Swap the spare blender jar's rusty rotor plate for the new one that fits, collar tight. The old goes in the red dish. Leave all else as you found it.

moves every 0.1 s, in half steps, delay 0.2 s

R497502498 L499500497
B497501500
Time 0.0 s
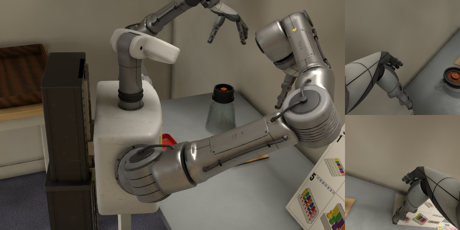C530 R596667566500600500600500510103t509490633i525612635m507613635r489613631e577627477 L556667683500600500400500490104t509510633i525388635m507387635r489387631e469677698

R499500497 L497500498 B490504500
B479509500
B468514500
B458517500
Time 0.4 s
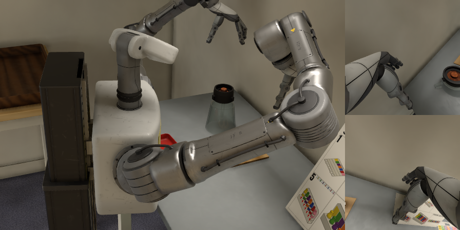C530 R593667567499600500600501510103t509490633i525612635m507613635r489613631e573627478 L552667684500600500400500490104t509510633i525388635m507387635r489387631e465677699

B451520499
B445523499
B440525499
B437526500
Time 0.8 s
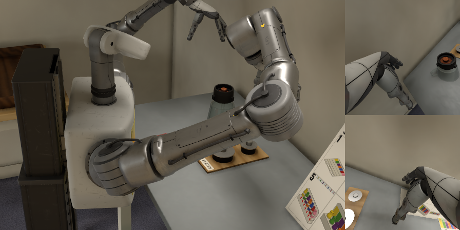C530 R572667573500600500600500509103t509490633i525612635m507613635r489613631e552627484 L532667690500600500400500490104t509510633i525388635m507387635r489387631e445677706

B437526500
B438526500
B441524500
B447522500
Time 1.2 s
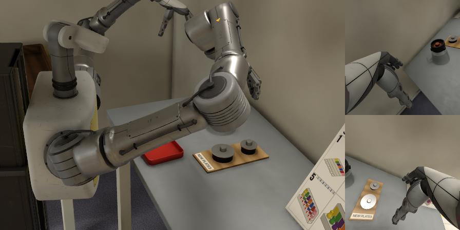C530 R544667581500600500600500509103t509490633i525612635m507613635r489613631e525627492 L504667699500600500400500490104t509510633i525388635m507387635r489387631e417677714

B454519500
B462516499
B471512499
R499502497 B481508500
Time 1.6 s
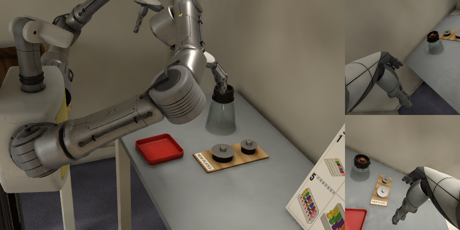C530 R523667587500600500600500509103t509490633i525612635m507613635r489613631e504627499 L483667705500600500400500490104t509510633i525388635m507387635r489387631e397677720

hold
hold
hold
L499500497
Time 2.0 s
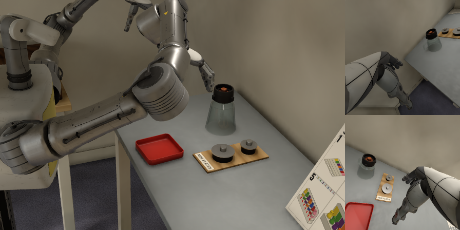C530 R518667589500600500600500509103t509490633i525612635m507613635r489613631e499627500 L478667707500600500400500490104t509510633i525388635m507387635r489387631e392677722

hold
hold
hold
R514510511503500499500 L514506480500504500500
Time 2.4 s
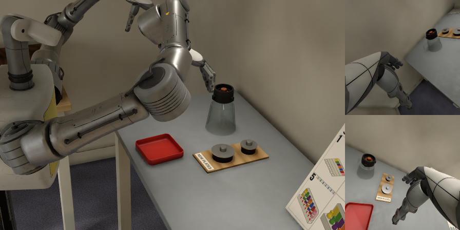C530 R518667589500600500600500509103t509490633i525612635m507613635r489613631e499627500 L479667707500600500400500490104t509510633i525388635m507387635r489387631e392677722

R531518526509498501500 L528514458500512500500
R556536539522496502500 L532536435500536500500
R574550547537492504500 L528556419500560500500
R586562552554490507500 L527566413500580500500
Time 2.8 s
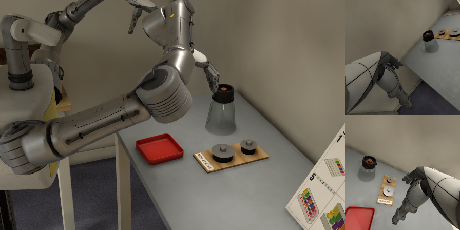C530 R525670594499600507599500511103t509490633i525612635m507613635r489613631e501632502 L483671699499600500400499502104t509510633i525388635m507387635r489387631e393675722

R585566549562488509500 L528562419498586499500
R565556535554490507500 L529544436497572498500
R543542521539494505500 L530526455497552498500e523460497
R529532518533496503500 L527516463498540499500e516434493
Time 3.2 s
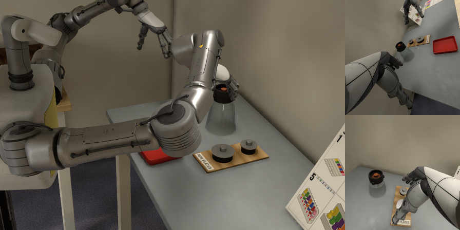C530 R541683606490590542598502519103t509490633i525612635m507613635r489613631e508654495 L490683684499600501416499555104t509510633i525388635m507387635r489387631e398674722

R529530518530496504500 L528516465498538499500e521424489
R531532514529496506500 L530516466499536497500e528436489
R530532516527496505500 L534512471499532497500e553490497
R526534518527496505500 L538508472498532499500e588556504
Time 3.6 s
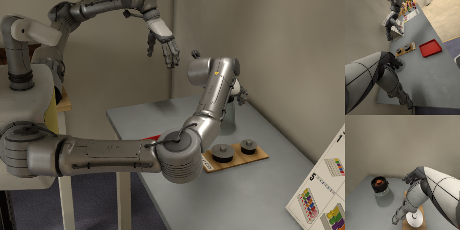C530 R548689611485579559597501523103t509490633i525612635m507613635r489613631e510667492 L496686676499600500435499576104t509510633i525388635m507387635r489387631e402660720

R525536520526494507500 L542506469498532499500
R526534518526494507500 L543508468500532500500
R526532515525496506500 L541506466501530498500
R529546522528496508500 L561504457501538498500
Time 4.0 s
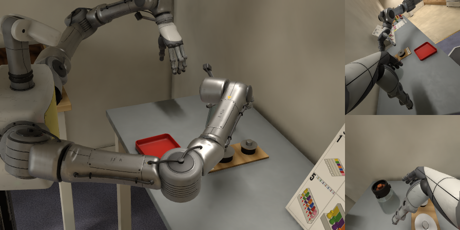C530 R553695616479566572596501527103t509490633i525612635m507613635r489613631e511682493 L505688671499600500454500589104t509510633i525388635m506387635r489387631e421672720

R534564537533494508500 L592502444500550500500
R532568540526496507500 L620500432500556500500
R518552532514500504500 L628498430501552498500e665494401
R500526519e496520519 L618494436501540498500e632456402
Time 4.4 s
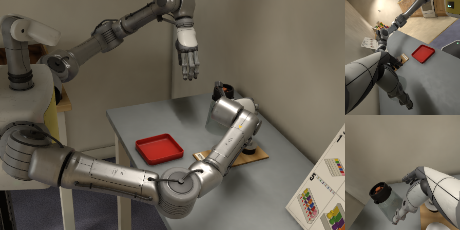C530 R560706623473550582595501531103t509490633i525612635m506613635r489613631e509700500 L524688660499600499486500599104t509510633i525388635m506387635r489387631e453680709

R495512509e498512511 L610492445501528498500e606440405
R496506502e499508509 L590496459502516497500e577450418
R499502502e500502504 L563502473e550470444
L533506487
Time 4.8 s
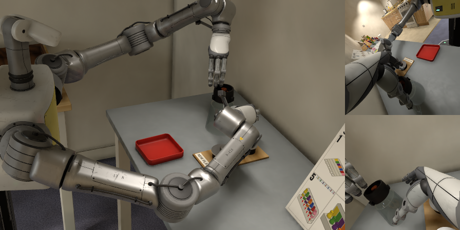C530 R560710626473548583595501531103t509490633i525612635m506613635r489613631e508704503 L547687649499600500510500600104t509510633i525388635m506387635r489387631e476671689

L515508498499498497500
L504506500
hold
L498502499
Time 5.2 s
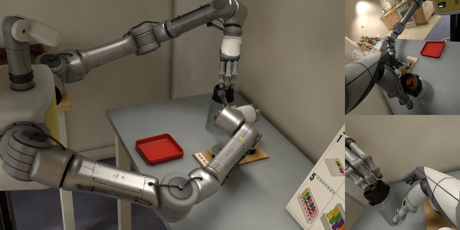C530 R560710627473548583595501530103t509490633i525612635m506613635r489613631e508704503 L552688647500600500510500599104t509510633i525388635m506387635r489387631e480670685

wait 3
R497500498 L497500498
L495500497
R497500498
hold
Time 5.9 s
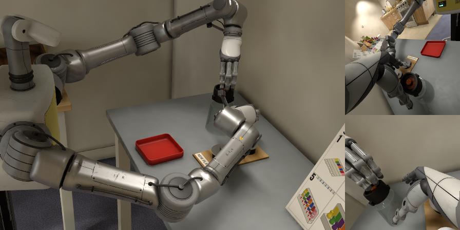C530 R560710626473548583595501530103t509490633i525612635m506613635r489613631e508704503 L552688647500600500510500600104t509510633i525388635m506387635r489387631e479670685

hold
R492508514 L497520498t500498501i500502501m500502500r500502500
R486516531 L495540497t501495501i500505501m500506500r500506500
R481522547 L494550499t501492501i500509501m500509500r500509500
R478522552 L497546498t502490500i500508499m500510500r500510500
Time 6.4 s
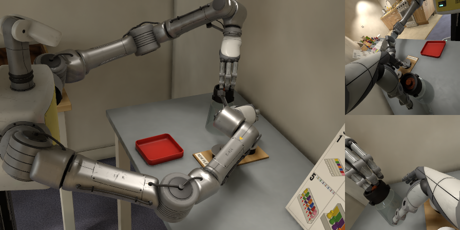C530 R559711628473548583595501531103t509490633i525612635m506613635r489613631e508704505 L552691647500600500510500600104t509509633i525389635m506388635r489388631e479672686

R477524554 L497528498t502490500m500511500r500510500
R478524552 Lt502491500m500511500r500511500
R482522545 Lt501491500i500503499m500511500r500511500
R486516536 Lt502490500i500507500m500511500r500511500
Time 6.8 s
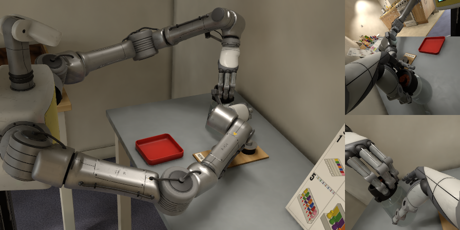C530 R555716640473549583595501531103t509490633i525612635m506613635r489613631e508705514 L551698647500600500510500600080t511497634i525400636m506401635r489400631e478676688

R490510520 Lt502490500i500510500m500507500r500510500
Lt500502500i500511500m500499500r500505500
R498500499 Li500511500r500504500
Lt501487499i500505500m500505499r500499500
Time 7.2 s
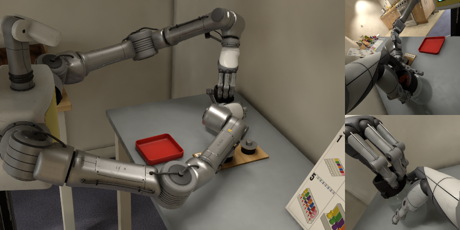C530 R553718646473548583595501531103t509490633i525612635m506613635r489613631e507705518 L551698647500600500510500600066t512490634i525408635m506408636r489414631e478676688

Lt502470496i499511499m500510498
Lt504459492i498517498m500512498
Rt500501500i500499500m500498500r500498500 Lt503462492i498519498
Rt501505501i500495501m500495500r500495500 Lt503461491i498522497m500515498r500502500
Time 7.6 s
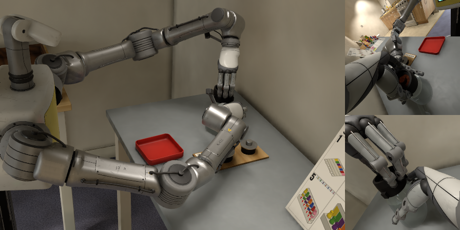C530 R553718646473549583595501530103t509490633i525612635m506613635r489613631e507705518 L551698647500600500510500600064t512489634i525410635m506408635r489413631e478676688

Rt501508501i500492501m500492500r500492500 L499498497t503462491r500503500
Rt502510500i500490500m500490500r500490500 Lt503462492
Rt502510500i500490500m500489500r500489500 Lt503462491m500516497r500505499
Rt500501500i500502500m500500501r500496500 Lt503462491
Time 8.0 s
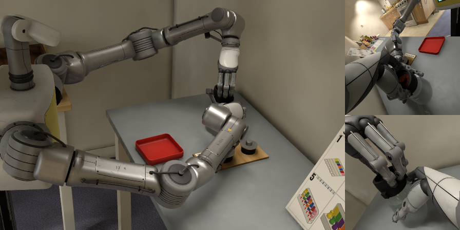C530 R553718646473549583595501530093t510496634i525605636m506606635r489607631e507705518 L551698647500600500510500600063t512488634i525410635m506408635r489414631e478676688

Rt500515502i500497501m500498500 L498500496500496500500t503462491
Rt501531501i499488502m500494500r500495501 L498500496500474500500t503461491
Rt502540499i499481501m500490499r500494501 L499502495500446500500t503461491
Rt501538499 L499502495500418500500t503461491m500515498r500504500
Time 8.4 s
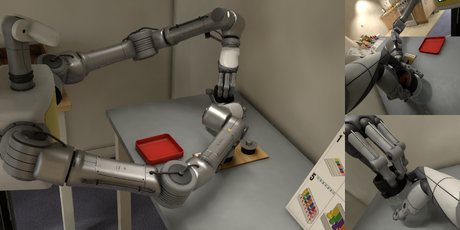C530 R553718646473549583595501530087t510499634i525601636m507603636r489603631e507705518 L552698647500600500506500600063t512488634i525410635m507408635r489415631e476677689

Rt502539497i499482500m500487499 L499502495501398498500t503462491e433498565
Rt501538497 L500502493501388498500t503462492i498521497
Rt501538497 L500502493500384500500t503462491
Rt501538497 L501502494498384499500t503462491i498520497
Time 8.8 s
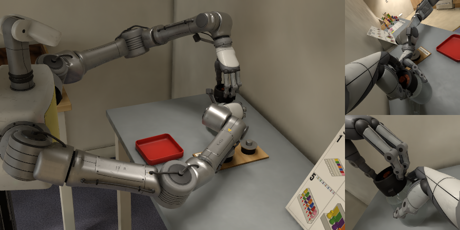C530 R553718646473549583595501531084t510501635i525599637m507603635r488604631e507705518 L552698646499600501447499585063t512488634i525410635m507408635r489415631e464676701

Rt501538497 L501502494501386498500t503463492m500514498
Rt501538497 L503502495501386498500t503463492
Rt501538497 L505502496500386500500t503464493
Rt501538497 L505502496502384501500t503464493i498519498m500513498
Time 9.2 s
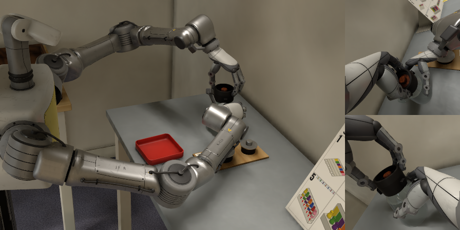C530 R553718646473549583595501531084t510501634i525599636m507603635r489604631e507705518 L552698645499600500402499518063t512488634i525411635m507409636r488415631e462674702

Rt501538497 L504502498502384501500t503464493e570478435
Rt501538497 L504502498502384501500t503464493e563434430
Rt501538497 L504502500503386502500t503464493e553404427
Rt501538497 L503502502503384502500t503463492e552398414
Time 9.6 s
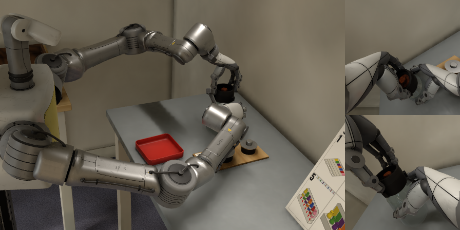C530 R553718646473549583595501531084t510501634i525599636m507603635r488604631e507705518 L553698645500600498421499439063t512489634i525411635m507409635r488415631e474668691

Rt501538497 L502500504502388501500t503463492e544408412
Rt501537497 L500500504502406501500t503462492m500513498e534426420
Rt501537497 L498500503502430501500t503461491i498520497e523444435
Rt500537497 L499500502502460501500t503461491
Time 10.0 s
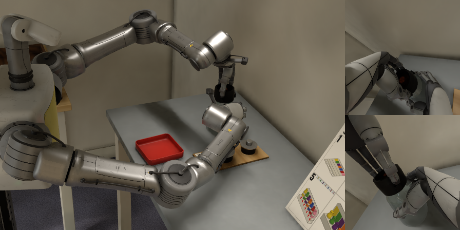C530 R553718646473549583595501531084t510501634i525600636m507603635r488604631e507705518 L554698646500600499489499401063t512489634i525411635m507409635r488416631e483650675

Rt500537497 Lt503461491
Rt500537497 Lt503461491
Rt500537497 Lt503462492
Rt500537497r501493501 Lt502471495i499515498m500510498
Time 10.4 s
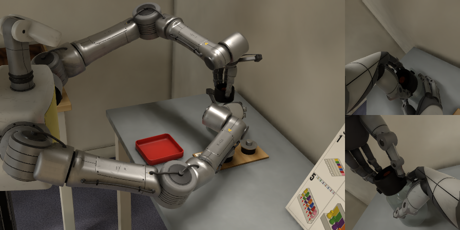C530 R553718646473549583595501531084t510501634i525600636m507603635r489604631e507705518 L554698646500600500513500401063t512489634i525411635m506409635r488416631e484646670

Rt500537497 Lt500490500i500505500m500504500r500501500e499488495
Rt500537497 L497498501t500501500i500499500m500499500r500499500
Rt500537497
Rt500537497 L498498499500504500500i500499500m500499500r500498500e498488496
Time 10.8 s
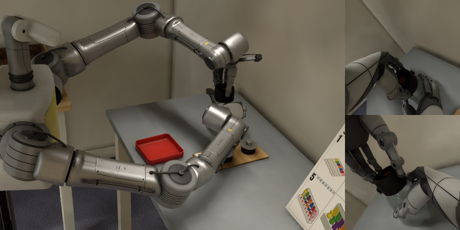C530 R553718646473549583595501530084t510501634i525600636m507603635r489604631e507705518 L554698647500600500513500401065t512491634i525410636m506408636r488415631e484644670

Rt500537497 L499500497500526500500t500499500i500499500m500499500e486470503
Rt500537497 L498500496500554500500t500502500i500497500m500497500r500497500e466448517
Rt500537497 L495502497500584500500t499506500i500493500m500493500r500492500e449452542
Rt500537497 L493502496500604500500t499509499i500491500m500490500r500487500
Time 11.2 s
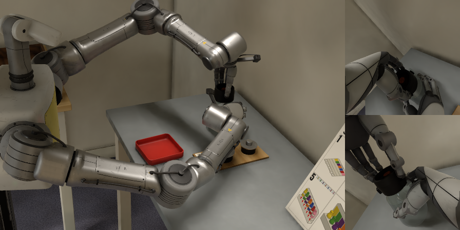C530 R553718646473549583595501530084t510501634i525600636m507603635r489604631e507705518 L555698646500600500494500400069t512492634i525408636m506406636r488413631e480638672

Rt500537497 L493502496498614499500t499506500m500493500
Rt500537497 L495502497498616499500t500501500i500498500m500498500
Rt500537497 L493500496498616499500m500502500
Rt500537497 L493500496498614499500m500503500
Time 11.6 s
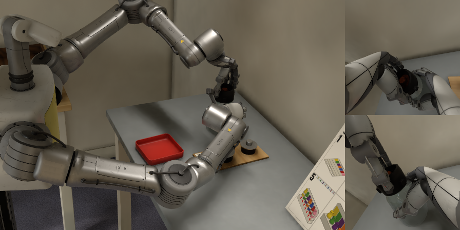C530 R553718646473549583595501530084t510501634i525600636m507603635r489604631e507705518 L554698646499600500425500433085t510500634i525400636m506398636r488401631e467638687

Rt500537497 L492500498498616499500e439520559
Rt500537497 L493500500498614499500e454516542
Rt500537497 L493498500497608498500
Rt500537497 L495498501497602498500
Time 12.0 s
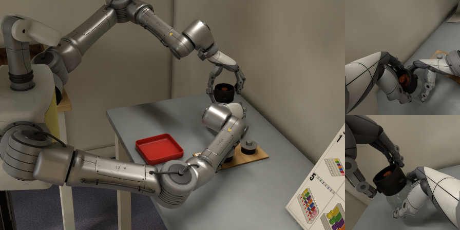C530 R553718646473549583595501530084t510501634i525600636m507603635r489604631e507705518 L553698645499600501401499510081t511498634i525401636m506400636r488400631e455642700

Rt500537497 L497498501498602499500e519542504
Rt500537497m500487500 L497500501498604499500e543566495
Rt500537497 L497502501497606501500
Rt500537497 L496500502499610502500
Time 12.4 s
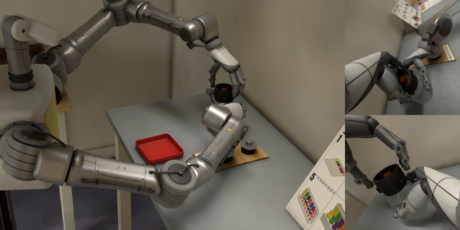C530 R553718646473549583595501530084t510501634i525599636m507603635r489604631e507705518 L552698646500600501434499575081t511498634i525401636m506400636r488400631e457650701

Rt500538497 L496498500499604502500
Rt500537497 L497500498499584502500
Rt500538497 L497502498499554502500
Rt500538497 L497502498501526503500
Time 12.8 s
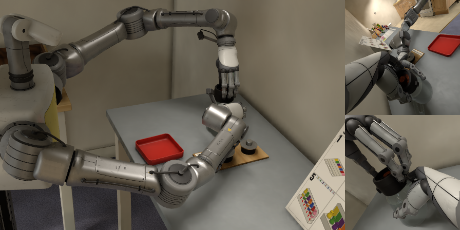C530 R553718646473549583595501530084t510501634i525599636m507603635r489604631e507705518 L552698647501600500499500600081t511498634i525401636m506400636r488400631e471658692

Rt500538497
Rt500538497
Rt500537497
Rt500537497
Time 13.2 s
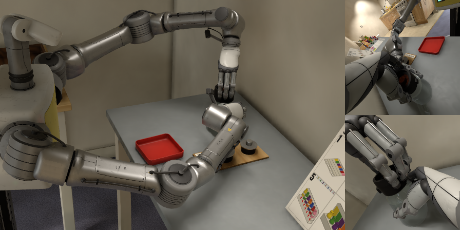C530 R553718646473549583595501530084t510501634i525599636m507603635r489604631e507705518 L552698647500600500510500599081t511498634i525401636m506400636r488400631e474659689

Rt499537497 Lt500499500i500501500m500501500r500502500
Rt499538497 L498498499t501495500i500504500m500505500r500505500
Rt499537497 Lt501492500i500508500m500508500r500508500
Rt499537497 Lt502490500i500510500m500511500r500510500
Rt499537497r501494500 L498500496t502489500i500511500m500511500r500511500
Rt499537497 Lt500498500i499500500m500501499r500503500
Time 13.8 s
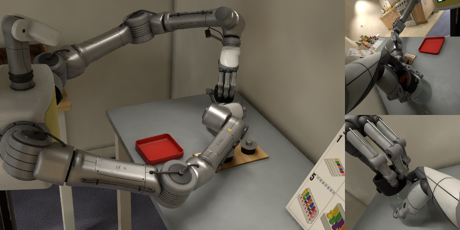C530 R553718646473549583595501530084t510501634i525599636m507603635r489604631e507705518 L552698647500600500510500599068t512491634i525408636m506406636r488408631e475659689

Rt499537497 L498500499500496500500t501484499i499506500m500503499
Rt499537497r500493501 L497502498500472500500t502469496i499513499m500507498
Rt499537497 L498502496500446500500t503462493i499519498m500511498e458484538
Rt499538497 L497502493501418498500t502464493
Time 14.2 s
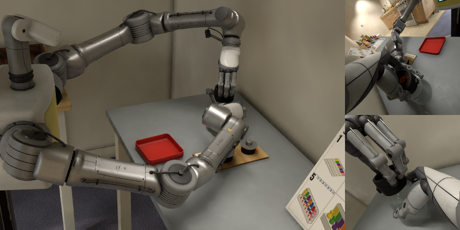C530 R553718646473549583595501530084t510500634i525599636m507603635r489604631e507705518 L552698647499600500502500600064t512489634i525409636m506407635r488412631e473659691

Rt499537497 L499502490501396498500t503462492i498522497m500515498r500503500
Rt499537497m499487500 L501502491499390497500t503462492
Rt499537497 L501502491498394499500t503462492e447460526
Rt499537498 L502502492498396499500t503462491
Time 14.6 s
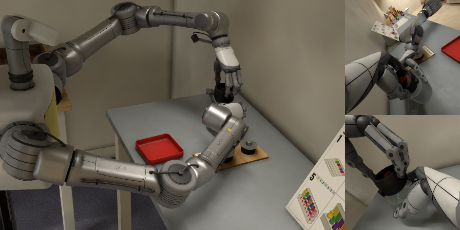C530 R553718646473549583595501531084t510501634i525599636m507603636r489604631e507705518 L552698646499600501439499579063t512488634i526410636m506408635r488413631e459652701

Rt499537497 L505502491499396497500t503462491
Rt499537497 L504502493501394498500t503461491
Rt499537497 L506502494501390498500t503461491
Rt499537497 L508502495501386498500t503461491e554484453
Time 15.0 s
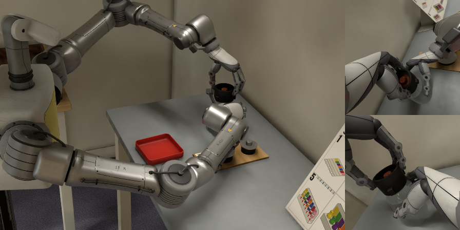C530 R553718646473549583595501531084t510501634i525599636m506603636r489604631e507705518 L553697645499600500401499515063t512488634i525410636m506408635r488414631e456647701

Rt499537497 L507502497503384499500t503461491e566480437
Rt499537497 L508502498503384499500t503461491
Rt499537497 L507502500503384499500t503461491r501506499e577484415
Rt499537497 L505502503503384499500t503461491
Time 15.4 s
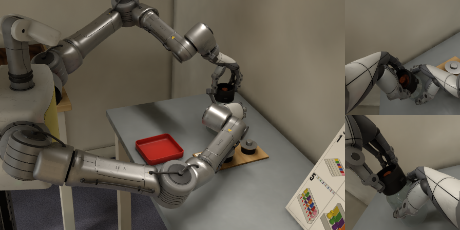C530 R553718646473549583595501530084t510501634i525600636m506603636r489604631e507705518 L554697645500600499422499437063t512488634i525411636m506408635r488414631e467643690

Rt499537497 L505502503503386502500t503461491e565472399
Rt499536497r501493500 L503502502503400502500t503461491r500504500e549452396
Rt499536497i499481500 L502502501503420502500t503461491e533446403
Rt498536497 L499500502502448501500t503461491e518464431
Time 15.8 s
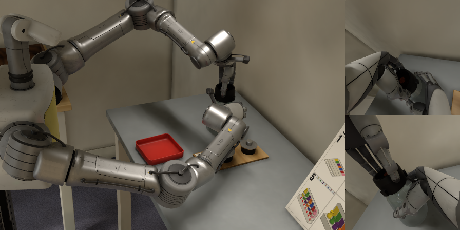C530 R553718646473549583595501530084t510501634i525600636m506603636r489604631e507705518 L555697646500600499490499401063t512489634i525411636m506408635r488415631e480637672

Rt498536497r501492501 Lt503461491r501503499
Rt498536497 L500500500503494499500t502461491
Rt498536497 Lt502461491
Rt498536497 Lt502463492i498520497m501513498r500504500
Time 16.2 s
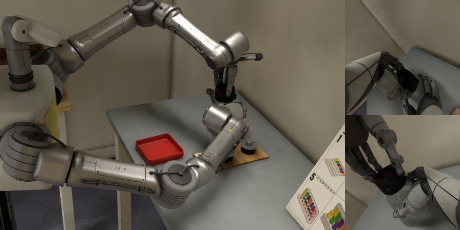C530 R553718646473549583595501530084t510501634i525600636m506603636r489604631e507705518 L555697646500600500513500401063t512488634i525411636m506408635r489415631e481632664

Rt498536497 L500500500500500500500t501482498i499510499m500506499r500502500
Rt498536497 Lt500501500i500500501m500501500r500500501e502492489
Rt498536497 Li500499500m500499500r500499500
Rt498536497 Li500499500r500499500
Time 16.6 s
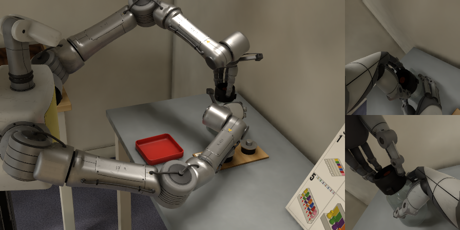C530 R553718646473549583595501530084t510501634i525600636m506603636r489604631e507705518 L555697646500600500513500401065t512490634i525410636m506408635r488415632e481631663

Rt498536497 L499500497500516500500t500499500i500499500m500499500r500498499e493488500
Rt498536497 L499500497500544500500t500501500i500498500m500499500
Rt498537497 L495500497500574500500t499504500i500495500m500495500r501494500
Rt498537497 L493502496500596500500t499509500i500492500m500491500r501488500
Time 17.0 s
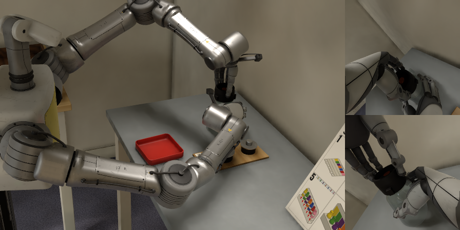C530 R553718646473549583595501530084t510501634i525600636m506603636r489604631e507705518 L555697646500600500499500400068t512491634i525408636m506406636r488412631e479629665

Rt498537497m500486499 L493500496500610500500t499507500
Rt498537497 L493500496498614499500t500503500m501497500r500493500
Rt498537498 L493500496498616499500m501501500e432522590
Rt498537498m500487500 L493500496498616499500m500502500e433524581
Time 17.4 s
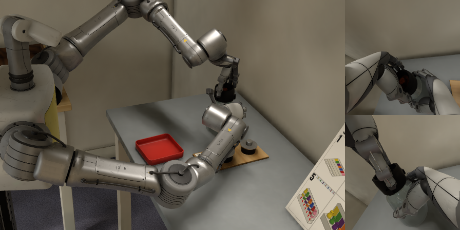C530 R553718646473549583595501530084t510501634i525600636m507603636r489604631e507705518 L554697645499600500431500427083t511499634i525401636m506398636r489401631e468630682

Rt498537497 L492500498498616499500t500499500m500503500e441526567
Rt498537497r500493500 L493500500498614499500e452526553
Rt498537497 L495498501498608499500
Rt498537497 L496498502498600499500
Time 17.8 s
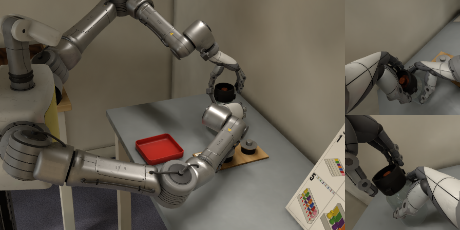C530 R553718646473549583595501530084t510501634i525599636m507603636r489604631e507705518 L553698645499600501400499502081t511498634i525401636m506401636r489400631e455635696

Rt498537497 L496498502498594499500e509538512
Rt498537497r501492501 L497498501498596499500e531570511
Rt498537497 L495500501497602501500e552584499
Rt498537497 L496502502499608502500
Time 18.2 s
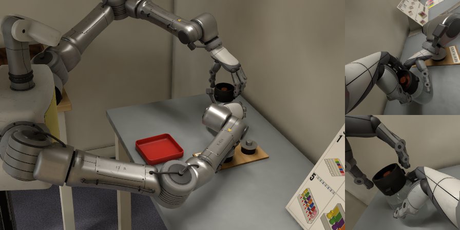C530 R553718646473549583595501530084t510501634i525599636m507603636r489604631e507705518 L553697646500600502426499567081t511498634i525401636m507401636r489400631e456643700

R497500498t498537497 L496500500499612502500
Rt498537497r500493501 L497500498498596503500e579532438
Rt498537497 L496500500498574503500
Rt498537498 L497498498499542502500
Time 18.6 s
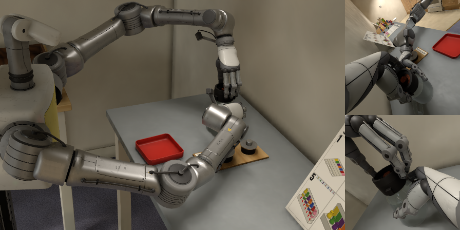C530 R553718646473549583595501530084t510500634i525599636m507603636r489604631e507705518 L552698646501600501491499600081t511498634i525401636m507401636r489400631e470655693

Rt498537498 L497500498499516502500
Rt498537497
Rt498537497
Rt498537497
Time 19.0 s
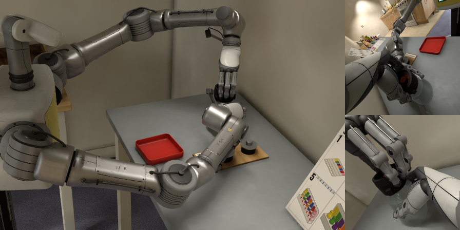C530 R553718646473549583595501530084t510501634i525599636m507603636r489604631e507705518 L552697647500600500510500600081t511498634i525401636m507401636r489400631e474656688

Rt498537498
Rt498537498 Lt500497500i500501500m500503500r500503500
Rt498537497 L498498499t501494500i500504500m500506500r500506500
Rt498537497 Lt501491500i500508500m500509500r500510500
Rt497537497 Lt502489500i500510499m500511499r500511500
Rt497537497r501493500 Lt502489500i500510499m500510499r500510500
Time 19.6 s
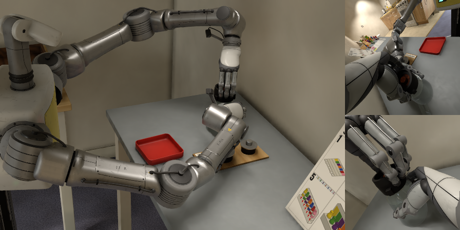C530 R553718646473549583595501530084t510501634i525599636m507603636r489604631e507705518 L552697647500600500510500600071t512492634i525404636m507406636r489406631e474656688

Rt497537497 Lt500501500i500504500m500501500r500503500
Rt497537497 L497500498501488498500t500488499i499504500m500504499
Rt497537497r501492501 L498500496501464498500t502473497i498511500m500508499
Rt497537497 L498502496500434500500t503460492i498518498m500512498e450482544
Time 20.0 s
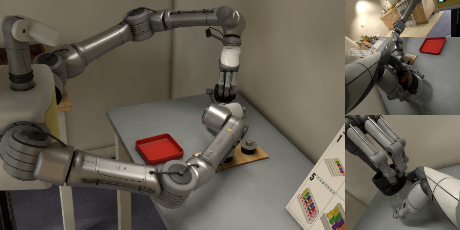C530 R553718646473549583595501530084t510501634i525599636m507603636r489604631e507705518 L552697646500600500507500600066t512491634i525410636m507408636r489413631e474656689

Rt497537497 L499502495500408500500t503462493i498519498
Rt497537497r500493501 L500500493500394500500t503461491i498521497m499515497r500502500e427460547
Rt497537498 L500502493499394497500t503461491r500503500
Rt497537498 L501502494499400497500t503461491
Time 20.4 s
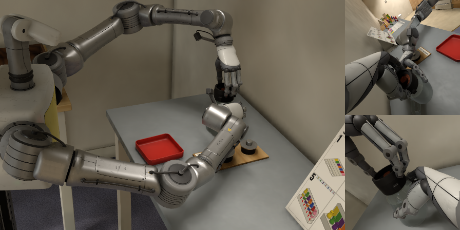C530 R553718646473549583595501531084t510501634i525599636m507603636r489604631e507705518 L552697646499600501448499586063t512488634i525410636m507408635r489413631e461650699

Rt497537498 L501502494498402499500t503461491e472462504
Rt497537497 L503502495500400500500t503461491
Rt497537497 L503502495501396498500t503461491r500505499
Rt497537497 L505502496501390498500t503461491
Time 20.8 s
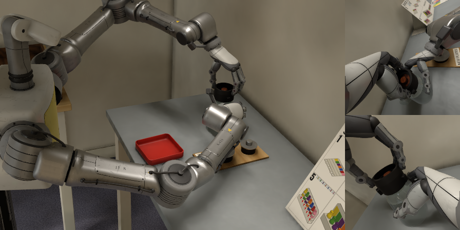C530 R553718646473549583595501531084t510501634i525599636m507603636r489604631e507705518 L553697646499600500405499530063t512488634i525411635m506409635r489415631e454642701

Rt497537497 L507502497501386498500t503461491e553480450
Rt497537497 L507500497503384499500t503461491
Rt497536497 L505500499503384499500t503460491i499520497r500503500
Rt497536497 L506498501502384501500t503460491e577482411
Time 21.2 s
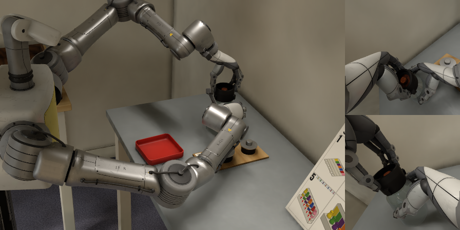C530 R553718646473549583595501531084t510501634i525599636m507603636r489604631e507705518 L553697645500600499413499451063t512489634i525411635m506409635r488416631e463638692

Rt497536497 L503496502503384502500t503460491m501514498
Rt497536498i498481501 L502494501503386502500t502460491r500502500e568484399
Rt497536498m500486500 L502494501503402502500t502461491e550472402
Rt497536498 L500494500503424502500t502461492e532460407
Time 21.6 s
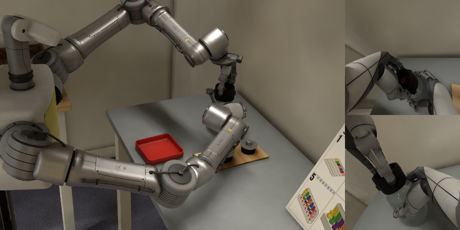C530 R553718646473549583595501530084t510501634i525600636m507603636r489604631e507705518 L554696646500600498477498403062t512489634i525411635m506409635r488416631e476635675

Rt497536497 L498494499503456502500t502461492i499519498e518470436
Rt497536497 L498496499502482501500t502462492m500514498
Rt497536497 Lt502463492
Rt497536497 Lt502463492
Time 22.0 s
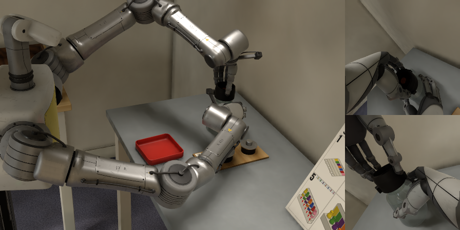C530 R553718646473549583595501530084t510501634i525600636m507603636r489604631e507705518 L554696646500600499513499401063t512489634i526411636m507409635r488416631e480629663

Rt497531499i499484501m500489500r501494500 L498498499t502463492
Rt498513500i499493500m500495500r500498500 L498482499t502463492e498484485
R497498501t500499500i500501500m500500501r500501500 L498460499t502463492e491468476
Rm500501500 L500438500500502500500t502463492m500513498e486464480
R497498498m500501500r500501500 L500428504500508500500t501463492i498519497e484468492
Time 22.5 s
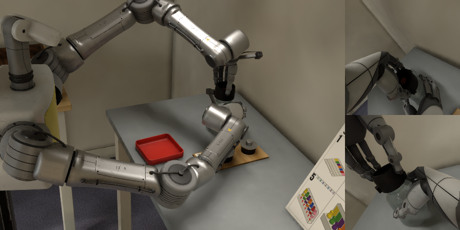C530 R553718646473549583595501530085t510500634i525600636m507603636r489604631e507705518 L554694646500600499513499401063t512489634i526411636m507409635r488416631e479626661

R499488495t500500501i500501500r500501500 L498432522502528501500t501464492r501502500
R501474491t500499500i500502500m500502500r500502500 L500442542502552501500t501464492
R502462489t499494500i500505500m500506500r500506500 L504452556500564500500t501464492
R502460489t499492499i500505500m500507500r500507500 L505464561498568499500t501464492
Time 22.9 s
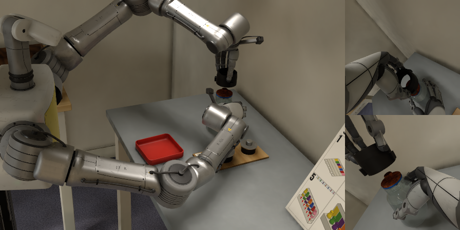C530 R553716646473548583595501530089t510498634i525602636m507605636r489606631e508703517 L555680650500600500499500400063t512489634i526411636m507409636r489416632e473620665

R503460488i500506499m500506499 L506472567501570498500t501464493
R503462488i500505499 L506476571501568498500t501464493
R501476491i500504499 L507478577500566500500t501464493
L508482584498560499500t501465493
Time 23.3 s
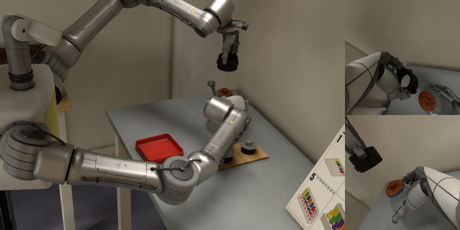C530 R554708643473549583595501530103t509491633i525609636m507612636r489613631e509698515 L556672663500600500451500413063t512488634i526411636m507409636r489416632e461621682

R498498499 L507488577498544499500t501464493m499514498
L506496560499524497500t501464493
L503498530501510498500t501464492
L499500509t502464492
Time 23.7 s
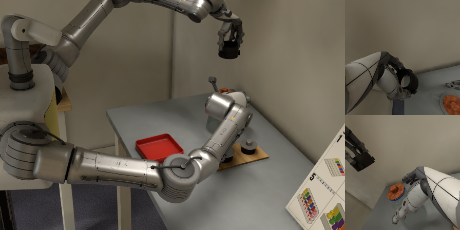C530 R554706643473549583595501530103t509490633i525612635m507613635r489613631e509698515 L558669680499600500423499437063t512488634i526411636m507409636r489416632e453626693

Lt502464492
Lt502462492i497520497m499514497
Rt500503500m500498500r500498500 Lt502462491
R500484493495498497500t501506500i500496500m500495500r500495500 Lt502462491
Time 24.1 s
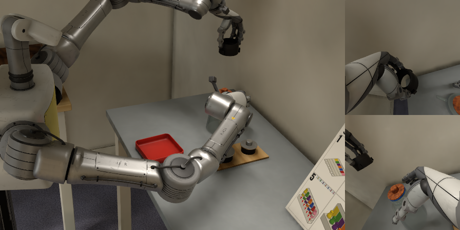C530 R554706643473549583595501530103t509490633i525612635m507613635r489613631e509698515 L559669682500600500421500438062t512488634i526411636m507409636r489416632e452627693

R502464489487494494500t501509500i500493500m500492500r500492500 Lt502462491
R502448489471488490500t502510500i500490500m500490500r500490500 L497498498t502462491
R501444494455482482500t501506500i500490500m500489500r500489500 Lt502462491
R499446502444478476500t501506500i500495500m500495500r500494500 Lt501463492
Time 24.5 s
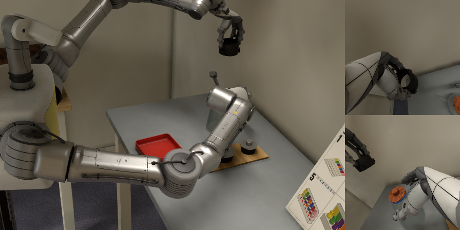C530 R555700641472558576594500535089t510500633i525604635m507605635r489605631e511690516 L559669682500600500421500438062t512488634i525410635m506409636r489416632e452627693

R496456507442476472500t500502500i500499500m499500500r500496500 Lt501463492
R495464509441476469500t501507500i500498500m500499500 Lt501463492
R493472512442478468500t500501500i500499500m500499500 Lt501463492
R490478517445478464500t500502500m500499500 Lt501463492
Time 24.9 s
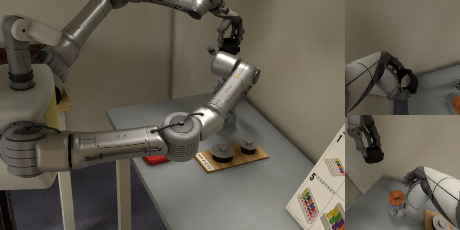C530 R555692641476588542587500550078t511505633i525599635m506600635r489598631e509667530 L559669683500600500421500438063t512488634i525410635m506409636r489416632e452627693

R488484521448478462500t500498500i500499500m500498500 Lt501464492
R488494521460482469500 Lt501464492
R489502522475488480500 Lt501464492i498520497
R493508515487494490500 Lt501464492
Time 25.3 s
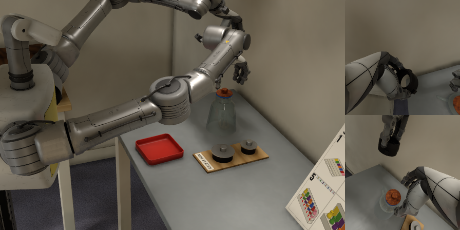C530 R554689644495600505578500563075t511506634i525597635m507598635r489598631e502654547 L558669683500600500421500438063t512488634i525410635m506409636r489416632e452627693

R495508509 L499500497t501464492
Lt501464492
Lt501464492
Lt500464492
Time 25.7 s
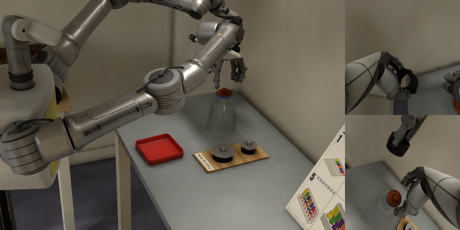C530 R553690646500600499576501565075t511506633i525597635m507597635r489598631e499653552 L559669682500600500421500438063t512488634i525410635m506409636r489416632e452627693

Lt500464492
Rt500502500i500499500m500499500r500499500 Lt500464492
R497506498t501506500i500495500m500495500r500495500 Lt500464492
R498512499t501509500i500492500m500492500r500492500 Lt500464492
R501518498t502511500i500490500m500490500r500489500 Lt500464492
R501520498t502511500i500489500m500489500r500489500 Lt500464492
R498522499t502510501i500489500m500489500r500489500 Lt500464493m500514498
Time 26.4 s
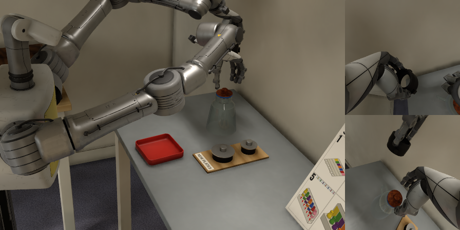C530 R553692646500600500576501565063t512512634i525591635m507591635r489592631e500654552 L559669683500600500421500438063t512488634i525410635m506409636r489416632e452627693

R497522498t501509501i500489500m500489500r500489500 Lt500464493
R497520498t501508500i500489500m500489500r500489500 Lt500464492
R499514497t501509500i500489500m500489500r500489500 Lt500464492r501503499
R498508499t502510500i500489500m500489500r500489500 Lt500464492
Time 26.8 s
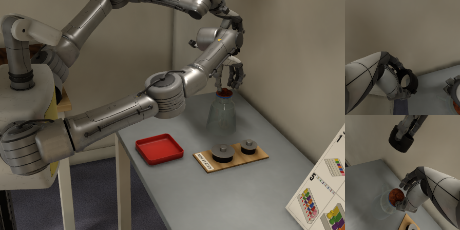C530 R553696646500600499576501565037t514524634i525578635m507578635r489578631e500656551 L559669683500600500421500438063t512488634i525410635m506409636r489416632e452627693

R497504498t501509500i500495500m500495500r500495500 Lt500463492
Rt500499500i500498500r500496500 Lt500463492
Rt500502498i500499499r500497500 Lt500463492
Rt500507497i499496498m500499499 Lt500463492r500504499
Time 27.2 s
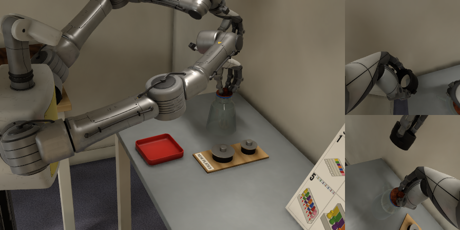C530 R553698647500600500576501565018t516532635i525567636m507567635r489567631e501657551 L559669683500600500421500438063t512488634i525410635m506409636r489416631e452627693

Rt502517495i499490497m500494498r500497500 Lt499463492
R499498497t501517495r500496500 Lt499463492
R499480497t501515496i499491498 Lt499463492i499520497r501503500
R497456498t501515496 Lt499463492
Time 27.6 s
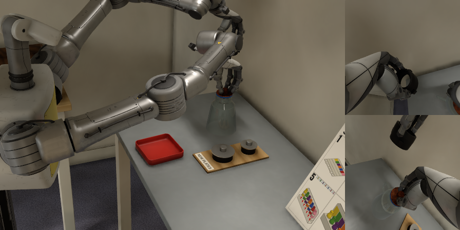C530 R553698646500600500576501565014t516534633i525565635m507565634r489563631e501657551 L559669683500600500421500438063t512488634i525410635m506409636r489416631e452627693

R480438486501494498500t501514496i498490497 Lt499463492
R461430472501488498500t501514496 Lt499463492
R433450445500478500500t501514496 Lt499464492i498519497
R403478428500468500500t501514496e538500387 Lt499464492
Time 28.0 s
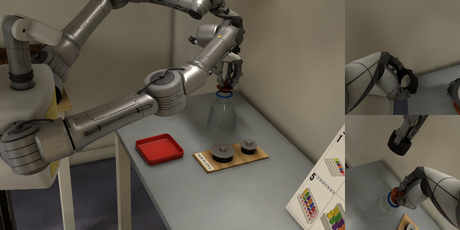C530 R551688645500600500574500567014t516535633i525565635m507565635r489560631e501651547 L559669683500600500421500438062t512488634i526411635m507409636r489416631e452627693

R388508414499462502500t501514496e537516377 Lt499464492
R387526413499462502500t501514496e528526384 Lt499464493i498519498
R387542416498464503500t501514496 Lt499464493
R390554420498466503500t501514496 Lt499464493
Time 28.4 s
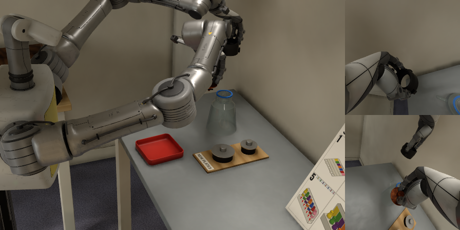C530 R532685630502600500558499582014t516535634i525565635m507565635r489560631e508652522 L559669682500600500421500438063t512488634i526411635m507409636r489416631e452627693

R395566423498468503500t501514496 Lt499464492
R402578427500470504500t500513496 Lt499464492
R414590437500476504500t500513496 Lt499463492
R429598448498484503500t500513496 Lt499462491i498520497
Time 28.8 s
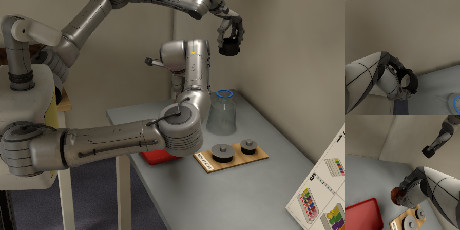C530 R510697614502600500537499593014t516535634i525565635m507565635r489560631e511661504 L559669683500600500421500438063t512488634i526411636m507409636r489416631e452627693

R452586464499492502500t500513496 Lt499462491
R472568481499496502500t500513496 Lt499462491
R489542491t500512496i499491497 Lt499462491
R495524497t500512496 Lt499463492
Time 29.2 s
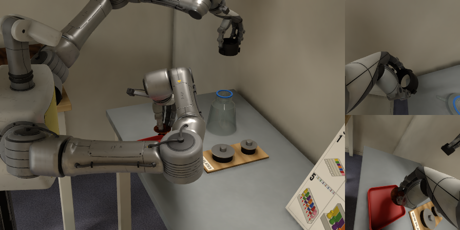C530 R498715605501600501528499596014t516535634i525565635m507565635r489560631e511671496 L559669682500600500421500438062t512488634i526410636m507409636r489416631e452627693

Rt500512496 Lt499463492
Rt500513496i498490497 Lt499463492
Rt500515496i498489497m500495499r500499500 Lt499464492
Rt500515495i498489496 Lt499464492
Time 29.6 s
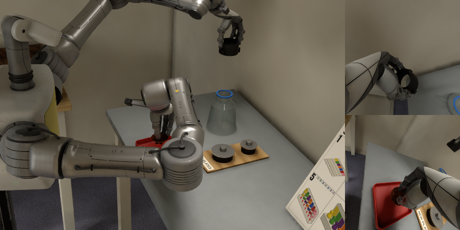C530 R497720605500600500527500596014t516535634i525565635m507565635r489560631e511673496 L559669683500600500421500438062t512488634i526411636m507409636r489416631e452627693

R498502499t500514496 Lt499464492i498519497
R496510500t500513496i499491496m500496498 Lt499464492
R491520499t500511497i499492497 Lt499464492
R489526498t500511497m500497498 Lt499464492
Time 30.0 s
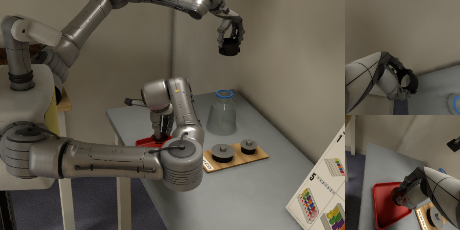C530 R497720605500600500527500596013t516535634i525564635m507565635r489559631e511673497 L559669682500600500421500438063t512488634i526411635m507409636r489416631e452627693

R492530498t500511497 Lt499464493
R494530499t500512497 Lt499464493
R497528498t500512497 Lt499465493
R498518499t500513496 Lt499465493
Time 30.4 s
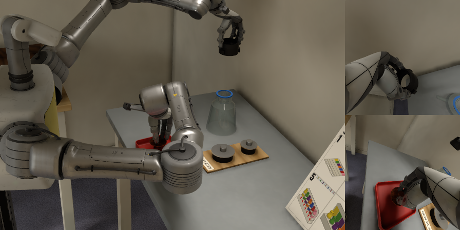C530 R496725605500600500527500596014t516534634i525564635m507565635r489559631e511677497 L559669683500600500421500438063t512488634i526411635m507409636r489416631e452627693

Rt500512496 Lt499465493i498518498r500503499
Rt500512496 Lt499465493r500502499
Rt500512496 Lt499465493
Rt500511497 Lt499464493r501503500
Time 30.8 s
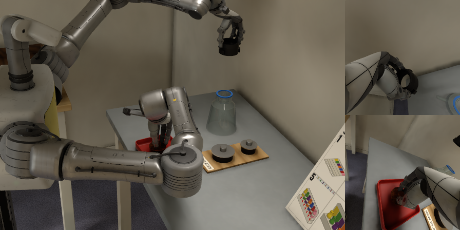C530 R495728605500600500527500596014t516534634i525564635m507565635r489559631e511678497 L559669682500600500421500438063t512489634i526411635m507409636r489416631e452627693

Rt500505499i499497499m500499500 Lt499464493i498519498r501504500
Rt500499500i500501500m500501500 Lt499464492m500514497
Rr500501500 Lt499464492r500503499
R499500497t500499500i500501500m500501500r500502500 Lt499464492
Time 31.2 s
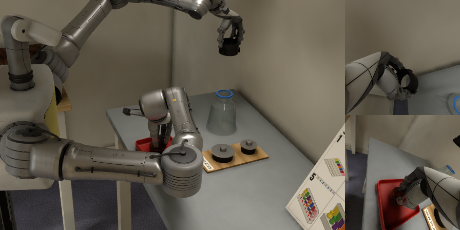C530 R495728605500600500527500596015t516534634i525565635m507565635r489559631e511678497 L559669683500600500421500438063t512489634i526411636m507409636r489416631e452627693

R499484497i500501500m500501500 Lt499462491i498520497
R501462498t500498500i500502500m500503500r500503500 Lt499462491r500504500
R522442499500506500500t499494500i500507500m500507500r500507500 Lt499462491
R552434499500514500500t499491500i500510500m500510500r500513500 Lt499463491
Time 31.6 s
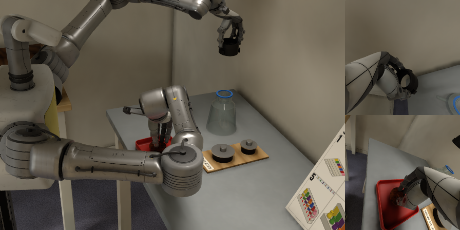C530 R496724605500600500527500596018t516532634i525567635m507567635r489562631e511675497 L559669682500600500421500438062t512488634i526411636m507409636r489416631e452627693

R589442500500524500500t498489500i500512500m500512500r500517500 Lt499463492r501502499
R614458501500530500500t498489500i500512500m500512500 Lt499463492
R628476500500532500500t498489500i500512500m500512500r500513500 Lt499463492
R631488500501534498500i500509500r500511500 Lt499463492i497519497r500504500
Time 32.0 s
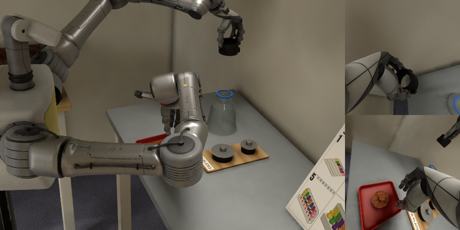C530 R513712605499600500541501591043t514521634i525580635m507580635r489578631e511668496 L559669682500600500421500438063t512489634i526411636m507409636r489416631e452627693

R633496501501534498500 Lt499464492
R633502501499532497500 Lt499464493
R633508501499532497500 Lt499464493r501502500
R633514501500530496500 Lt499464493i498519498
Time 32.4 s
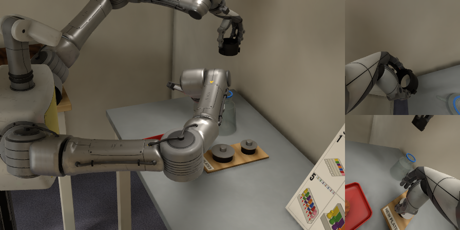C530 R540711606498600499562501579058t512513634i525588635m507588635r489589631e511668501 L559669682500600500421500438063t512489634i525411635m507409635r489416631e452627693

R621520501502526497500 Lt499464493m500513498
R605526500502522497500 Lt499463493
R575528499500514496500 Lt499463492
R548526498 Lt499463492r500503499
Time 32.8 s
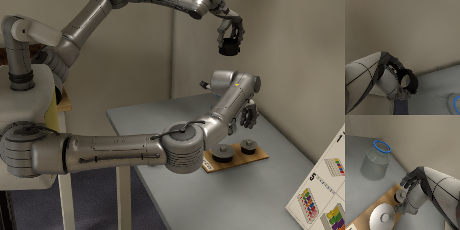C530 R566714606498600500575501566059t512513634i525589635m507588635r489589631e512670511 L559669683500600500421500438063t512489634i525411636m507409636r489416631e452627693

R523520497499502497500 Lt499463491i498520497m500514497
R505514499 Lt499462491i498521497
Lt499461491r501504499
R498502499 Lt499462491
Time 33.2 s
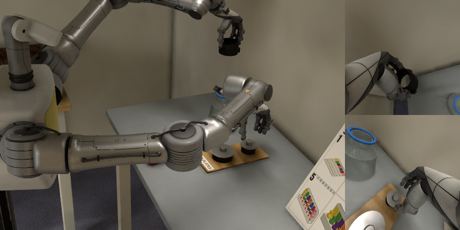C530 R573718606499600499577501563059t512513634i525589635m507588635r489589631e512672515 L559669683500600500421500438063t512488634i525410636m507409636r489416631e452627693

Lt499462491
Lt499462491i498520497r500504500
R498502499t500503500i500499500m499499500r500499500 Lt499463492
R498514499t501506500i500495500m499496500r500495500 Lt499463492
R498528499t501509500i500492500m500492500r500492500 Lt499463492r500503500
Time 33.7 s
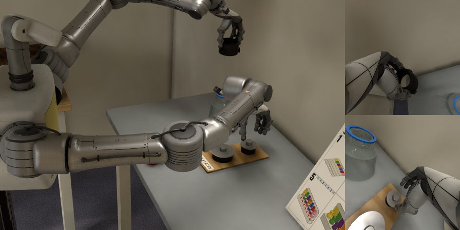C530 R573718606500600500577501563059t512513634i525589635m507588635r489589631e512672515 L559669683500600500421500438062t512488634i525410636m507409635r489416631e452627693

R498536499t502510500i500490500m500490500r500490500 Lt499463492
R498536499t502510500i500489500m500489500r500489500 Lt499463492
R498524499t502510500i500489500m500489500r500489500 Lt499464492i498519497r501502499
R498510499t501509500i500489500m500489500r500489500 Lt499464492
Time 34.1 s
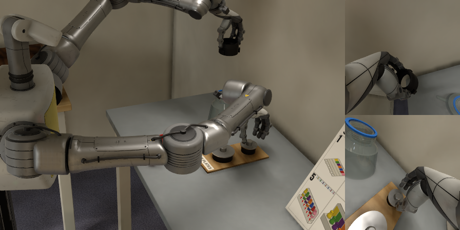C530 R573724607500600499577501563040t514523634i525580635m506579635r489580631e512675515 L559669683500600500421500438063t512488634i525411636m507409635r489416631e452627693

Rt501509500i500495500m500490500r500495500 Lt499464493
Rt500503500i500495500m500495500r500495500 Lt499464493i498519498r500504500
Rt500499500i499499500m500501500r500495500 Lt499464493
Rt500504498i499497499m500501499r500495500 Lt499464493
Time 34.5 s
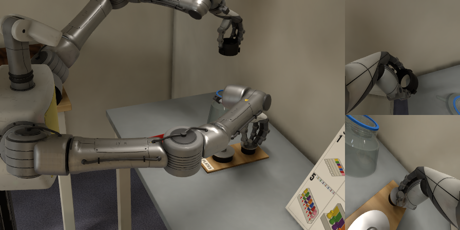C530 R573726607500600499577501564018t516533634i525569635m506566635r489569631e512676515 L559669683500600500421500438063t512489634i525411635m507409635r489416631e452627693

Rt501511497i499494498m500499499 Lt499463492r501502500
R499482497t501516495i499491497m500495498r500496500 Lt499463492
R498460499t501514496m500496499 Lt499463492
R496426502t501514496i499490497m500496499 Lt499462491i498520497
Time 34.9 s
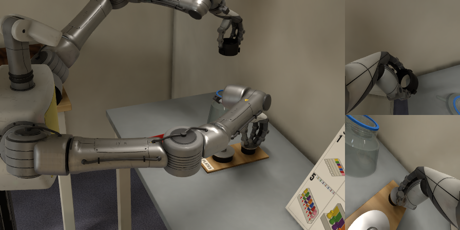C530 R573726607500600499577501564015t516534634i525566635m506566634r489564631e512676515 L559669683500600500421500438063t512489634i525411636m507409635r489416631e452627693

R490402508500502500500t501513496 Lt499462491
R480386521501504498500t501513496 Lt499462491r500503499
R469384540500506500500t501514496i498489497m500496499 Lt499462491
R458394561500508500500t501514496 Lt499463492
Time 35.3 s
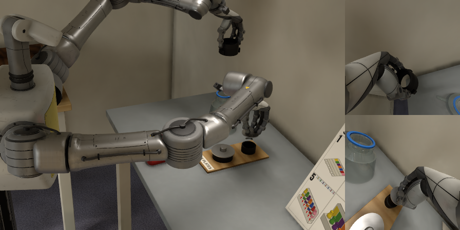C530 R572709608500600500578500563014t516535633i525566635m506565634r489561631e511665517 L559669682500600500421500438062t512488634i526411636m507409635r489416631e452627693

R451410581500510500500t501514496 Lt499463492r500504499
R448432595500512500500t501514496 Lt499463492
R446452605500512500500t501514496 Lt499463492i498519498
R451482604501510498500t501514496i499490497 Lt499464493
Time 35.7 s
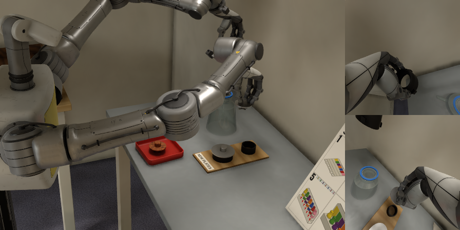C530 R564688622500600500582500558014t516535634i525566635m507565635r489561631e506652533 L559669683500600500421500438063t512489634i526411636m507409635r489416631e452627693

R459508595501510498500t501513496 Lt499464493r501503500
R473526563t500513496 Lt499464492
R485530533t500512497i498491497 Lt499463492
R495524509t500511497m500497499 Lt499463492i498519497m499514498
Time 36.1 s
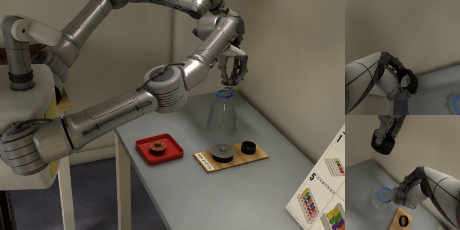C530 R554686644499600500586501551013t516535634i525566636m507565635r489561631e498650553 L559669683500600500421500438063t512489634i526411636m507409635r489416631e452627693

R497514501t500511497 Lt499462492i498520497
Rt500511497i499492497 Lt499462492
Rt500510497 Lt499462491
Rt500510497 Lt499463492
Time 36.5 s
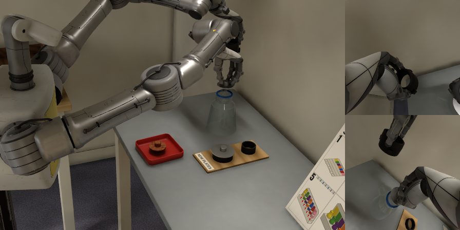C530 R553690646500600500586500551014t516535634i524566636m507565635r489561631e498651554 L559669682500600500421500438063t512489634i526411636m507409636r489416631e452627693

Rt500510497 Lt499463492
Rt500511497 Lt499463492i498519497
Rt500511497 Lt499463492
R498500496t500512497 Lt499463492
Rt500511497 Lt499463492
Rt500511497 Lt499463492
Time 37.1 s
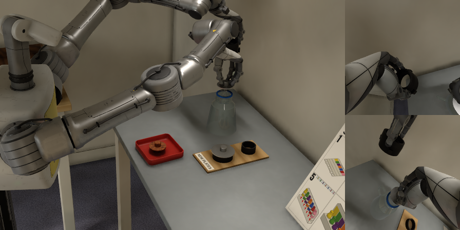C530 R553690646500600500586500551014t516535634i525566635m507565635r489561631e498651554 L559669683500600500421500438063t512489634i526411635m507409636r489416631e452627693

Rt500511497 Lt499463492
Rt500511497 Lt499463492
Rt500510497 Lt499464492
R498504496t500510497 Lt499464492
R498514496t500510497 Lt499464492
R498522496t500511497 Lt499463492
R498526496t500511497 Lt499463492
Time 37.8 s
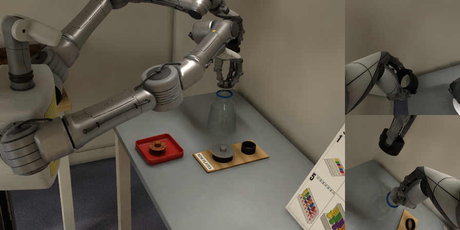C530 R553691646500600500586500551014t516535634i525566635m507565635r489561631e498652553 L559669683500600500421500438063t512489634i526411635m507409636r489416631e452627693

R498526496t500511497 Lt499464492
R498524496t500511497 Lt499464492
R498518496t500511497 Lt499464492
R498510496t500511497 Lt499464492
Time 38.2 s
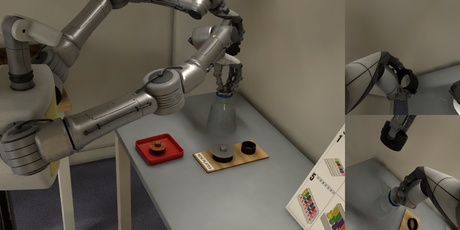C530 R553696646500600500586500551014t516535634i525566635m507565635r489561631e499654552 L559669683500600500421500438063t512489634i526411635m507409636r489416631e452627693

Rt500511497 Lt499464492
Rt500511497 Lt499464492
Rt500511497 Lt499464492
Rt500507498i499495499m500498499 Lt499464492
Rt500501500i500499500m500499500 Lt499464492
R498500499t500499500i500501500m500501500r500501500 Lt499464492
Lt499464492
R497496498t500499500i500501500m500502500r500502500 Lt499464492r500503500
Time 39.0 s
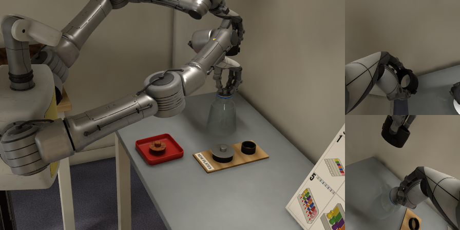C530 R553698646500600500586500551015t516534634i525566636m507565635r489561631e500655552 L559669683500600500421500438063t512489634i526411635m507409636r489416631e452627693

R498480496i500501500r500502500 Lt499464492
R502468489507502504500t499496500i500505500m500504500r500505500 L497500489t499464492
R508468472524508514500t499493500i500508500m500508500r500510500 L494502471500494500500t499464492
R513482459544512524500t498490500i500510500m500511500r500516500e545538410 L493506446500480500500t499464492r500502499e518482474
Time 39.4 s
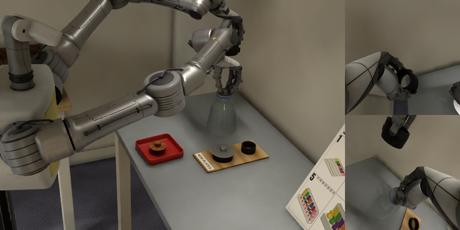C530 R553695646500600500586500551018t516533634i525568635m507567635r489563631e500654551 L559669682500600500421500438063t512489634i526411635m507409636r489416631e452627693

R513500459557514530500t498490500i500511500m500512501r500512500 L492512425500458500500t499464492
R510516468563514531500t498489500i500511500m500512501r500512500 L492518416500442500500t499464492
R503526479566514530500t498489499i500511500m500512500r500513500 L491524422500434500500t499464492r501504500
R502536485569514530500t498489500i500511500m500512500r500514500 L490528428500432500500t499464492e565486420
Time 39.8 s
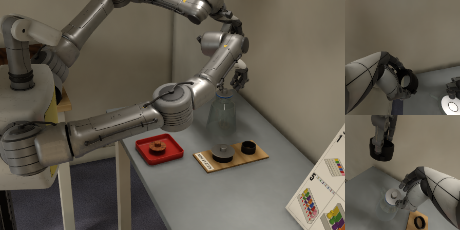C530 R555692640484593532590500544041t514522634i525580635m507579635r489578631e509665531 L557671671500600500436500423063t512489634i526411635m507409636r489416631e459623685

R501548491570516528500t498489500i500511500m500511500r500513500 L490530431502430501500t499464492e564492413
R497558498563514524500t498489500i500512500m500511500r500512500 L491532434501432503500t499464492r500502500e564502413
R492562509546510516500t498489500i500511500m500511500r500511500 L493540438501436503500t499464492e561510418
R489564519527506509500t498488500i500511500m500511500r500511500 L493542446500446500500t499464492e549504422
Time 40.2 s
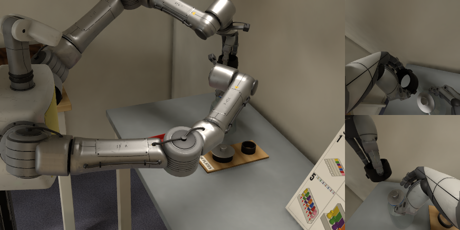C530 R556699640474564573594500534069t512508634i525594636m507594636r489594632e511690516 L556677656501600500480500402063t512489634i526411635m507409636r489416631e471621669

R490564520t498488500m500511500r500511500 L494538464500466500500t499464492e531500441
R492560514504500500500t499491498i499506500m500510499r500509500 L495528481500486500500t499464492e515502467
R493550512t499495499i500505500r500506500 L496516491t499464492e510504487
R495538509i500505499m500503500 L498510496t499464492
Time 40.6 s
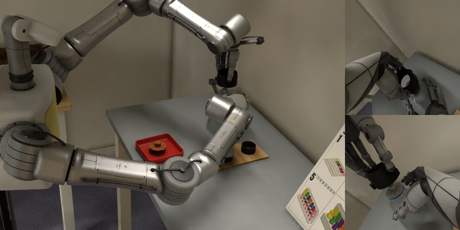C530 R554711644473549583595500531097t509494634i525607636m507608636r489609632e508703517 L555685647500600500513500401063t512489634i526411635m507409636r489416631e478622658

R495522504 Lt499464492
R497512501 Lt498464492
Lt498464492m500514497
Lt498464492
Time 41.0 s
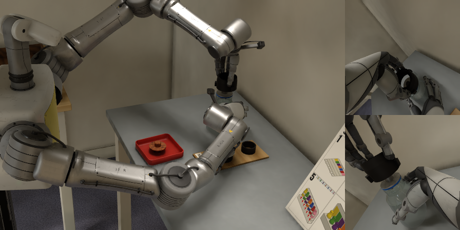C530 R554718645473548583595500531103t509490633i525612635m507613635r489613632e507707518 L555687646500600500513500401063t512489634i526411635m507409636r489416631e478622658

Lt498464492
Lt498464493
Lt498464493
Lt498464493
Lt498464493m500513498
Lt498464492
Lt498463492
Lt498463492
Lt499462492
Rt500503501i500497501m500499500r500499500 Lt499462492
R497502501t501506501i500493501m500496500r500496500 L497510498t499463492
Rt501509501i500490501m500492500r500492500 L496524500t499463492
Rt502510500i500489500m500490500r500490500 L495532501t499463492
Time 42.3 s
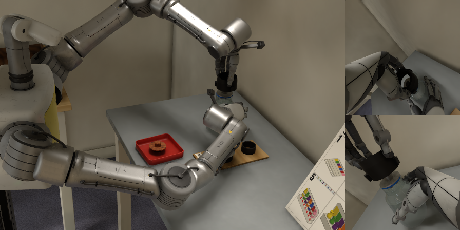C530 R554718645473548583595500531103t509491633i525611635m507612635r489612632e507707518 L555687646500600500513500401063t512489634i526411635m507409636r489416631e478622658

Rt502509500i500491500m500489500r500489500 L496534500t499462492
Rt499497500i500497500m500495500r500491500 L497532498t499463492
R499498497t500505501i500499500m500499500r500501500 L498530499t499463492
Rt501522501i499491501m500496500r500499500 L498520499t499463492
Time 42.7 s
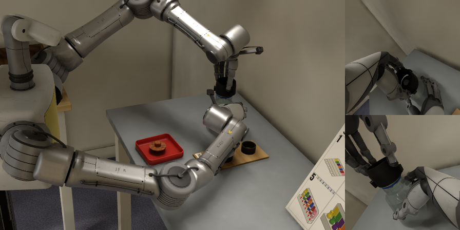C530 R554719646473548583595500531087t510498633i525600636m507602635r489603632e507707518 L554693646500600500513500401063t512489634i526411635m507409636r489416631e479625659

Rt502538499i499484501m499492500r500497500 L498510499t499462492m500514498
Rt502541497i499478500m499488500r500495500 Lt499463492
Rt502539497m500487499r500494501 Lt499463492m500514497r501503499
Rt502538497r500493501 Lt499463492
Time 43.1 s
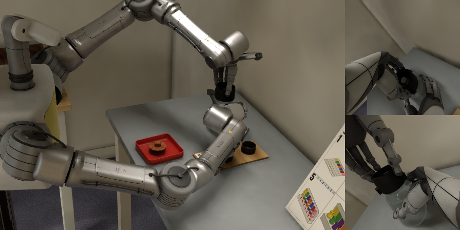C530 R554718646473548583595500531085t510501634i525601636m507603636r489604631e507707518 L554697646500600500513500401062t512489634i526411635m507409636r489416632e480626660

Rt501538497 L498500499500522500500t499463492
Rt501538497 L499500497500550500500t499463492
Rt501538497 L498500496500580500500t499463492e461488556
Rt501538497 L498502496500602500500t499463492
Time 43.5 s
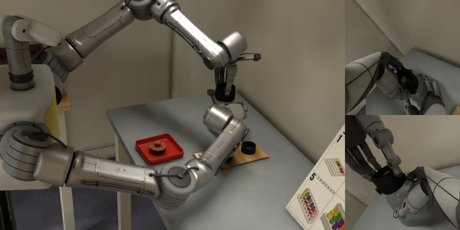C530 R554718645473548583595500531084t510501634i525600636m507603635r488604631e507707518 L555697646500600500496500400062t512489634i526411635m507409636r489416631e478625663

Rt501538497 L496502495500612500500t499463492e438504591
Rt501538497 L494502494497616501500t499463492
Rt501538497 L494502494497616501500t499463492e434524591
Rt501539497i498478500 L493502496498616499500t499463492r500504499e437528581
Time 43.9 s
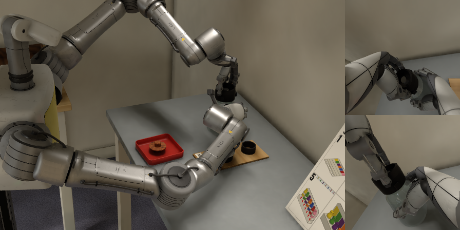C530 R554718645473549583595500531084t510501634i525600636m507603635r488603632e507707518 L554697645499600500427500432062t512489634i526411635m507409636r489416631e465625681

Rt501539497r501494500 L493502496498614499500t499463492e446528566
Rt501539497 L493502496497610501500t499463492e459526548
Rt501539497 L494502499497602501500t499463492e477522530
Rt501540497m500489500r500494501 L497502498497594501500t499463492
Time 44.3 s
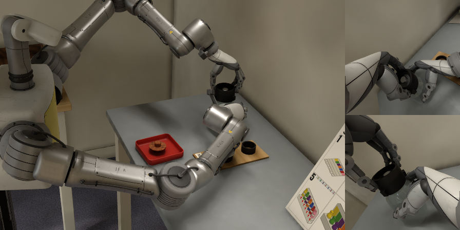C530 R554718645473549583595500531084t510500634i525599636m507602635r489603631e507707518 L553697645499600501400499507062t512489634i526411635m507409636r489416631e454631694

Rt501540497 L497502498498592499500t499463492e517562522
Rt501540497 L497500498500596500500t499463492i498518498e537594520
Rt501540497 L493502503499602502500t499463492
Rt501540497 L495502501499608502500t499463492
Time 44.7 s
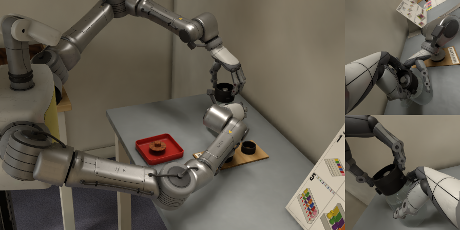C530 R554718645473549583595500531084t510500634i525599636m507602635r489603632e507707518 L553697645500600501427500569062t512489634i526411635m507409635r489416631e456642699

Rt501540497r501495500 L496500500500612500500t499463492i498519498
Rt501540497 L496502500500600500500t499463492
Rt501540497 L496502500502578501500t499463492
Rt501540497i498480500r500494500 L496500500502546501500t499463492
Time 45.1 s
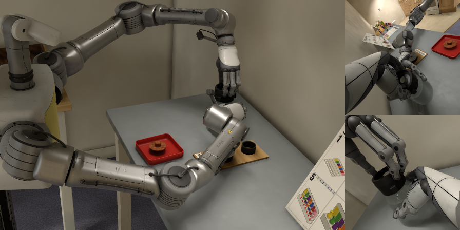C530 R554718646473549583595500531084t510500634i525599636m507602635r489603631e507707518 L552697646501600499495501600062t512489634i526411635m507409635r489416631e471654692

Rt501540497 Lt499463492
Rt501540497 L495500497502504501500t499463492
Rt501540497r501493501 Lt499462492r501503500
Rt501540497 Lt499468494i498516498m500511498
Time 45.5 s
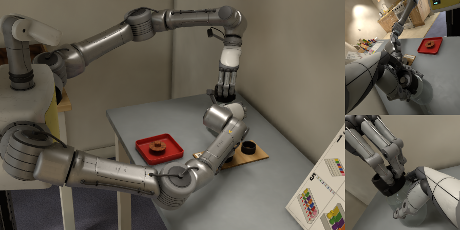C530 R553718646473549583595500531084t510500634i525599636m507602635r489602631e507707518 L552697646500600499516501599062t512489634i526411635m507409635r489416631e476655687

Rt501540497 L497500498t499486499i499506500m500505500r500501500
Rt501540497r500494500 Lt500500499i500499500m500499500r499500500e503494495
Rt501540497 Lt500501500r500499500
Rt501540497 L498498499503498499500i500499500m500499500
Rt501540497 L498500499503476499500t500499500i500499500m500498500r500498500
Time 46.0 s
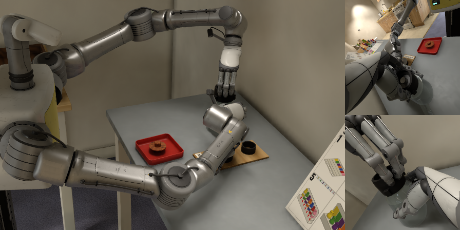C530 R553718646473549583595500531084t510500634i525599636m507602635r489602631e507707518 L552697646500600499516501599066t512492633i525411636m507409636r489416631e476655686

Rt501540497r501493501 L497502498502450501500t500501500i500497500m500497500r500497500
Rt501540497 L497502498500420500500t499504500i500494500m500494500r500492500e436476555
Rt501540497 L499502497501398498500t499507500i500491500m500492500r500487500
Rt501540497r500494501 L499500495501390498500r500488500
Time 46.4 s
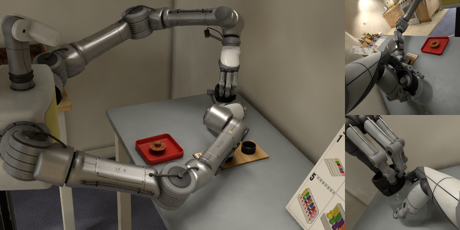C530 R554718646473548583595500531084t510500634i525599636m507602635r489602631e507707518 L552697646499600500492500600069t512493633i526408636m507406636r489414631e468652693

Rt501540497 L500500493499394497500t500502500i499497500e438454530
Rt501540497 L500500493499398497500m500500499
Rt501540497r501495500 L500500493499400497500m500502500
Rt501539497 L501500494499400497500
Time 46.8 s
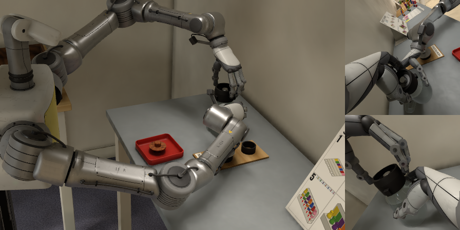C530 R554718646473548583595500531084t510500634i525599636m507602635r489603632e507707518 L553697646499600501425499566082t511498633i525401636m507399636r489401631e455643700

Rt501539497 L503500495499394497500e512476479
Rt500539497r500494501 L503500495501388498500
Rt500540497 L504500498504384498500
Rt500539497 L505500499504384498500e565476432
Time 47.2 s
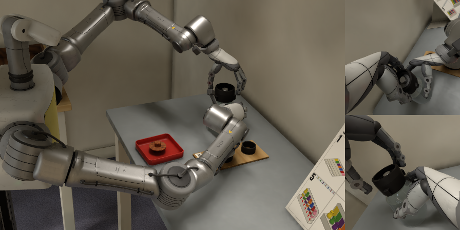C530 R554718646473548583595500531084t510500634i525599636m507602635r489603631e507707518 L553697645498600499400498497081t511498634i525401636m507401636r489400631e457638696

Rt500539497 L504500500504384498500
Rt500539497r501495500 L502498501503382499500e574480409
Rt500539497 L501500503503382499500
Rt500539497 L502498501504388500500e567496405
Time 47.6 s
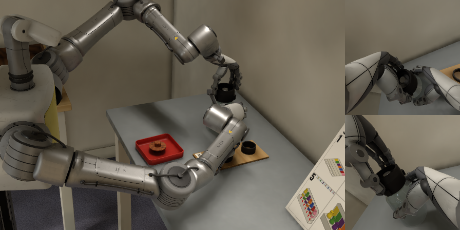C530 R554718646473548583595500531084t510500634i525599636m507602635r489603632e507707518 L554698645500600498435499424080t511498634i525401636m507401636r489400631e470634682

Rt500539497r500494500 L500500500503408502500e549488411
Rt500539497 L498498499504432500500e531474421
Rt500539497 L497496501503462499500
Rt500539497r501493501
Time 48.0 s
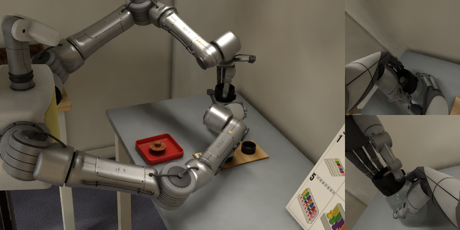C530 R554718646473548583595500531084t510500634i525599636m507602635r489603631e507707518 L555698646500600498503498400080t511498634i525401636m507401636r489400631e480631665

Rt500539497
Rt500539497
Rt500539497r500494501 Lt501497501i500501500m500502500r500503500
Rt500539497 Lt501493501i500505500m500505500r500506500
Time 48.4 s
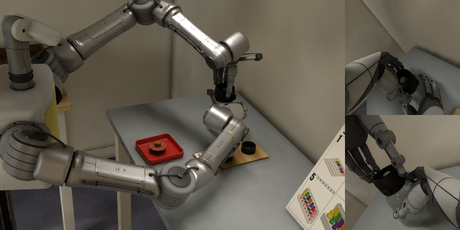C530 R554718646473548583595500531084t510500634i525599636m507602635r489603632e507707518 L555697646500600499513499401080t511498634i525401636m507401636r489400631e481630663

Rt500539497 L498498499t502490501i500508500m500509500r500509500
Rt500539497r501495500 Lt502490500i500510500m500510500r500510500
Rt500539497 Lt500501500i500511500m500511500r500506500
Rt500539497 Lt500495500i500502500m500502499
Rt500539497r500494501 L497500498500506500500t501480498i499508499m500505498
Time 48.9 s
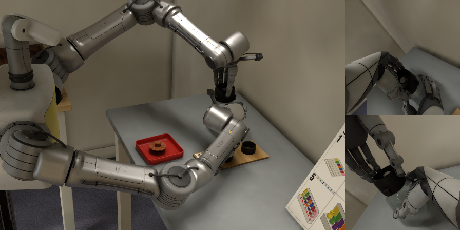C530 R554718646473548583595500531084t510500634i525599636m507602635r489603632e507707518 L555697646500600499513499401066t512491634i525409636m507408636r489411631e481630663

Rt500539497 L496502495500530500500t503463494i499514498m499507498
Rt500539497 L498502496500558500500t503463493i499517498m499510498e473490537
Rt500539497 L497502498500588500500t503462492i499522497m499515498r500501500
Rt500539497 L497504498500606500500t503462492i499523497m500517498r500504500
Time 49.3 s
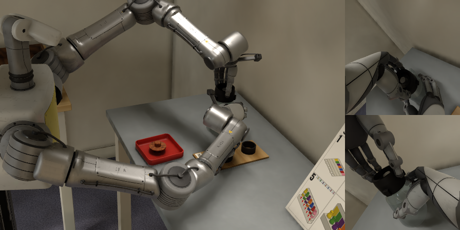C530 R554718646473548583595500531084t510500634i525599636m507602635r489603632e507707518 L555697646500600500499500400063t512489634i525410635m507408635r489412631e478629667

Rt500539497 L495504497500616500500t503462492r500505500e434508594
Rt500539497r501494500 L493504496498618499500t503462491m500516497
Rt500539497 L493504496498618499500t503461491i498521497r500505500e430526589
Rt500539497 L492504498498616499500t503461491e434526575
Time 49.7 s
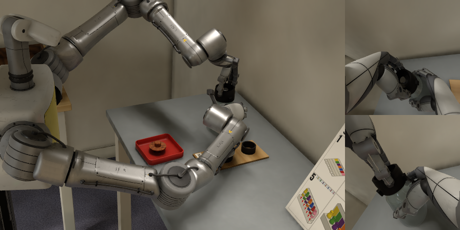C530 R554718646473549583595500531084t510500634i525599636m507602635r489603632e507707518 L554697645499600500430500428063t512489634i525411636m507409636r489415631e466630684

Rt500539497 L491504499498612499500t503461491e446524559
Rt500539497 L493504500497610501500t503461491r500505499e461522542
Rt500539497 L495504501497602501500t503462491
Rt500539497 L495504501498596499500t503462491
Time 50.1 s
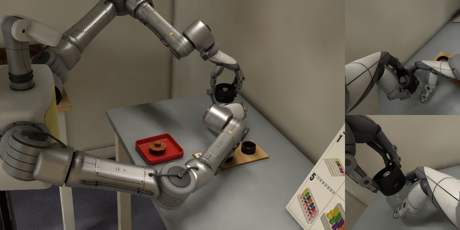C530 R554718646473549583595500531084t510500634i525599636m507602635r489603631e507707518 L553697645499600501400499503062t512489634i525411635m507409636r489415632e454635697

Rt500539497r500493501 L496504502498596499500t503462492e521562515
Rt500539497 L496504502500600500500t502462492m500515497e543592510
Rt500539497 L495504504499606502500t502463492
Rt500539497r501494501 L496504502499612502500t502463493i498520497
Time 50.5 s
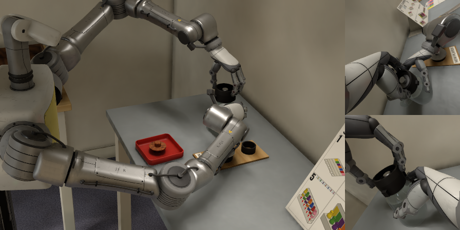C530 R554718646473548583595500531084t510500634i525599636m507602635r489603631e507707518 L553698645500600501426500567063t512489634i525411635m507409635r489416631e457646700

Rt500539497 L499504502499610502500t502464493m500514498r500504500
Rt500539497 L499504502499592502500t502464493
Rt499539497 L497504501501566503500t502464493
Rt499539497r501495500 L498504499502534501500t502464493
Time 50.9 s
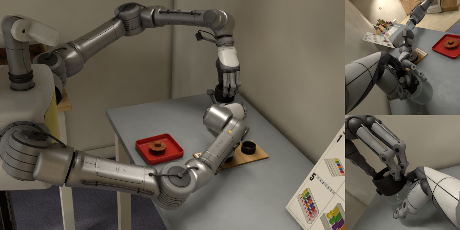C530 R554718646473549583595500531084t510500634i525599636m507602635r489603632e507707518 L552698646501600500494500600063t512489634i525411635m507409636r489416631e472656691

Rt499539497 Lt502464493
Rt499539497 Lt502464493
Rt499539497r500494501 Lt502464493
Rt499539497 Lt501476497i499513499m500509499r500503499
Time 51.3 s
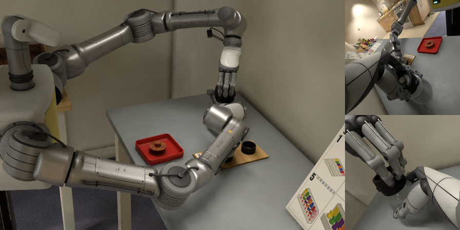C530 R554718646473549583595500531084t510500634i525599636m507602635r489603631e507707518 L552698646501600500516500599063t512489634i525411635m507409636r489416632e476657687

Rt499539497 L498502499t500494500i500503500m500502500r500501500
Rt499539497 Lt500501500i500499500m500499500r500499500
Rt499539497
Rt499539497 L498502499500492500500i500499500m500499500r500499500
Rt499539497 L498502496500468500500t500501500i500499500m500499500r500498500e479490523
Rt499539497 L498502496502438501500t500503500i500496500m500496500r500496500
Rt499539497 L498500496500410500500t499507500i499492500m500493500r500490500
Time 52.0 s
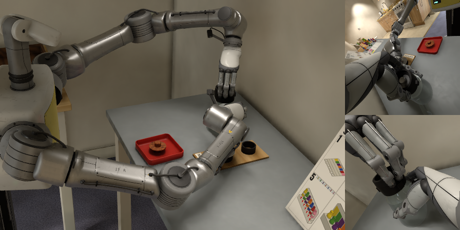C530 R554718646473549583595500531084t510500634i525599636m507602635r489603632e507707518 L552698646500600500511500599067t512492634i525409636m507407636r489414631e474657689

Rt499539497 L499500495501394498500t499507500i499491500m500491500r500487500e422462556
Rt499539497 L498500492499392497500t499504500i500494500m500495500r500490500
Rt499539497 L498498492499396497500i500499500
Rt499538497 L500498493499398497500t500499500m499502500
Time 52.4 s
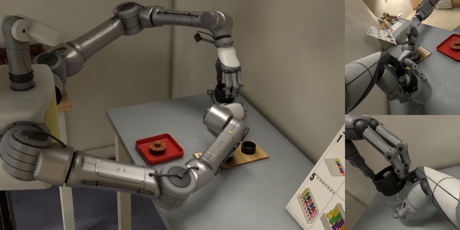C530 R554718646473549583595500531084t510500634i525599636m507602635r489603632e507707518 L552698646499600502448498585082t511498634i524401636m507399636r488403632e459649700

Rt499539497 L501498494499398497500
Rt499539497 L501500494499396497500
Rt499539497 L503500495499390497500e525480473
Rt499539497 L505500496502384497500
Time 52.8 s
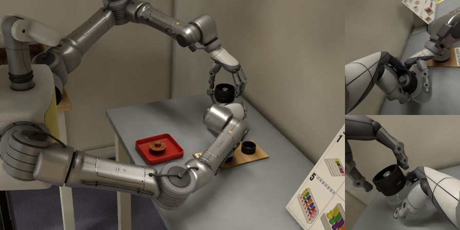C530 R554718646473549583595500531084t510500634i525599636m507602635r489603632e507707518 L553698645498600500404498527081t511498634i525401636m506400636r488400632e455644700

Rt499539497r501494500 L505500496504382498500
Rt499538497 L504500500503382499500e572478427
Rt499539497 L503498502503384499500
Rt499539497 L502496501503384499500e574484409
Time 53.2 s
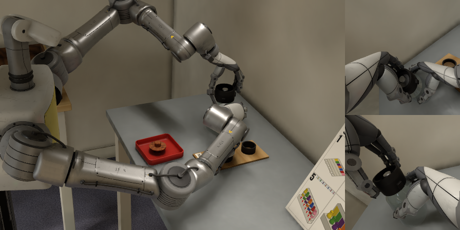C530 R554718646473549583595500531084t510500634i525599636m507602635r489603632e507707518 L554698645499600499415499447081t511498634i525401636m506400636r488400632e466640690

Rt499539497 L500500500504384500500e568482399
Rt499539497 L498500499503396502500e552462394
Rt499539497 L498498499503418502500e535452400
Rt499539497 L498494499503448499500e520464428
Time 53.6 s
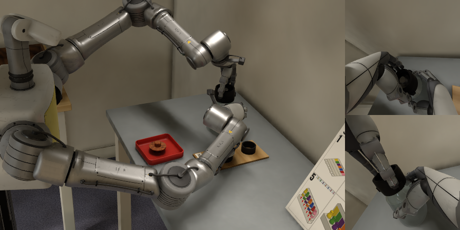C530 R554718646473548583595500531084t510500634i525599636m507602635r489603631e507707518 L555699646500600499482499402081t511498634i525401636m506400636r488400632e479635671

Rt499538497r501493501 L498496499503476499500
Rt499538497
Rt499538497
Rt499539497r500494501 Li500499500
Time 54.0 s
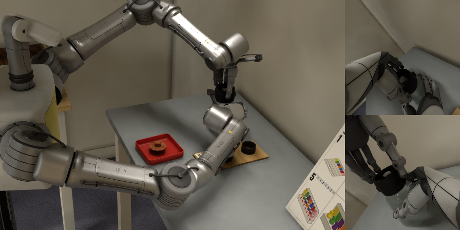C530 R554718646473548583595500531084t510500634i525599636m507602635r489603632e507707518 L555698646500600499514499401081t511498634i525401636m506400636r488400632e481630662

Rt499538497 Lt501497500i500503500m500503500r500503500
Rt499538497 L498498499t501493500i500506500m500507500r500507500
Rt499538497 Lt502490500i500510500m500510500r500510500
Rt499538497 Lt502489500i500511500m500511500r500511500
Rt499538497 Lt501495500i500506500m500507500r500505500
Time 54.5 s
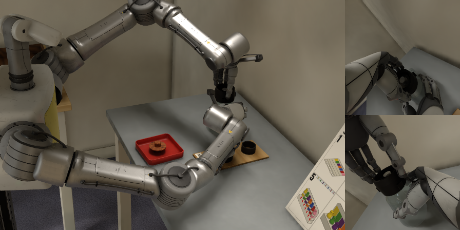C530 R554718646473549583595500531084t510500634i525599636m507602635r489603632e507707518 L555698646500600500513500401069t512492634i525406636m506406636r489407632e481630662

Rt499538497 Lt500486500i500504500m500503499
Rt499538497 L497500498500518500500t502472496i499511499m500507498
Rt499538497 L498502496500544500500t503461493i499517498m500510498
Rt499538497 L497502498500574500500t502463493i499518498m500511498e465490554
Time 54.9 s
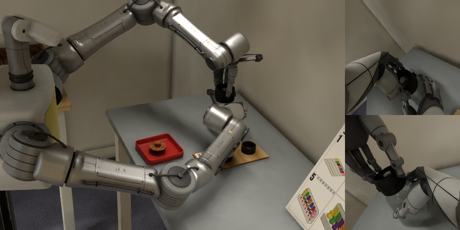C530 R554718646473548583595500531084t510500634i525599636m507602635r489603632e507707518 L555698646500600500509500400064t512489634i525410636m506408636r489412632e481630663

Rt499538497i497479500 L497504498500598500500t503462491i499522497m501516497r500502500
Rt498538497 L497504498498612499500t503462491r500503500
Rt498538497r501494500 L495504497498618499500t503462491e432514594
Rt498538497m501488500 L494504499498618499500t503462491
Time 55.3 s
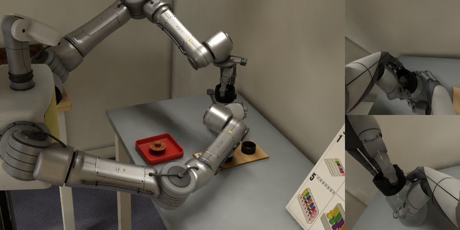C530 R554718646473548583595500531084t510500634i525600636m507603635r489603632e507707518 L554698645499600500447500415063t512488634i526410636m506408636r489413632e471629678

Rt498538497 L494504499498618499500t503462491i497521497
Rt498538497 L494504499498614499500t503462491e441526567
Rt498538497r501493501 L493504500498610499500t503462492
Rt498538497 L495504501498606499500t503462492r500506499
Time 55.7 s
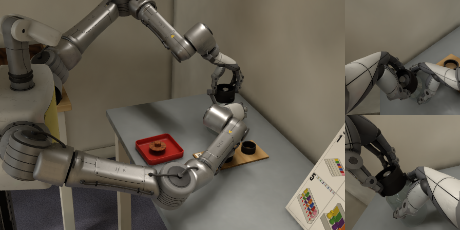C530 R554718646473549583595500531084t510500634i525600636m507603636r489603631e507707518 L553698645499600501401499483063t512488634i526410636m507408635r489414632e457634694

Rt498538497 L496504502498600499500t503462492
Rt498538497r501494501 L497504501498594499500t503462492e512542512
Rt498538497 L499504502499596502500t503462492r501504500e533576511
Rt498538497 L496504502499602502500t503462492m500515498r501503500e552588499
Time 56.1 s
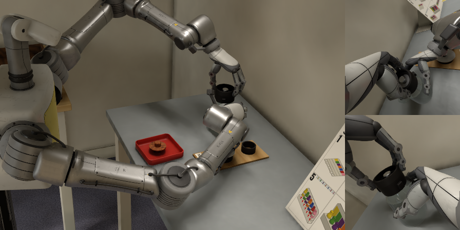C530 R554718646473549583595500531084t510500634i525600636m507603636r489603632e507707518 L553698645500600501415500553063t512488634i525410636m506408635r488416631e454639699

Rt498538497 L496504502497596501500t503462492r501502500
Rt498538497 L497504501497582501500t503462492
Rt498538497 L498504499500572500500t503462492r500503499
Rt498538497 L498504499500566500500t503462492
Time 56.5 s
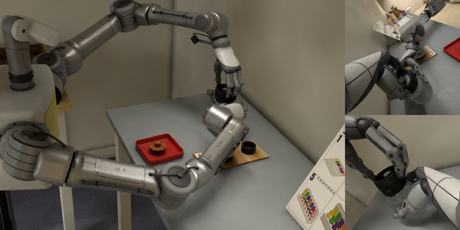C530 R554718646473549583595500531084t510500634i525600636m507603636r489603632e507707518 L552698646500600500466500594063t512488634i525410636m506408636r489415632e464653697

Rt498538497 L498504499499560502500t503463492
Rt498538497 L498504499501556503500t502462492m501515497
Rt498538497 L497504498502540501500t502462491e537504462
Rt498538497 L498504496500522500500t502463491r502505500
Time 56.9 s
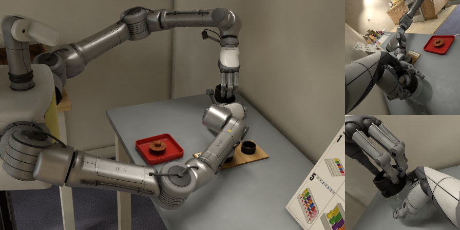C530 R554718646475548584596500529084t510501634i524600636m507603636r489603632e507706518 L552698647500600500506500600062t512487634i524410635m505408636r488415631e474657689

Rt498538497 Lt502463491
Rt498538497 Lt502463491
Rt498534498i499481500m500489500r500495500 Lt501466494i500519498m501513498
Rt498515500i500491500m500495500r500498500 L498504496502508501500t500484498i500509499m501506499r500502500
Rt500499500i500501500m500500501r500501500 L498502496t500501500i500499500m500500501r499500500
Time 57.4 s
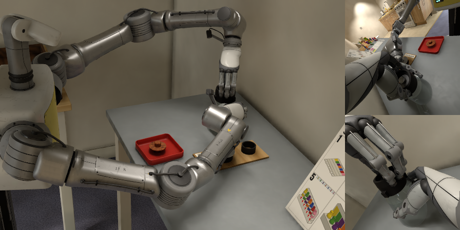C530 R554718646475548584596500528084t510500634i524600636m507602636r489603632e507706518 L553698647500600499512501599062t512487634i523410635m505408636r488415631e475657688

R495498497m500501500 Lm500499500r500499500
Li500499500
R498494487t500500501i500500501m500501499r500501500 L498486496t500499500i500499500m500499500r501498500
R504488470t500499500i500501500m500501500r500502500 L497464498t500501500i500498500m500498500r500497500
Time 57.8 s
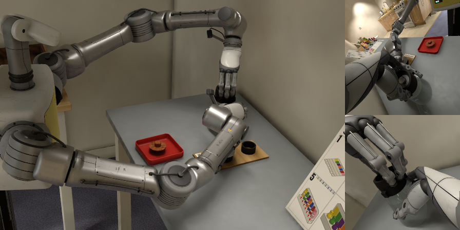C530 R554718645474549584596500530088t510498634i524602636m507604636r489605632e507706518 L553698647500600500514500599066t512490634i523409635m504407636r487414631e476657687

R511476446t499494500i500506500m500505500r500506500 L491436499t499505500i500495500m500494500r500493500
R517468429t499492499i500508499m500508500r500507500 L485416502t499509500i501491500m501492500r500489500
R522462420i500507499 L469400509t499509500i501490500m502490500r501487500e485450498
R523460418i500504499 L452394518i501494500m502494500r501491500e472444509
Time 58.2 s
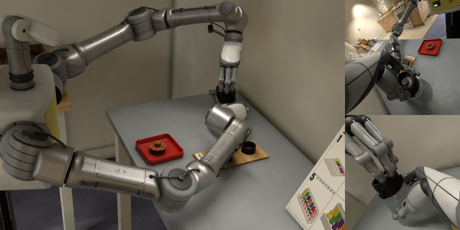C530 R556715638473548583595500530096t509494634i524606636m507608636r489609632e508705510 L552689647500600500516500599072t512493634i523405635m504403636r488409632e476652685

R522460420 L449408518t500502500i501498500m501498499
R521462422r500501500 L457436516i501501500m501501499
R519470434 L476468509m500503500
R516478451 L490490501i500501500m500502500
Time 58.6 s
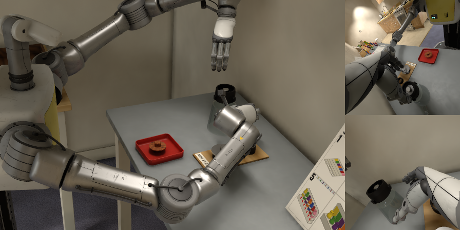C530 R561706621473548583595500531103t509490633i524612635m507613635r489612632e508703498 L543669651501600500516500599087t510500634i525398635m506396635r489398632e469643689

R509488470
hold
hold
hold
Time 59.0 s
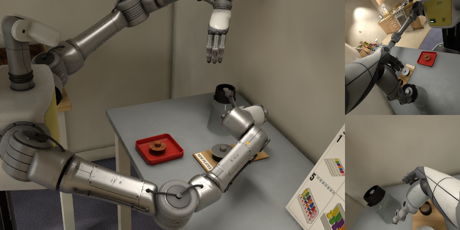C530 R564702612473548583595500531103t509490633i524612635m507613635r489613632e507702493 L541666651500600500516500599085t510500634i525399635m506399635r489398632e468642689

hold
hold
hold
hold
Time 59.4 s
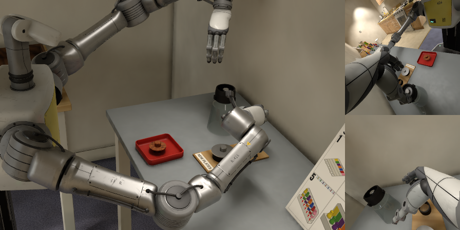C530 R564702612473548583595500531103t509490633i524612635m507613635r489613632e507702493 L541666651500600500516500599085t510500634i525399635m506399635r489398632e468642689

hold
hold
hold
hold
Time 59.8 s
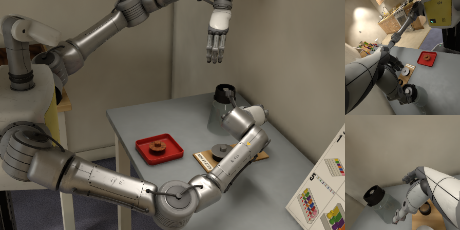C530 R564702612473548583595500531103t509490633i524612635m507613635r489613632e507702493 L541666651500600500516500599085t510500634i525399635m506399635r489398632e468642689

done
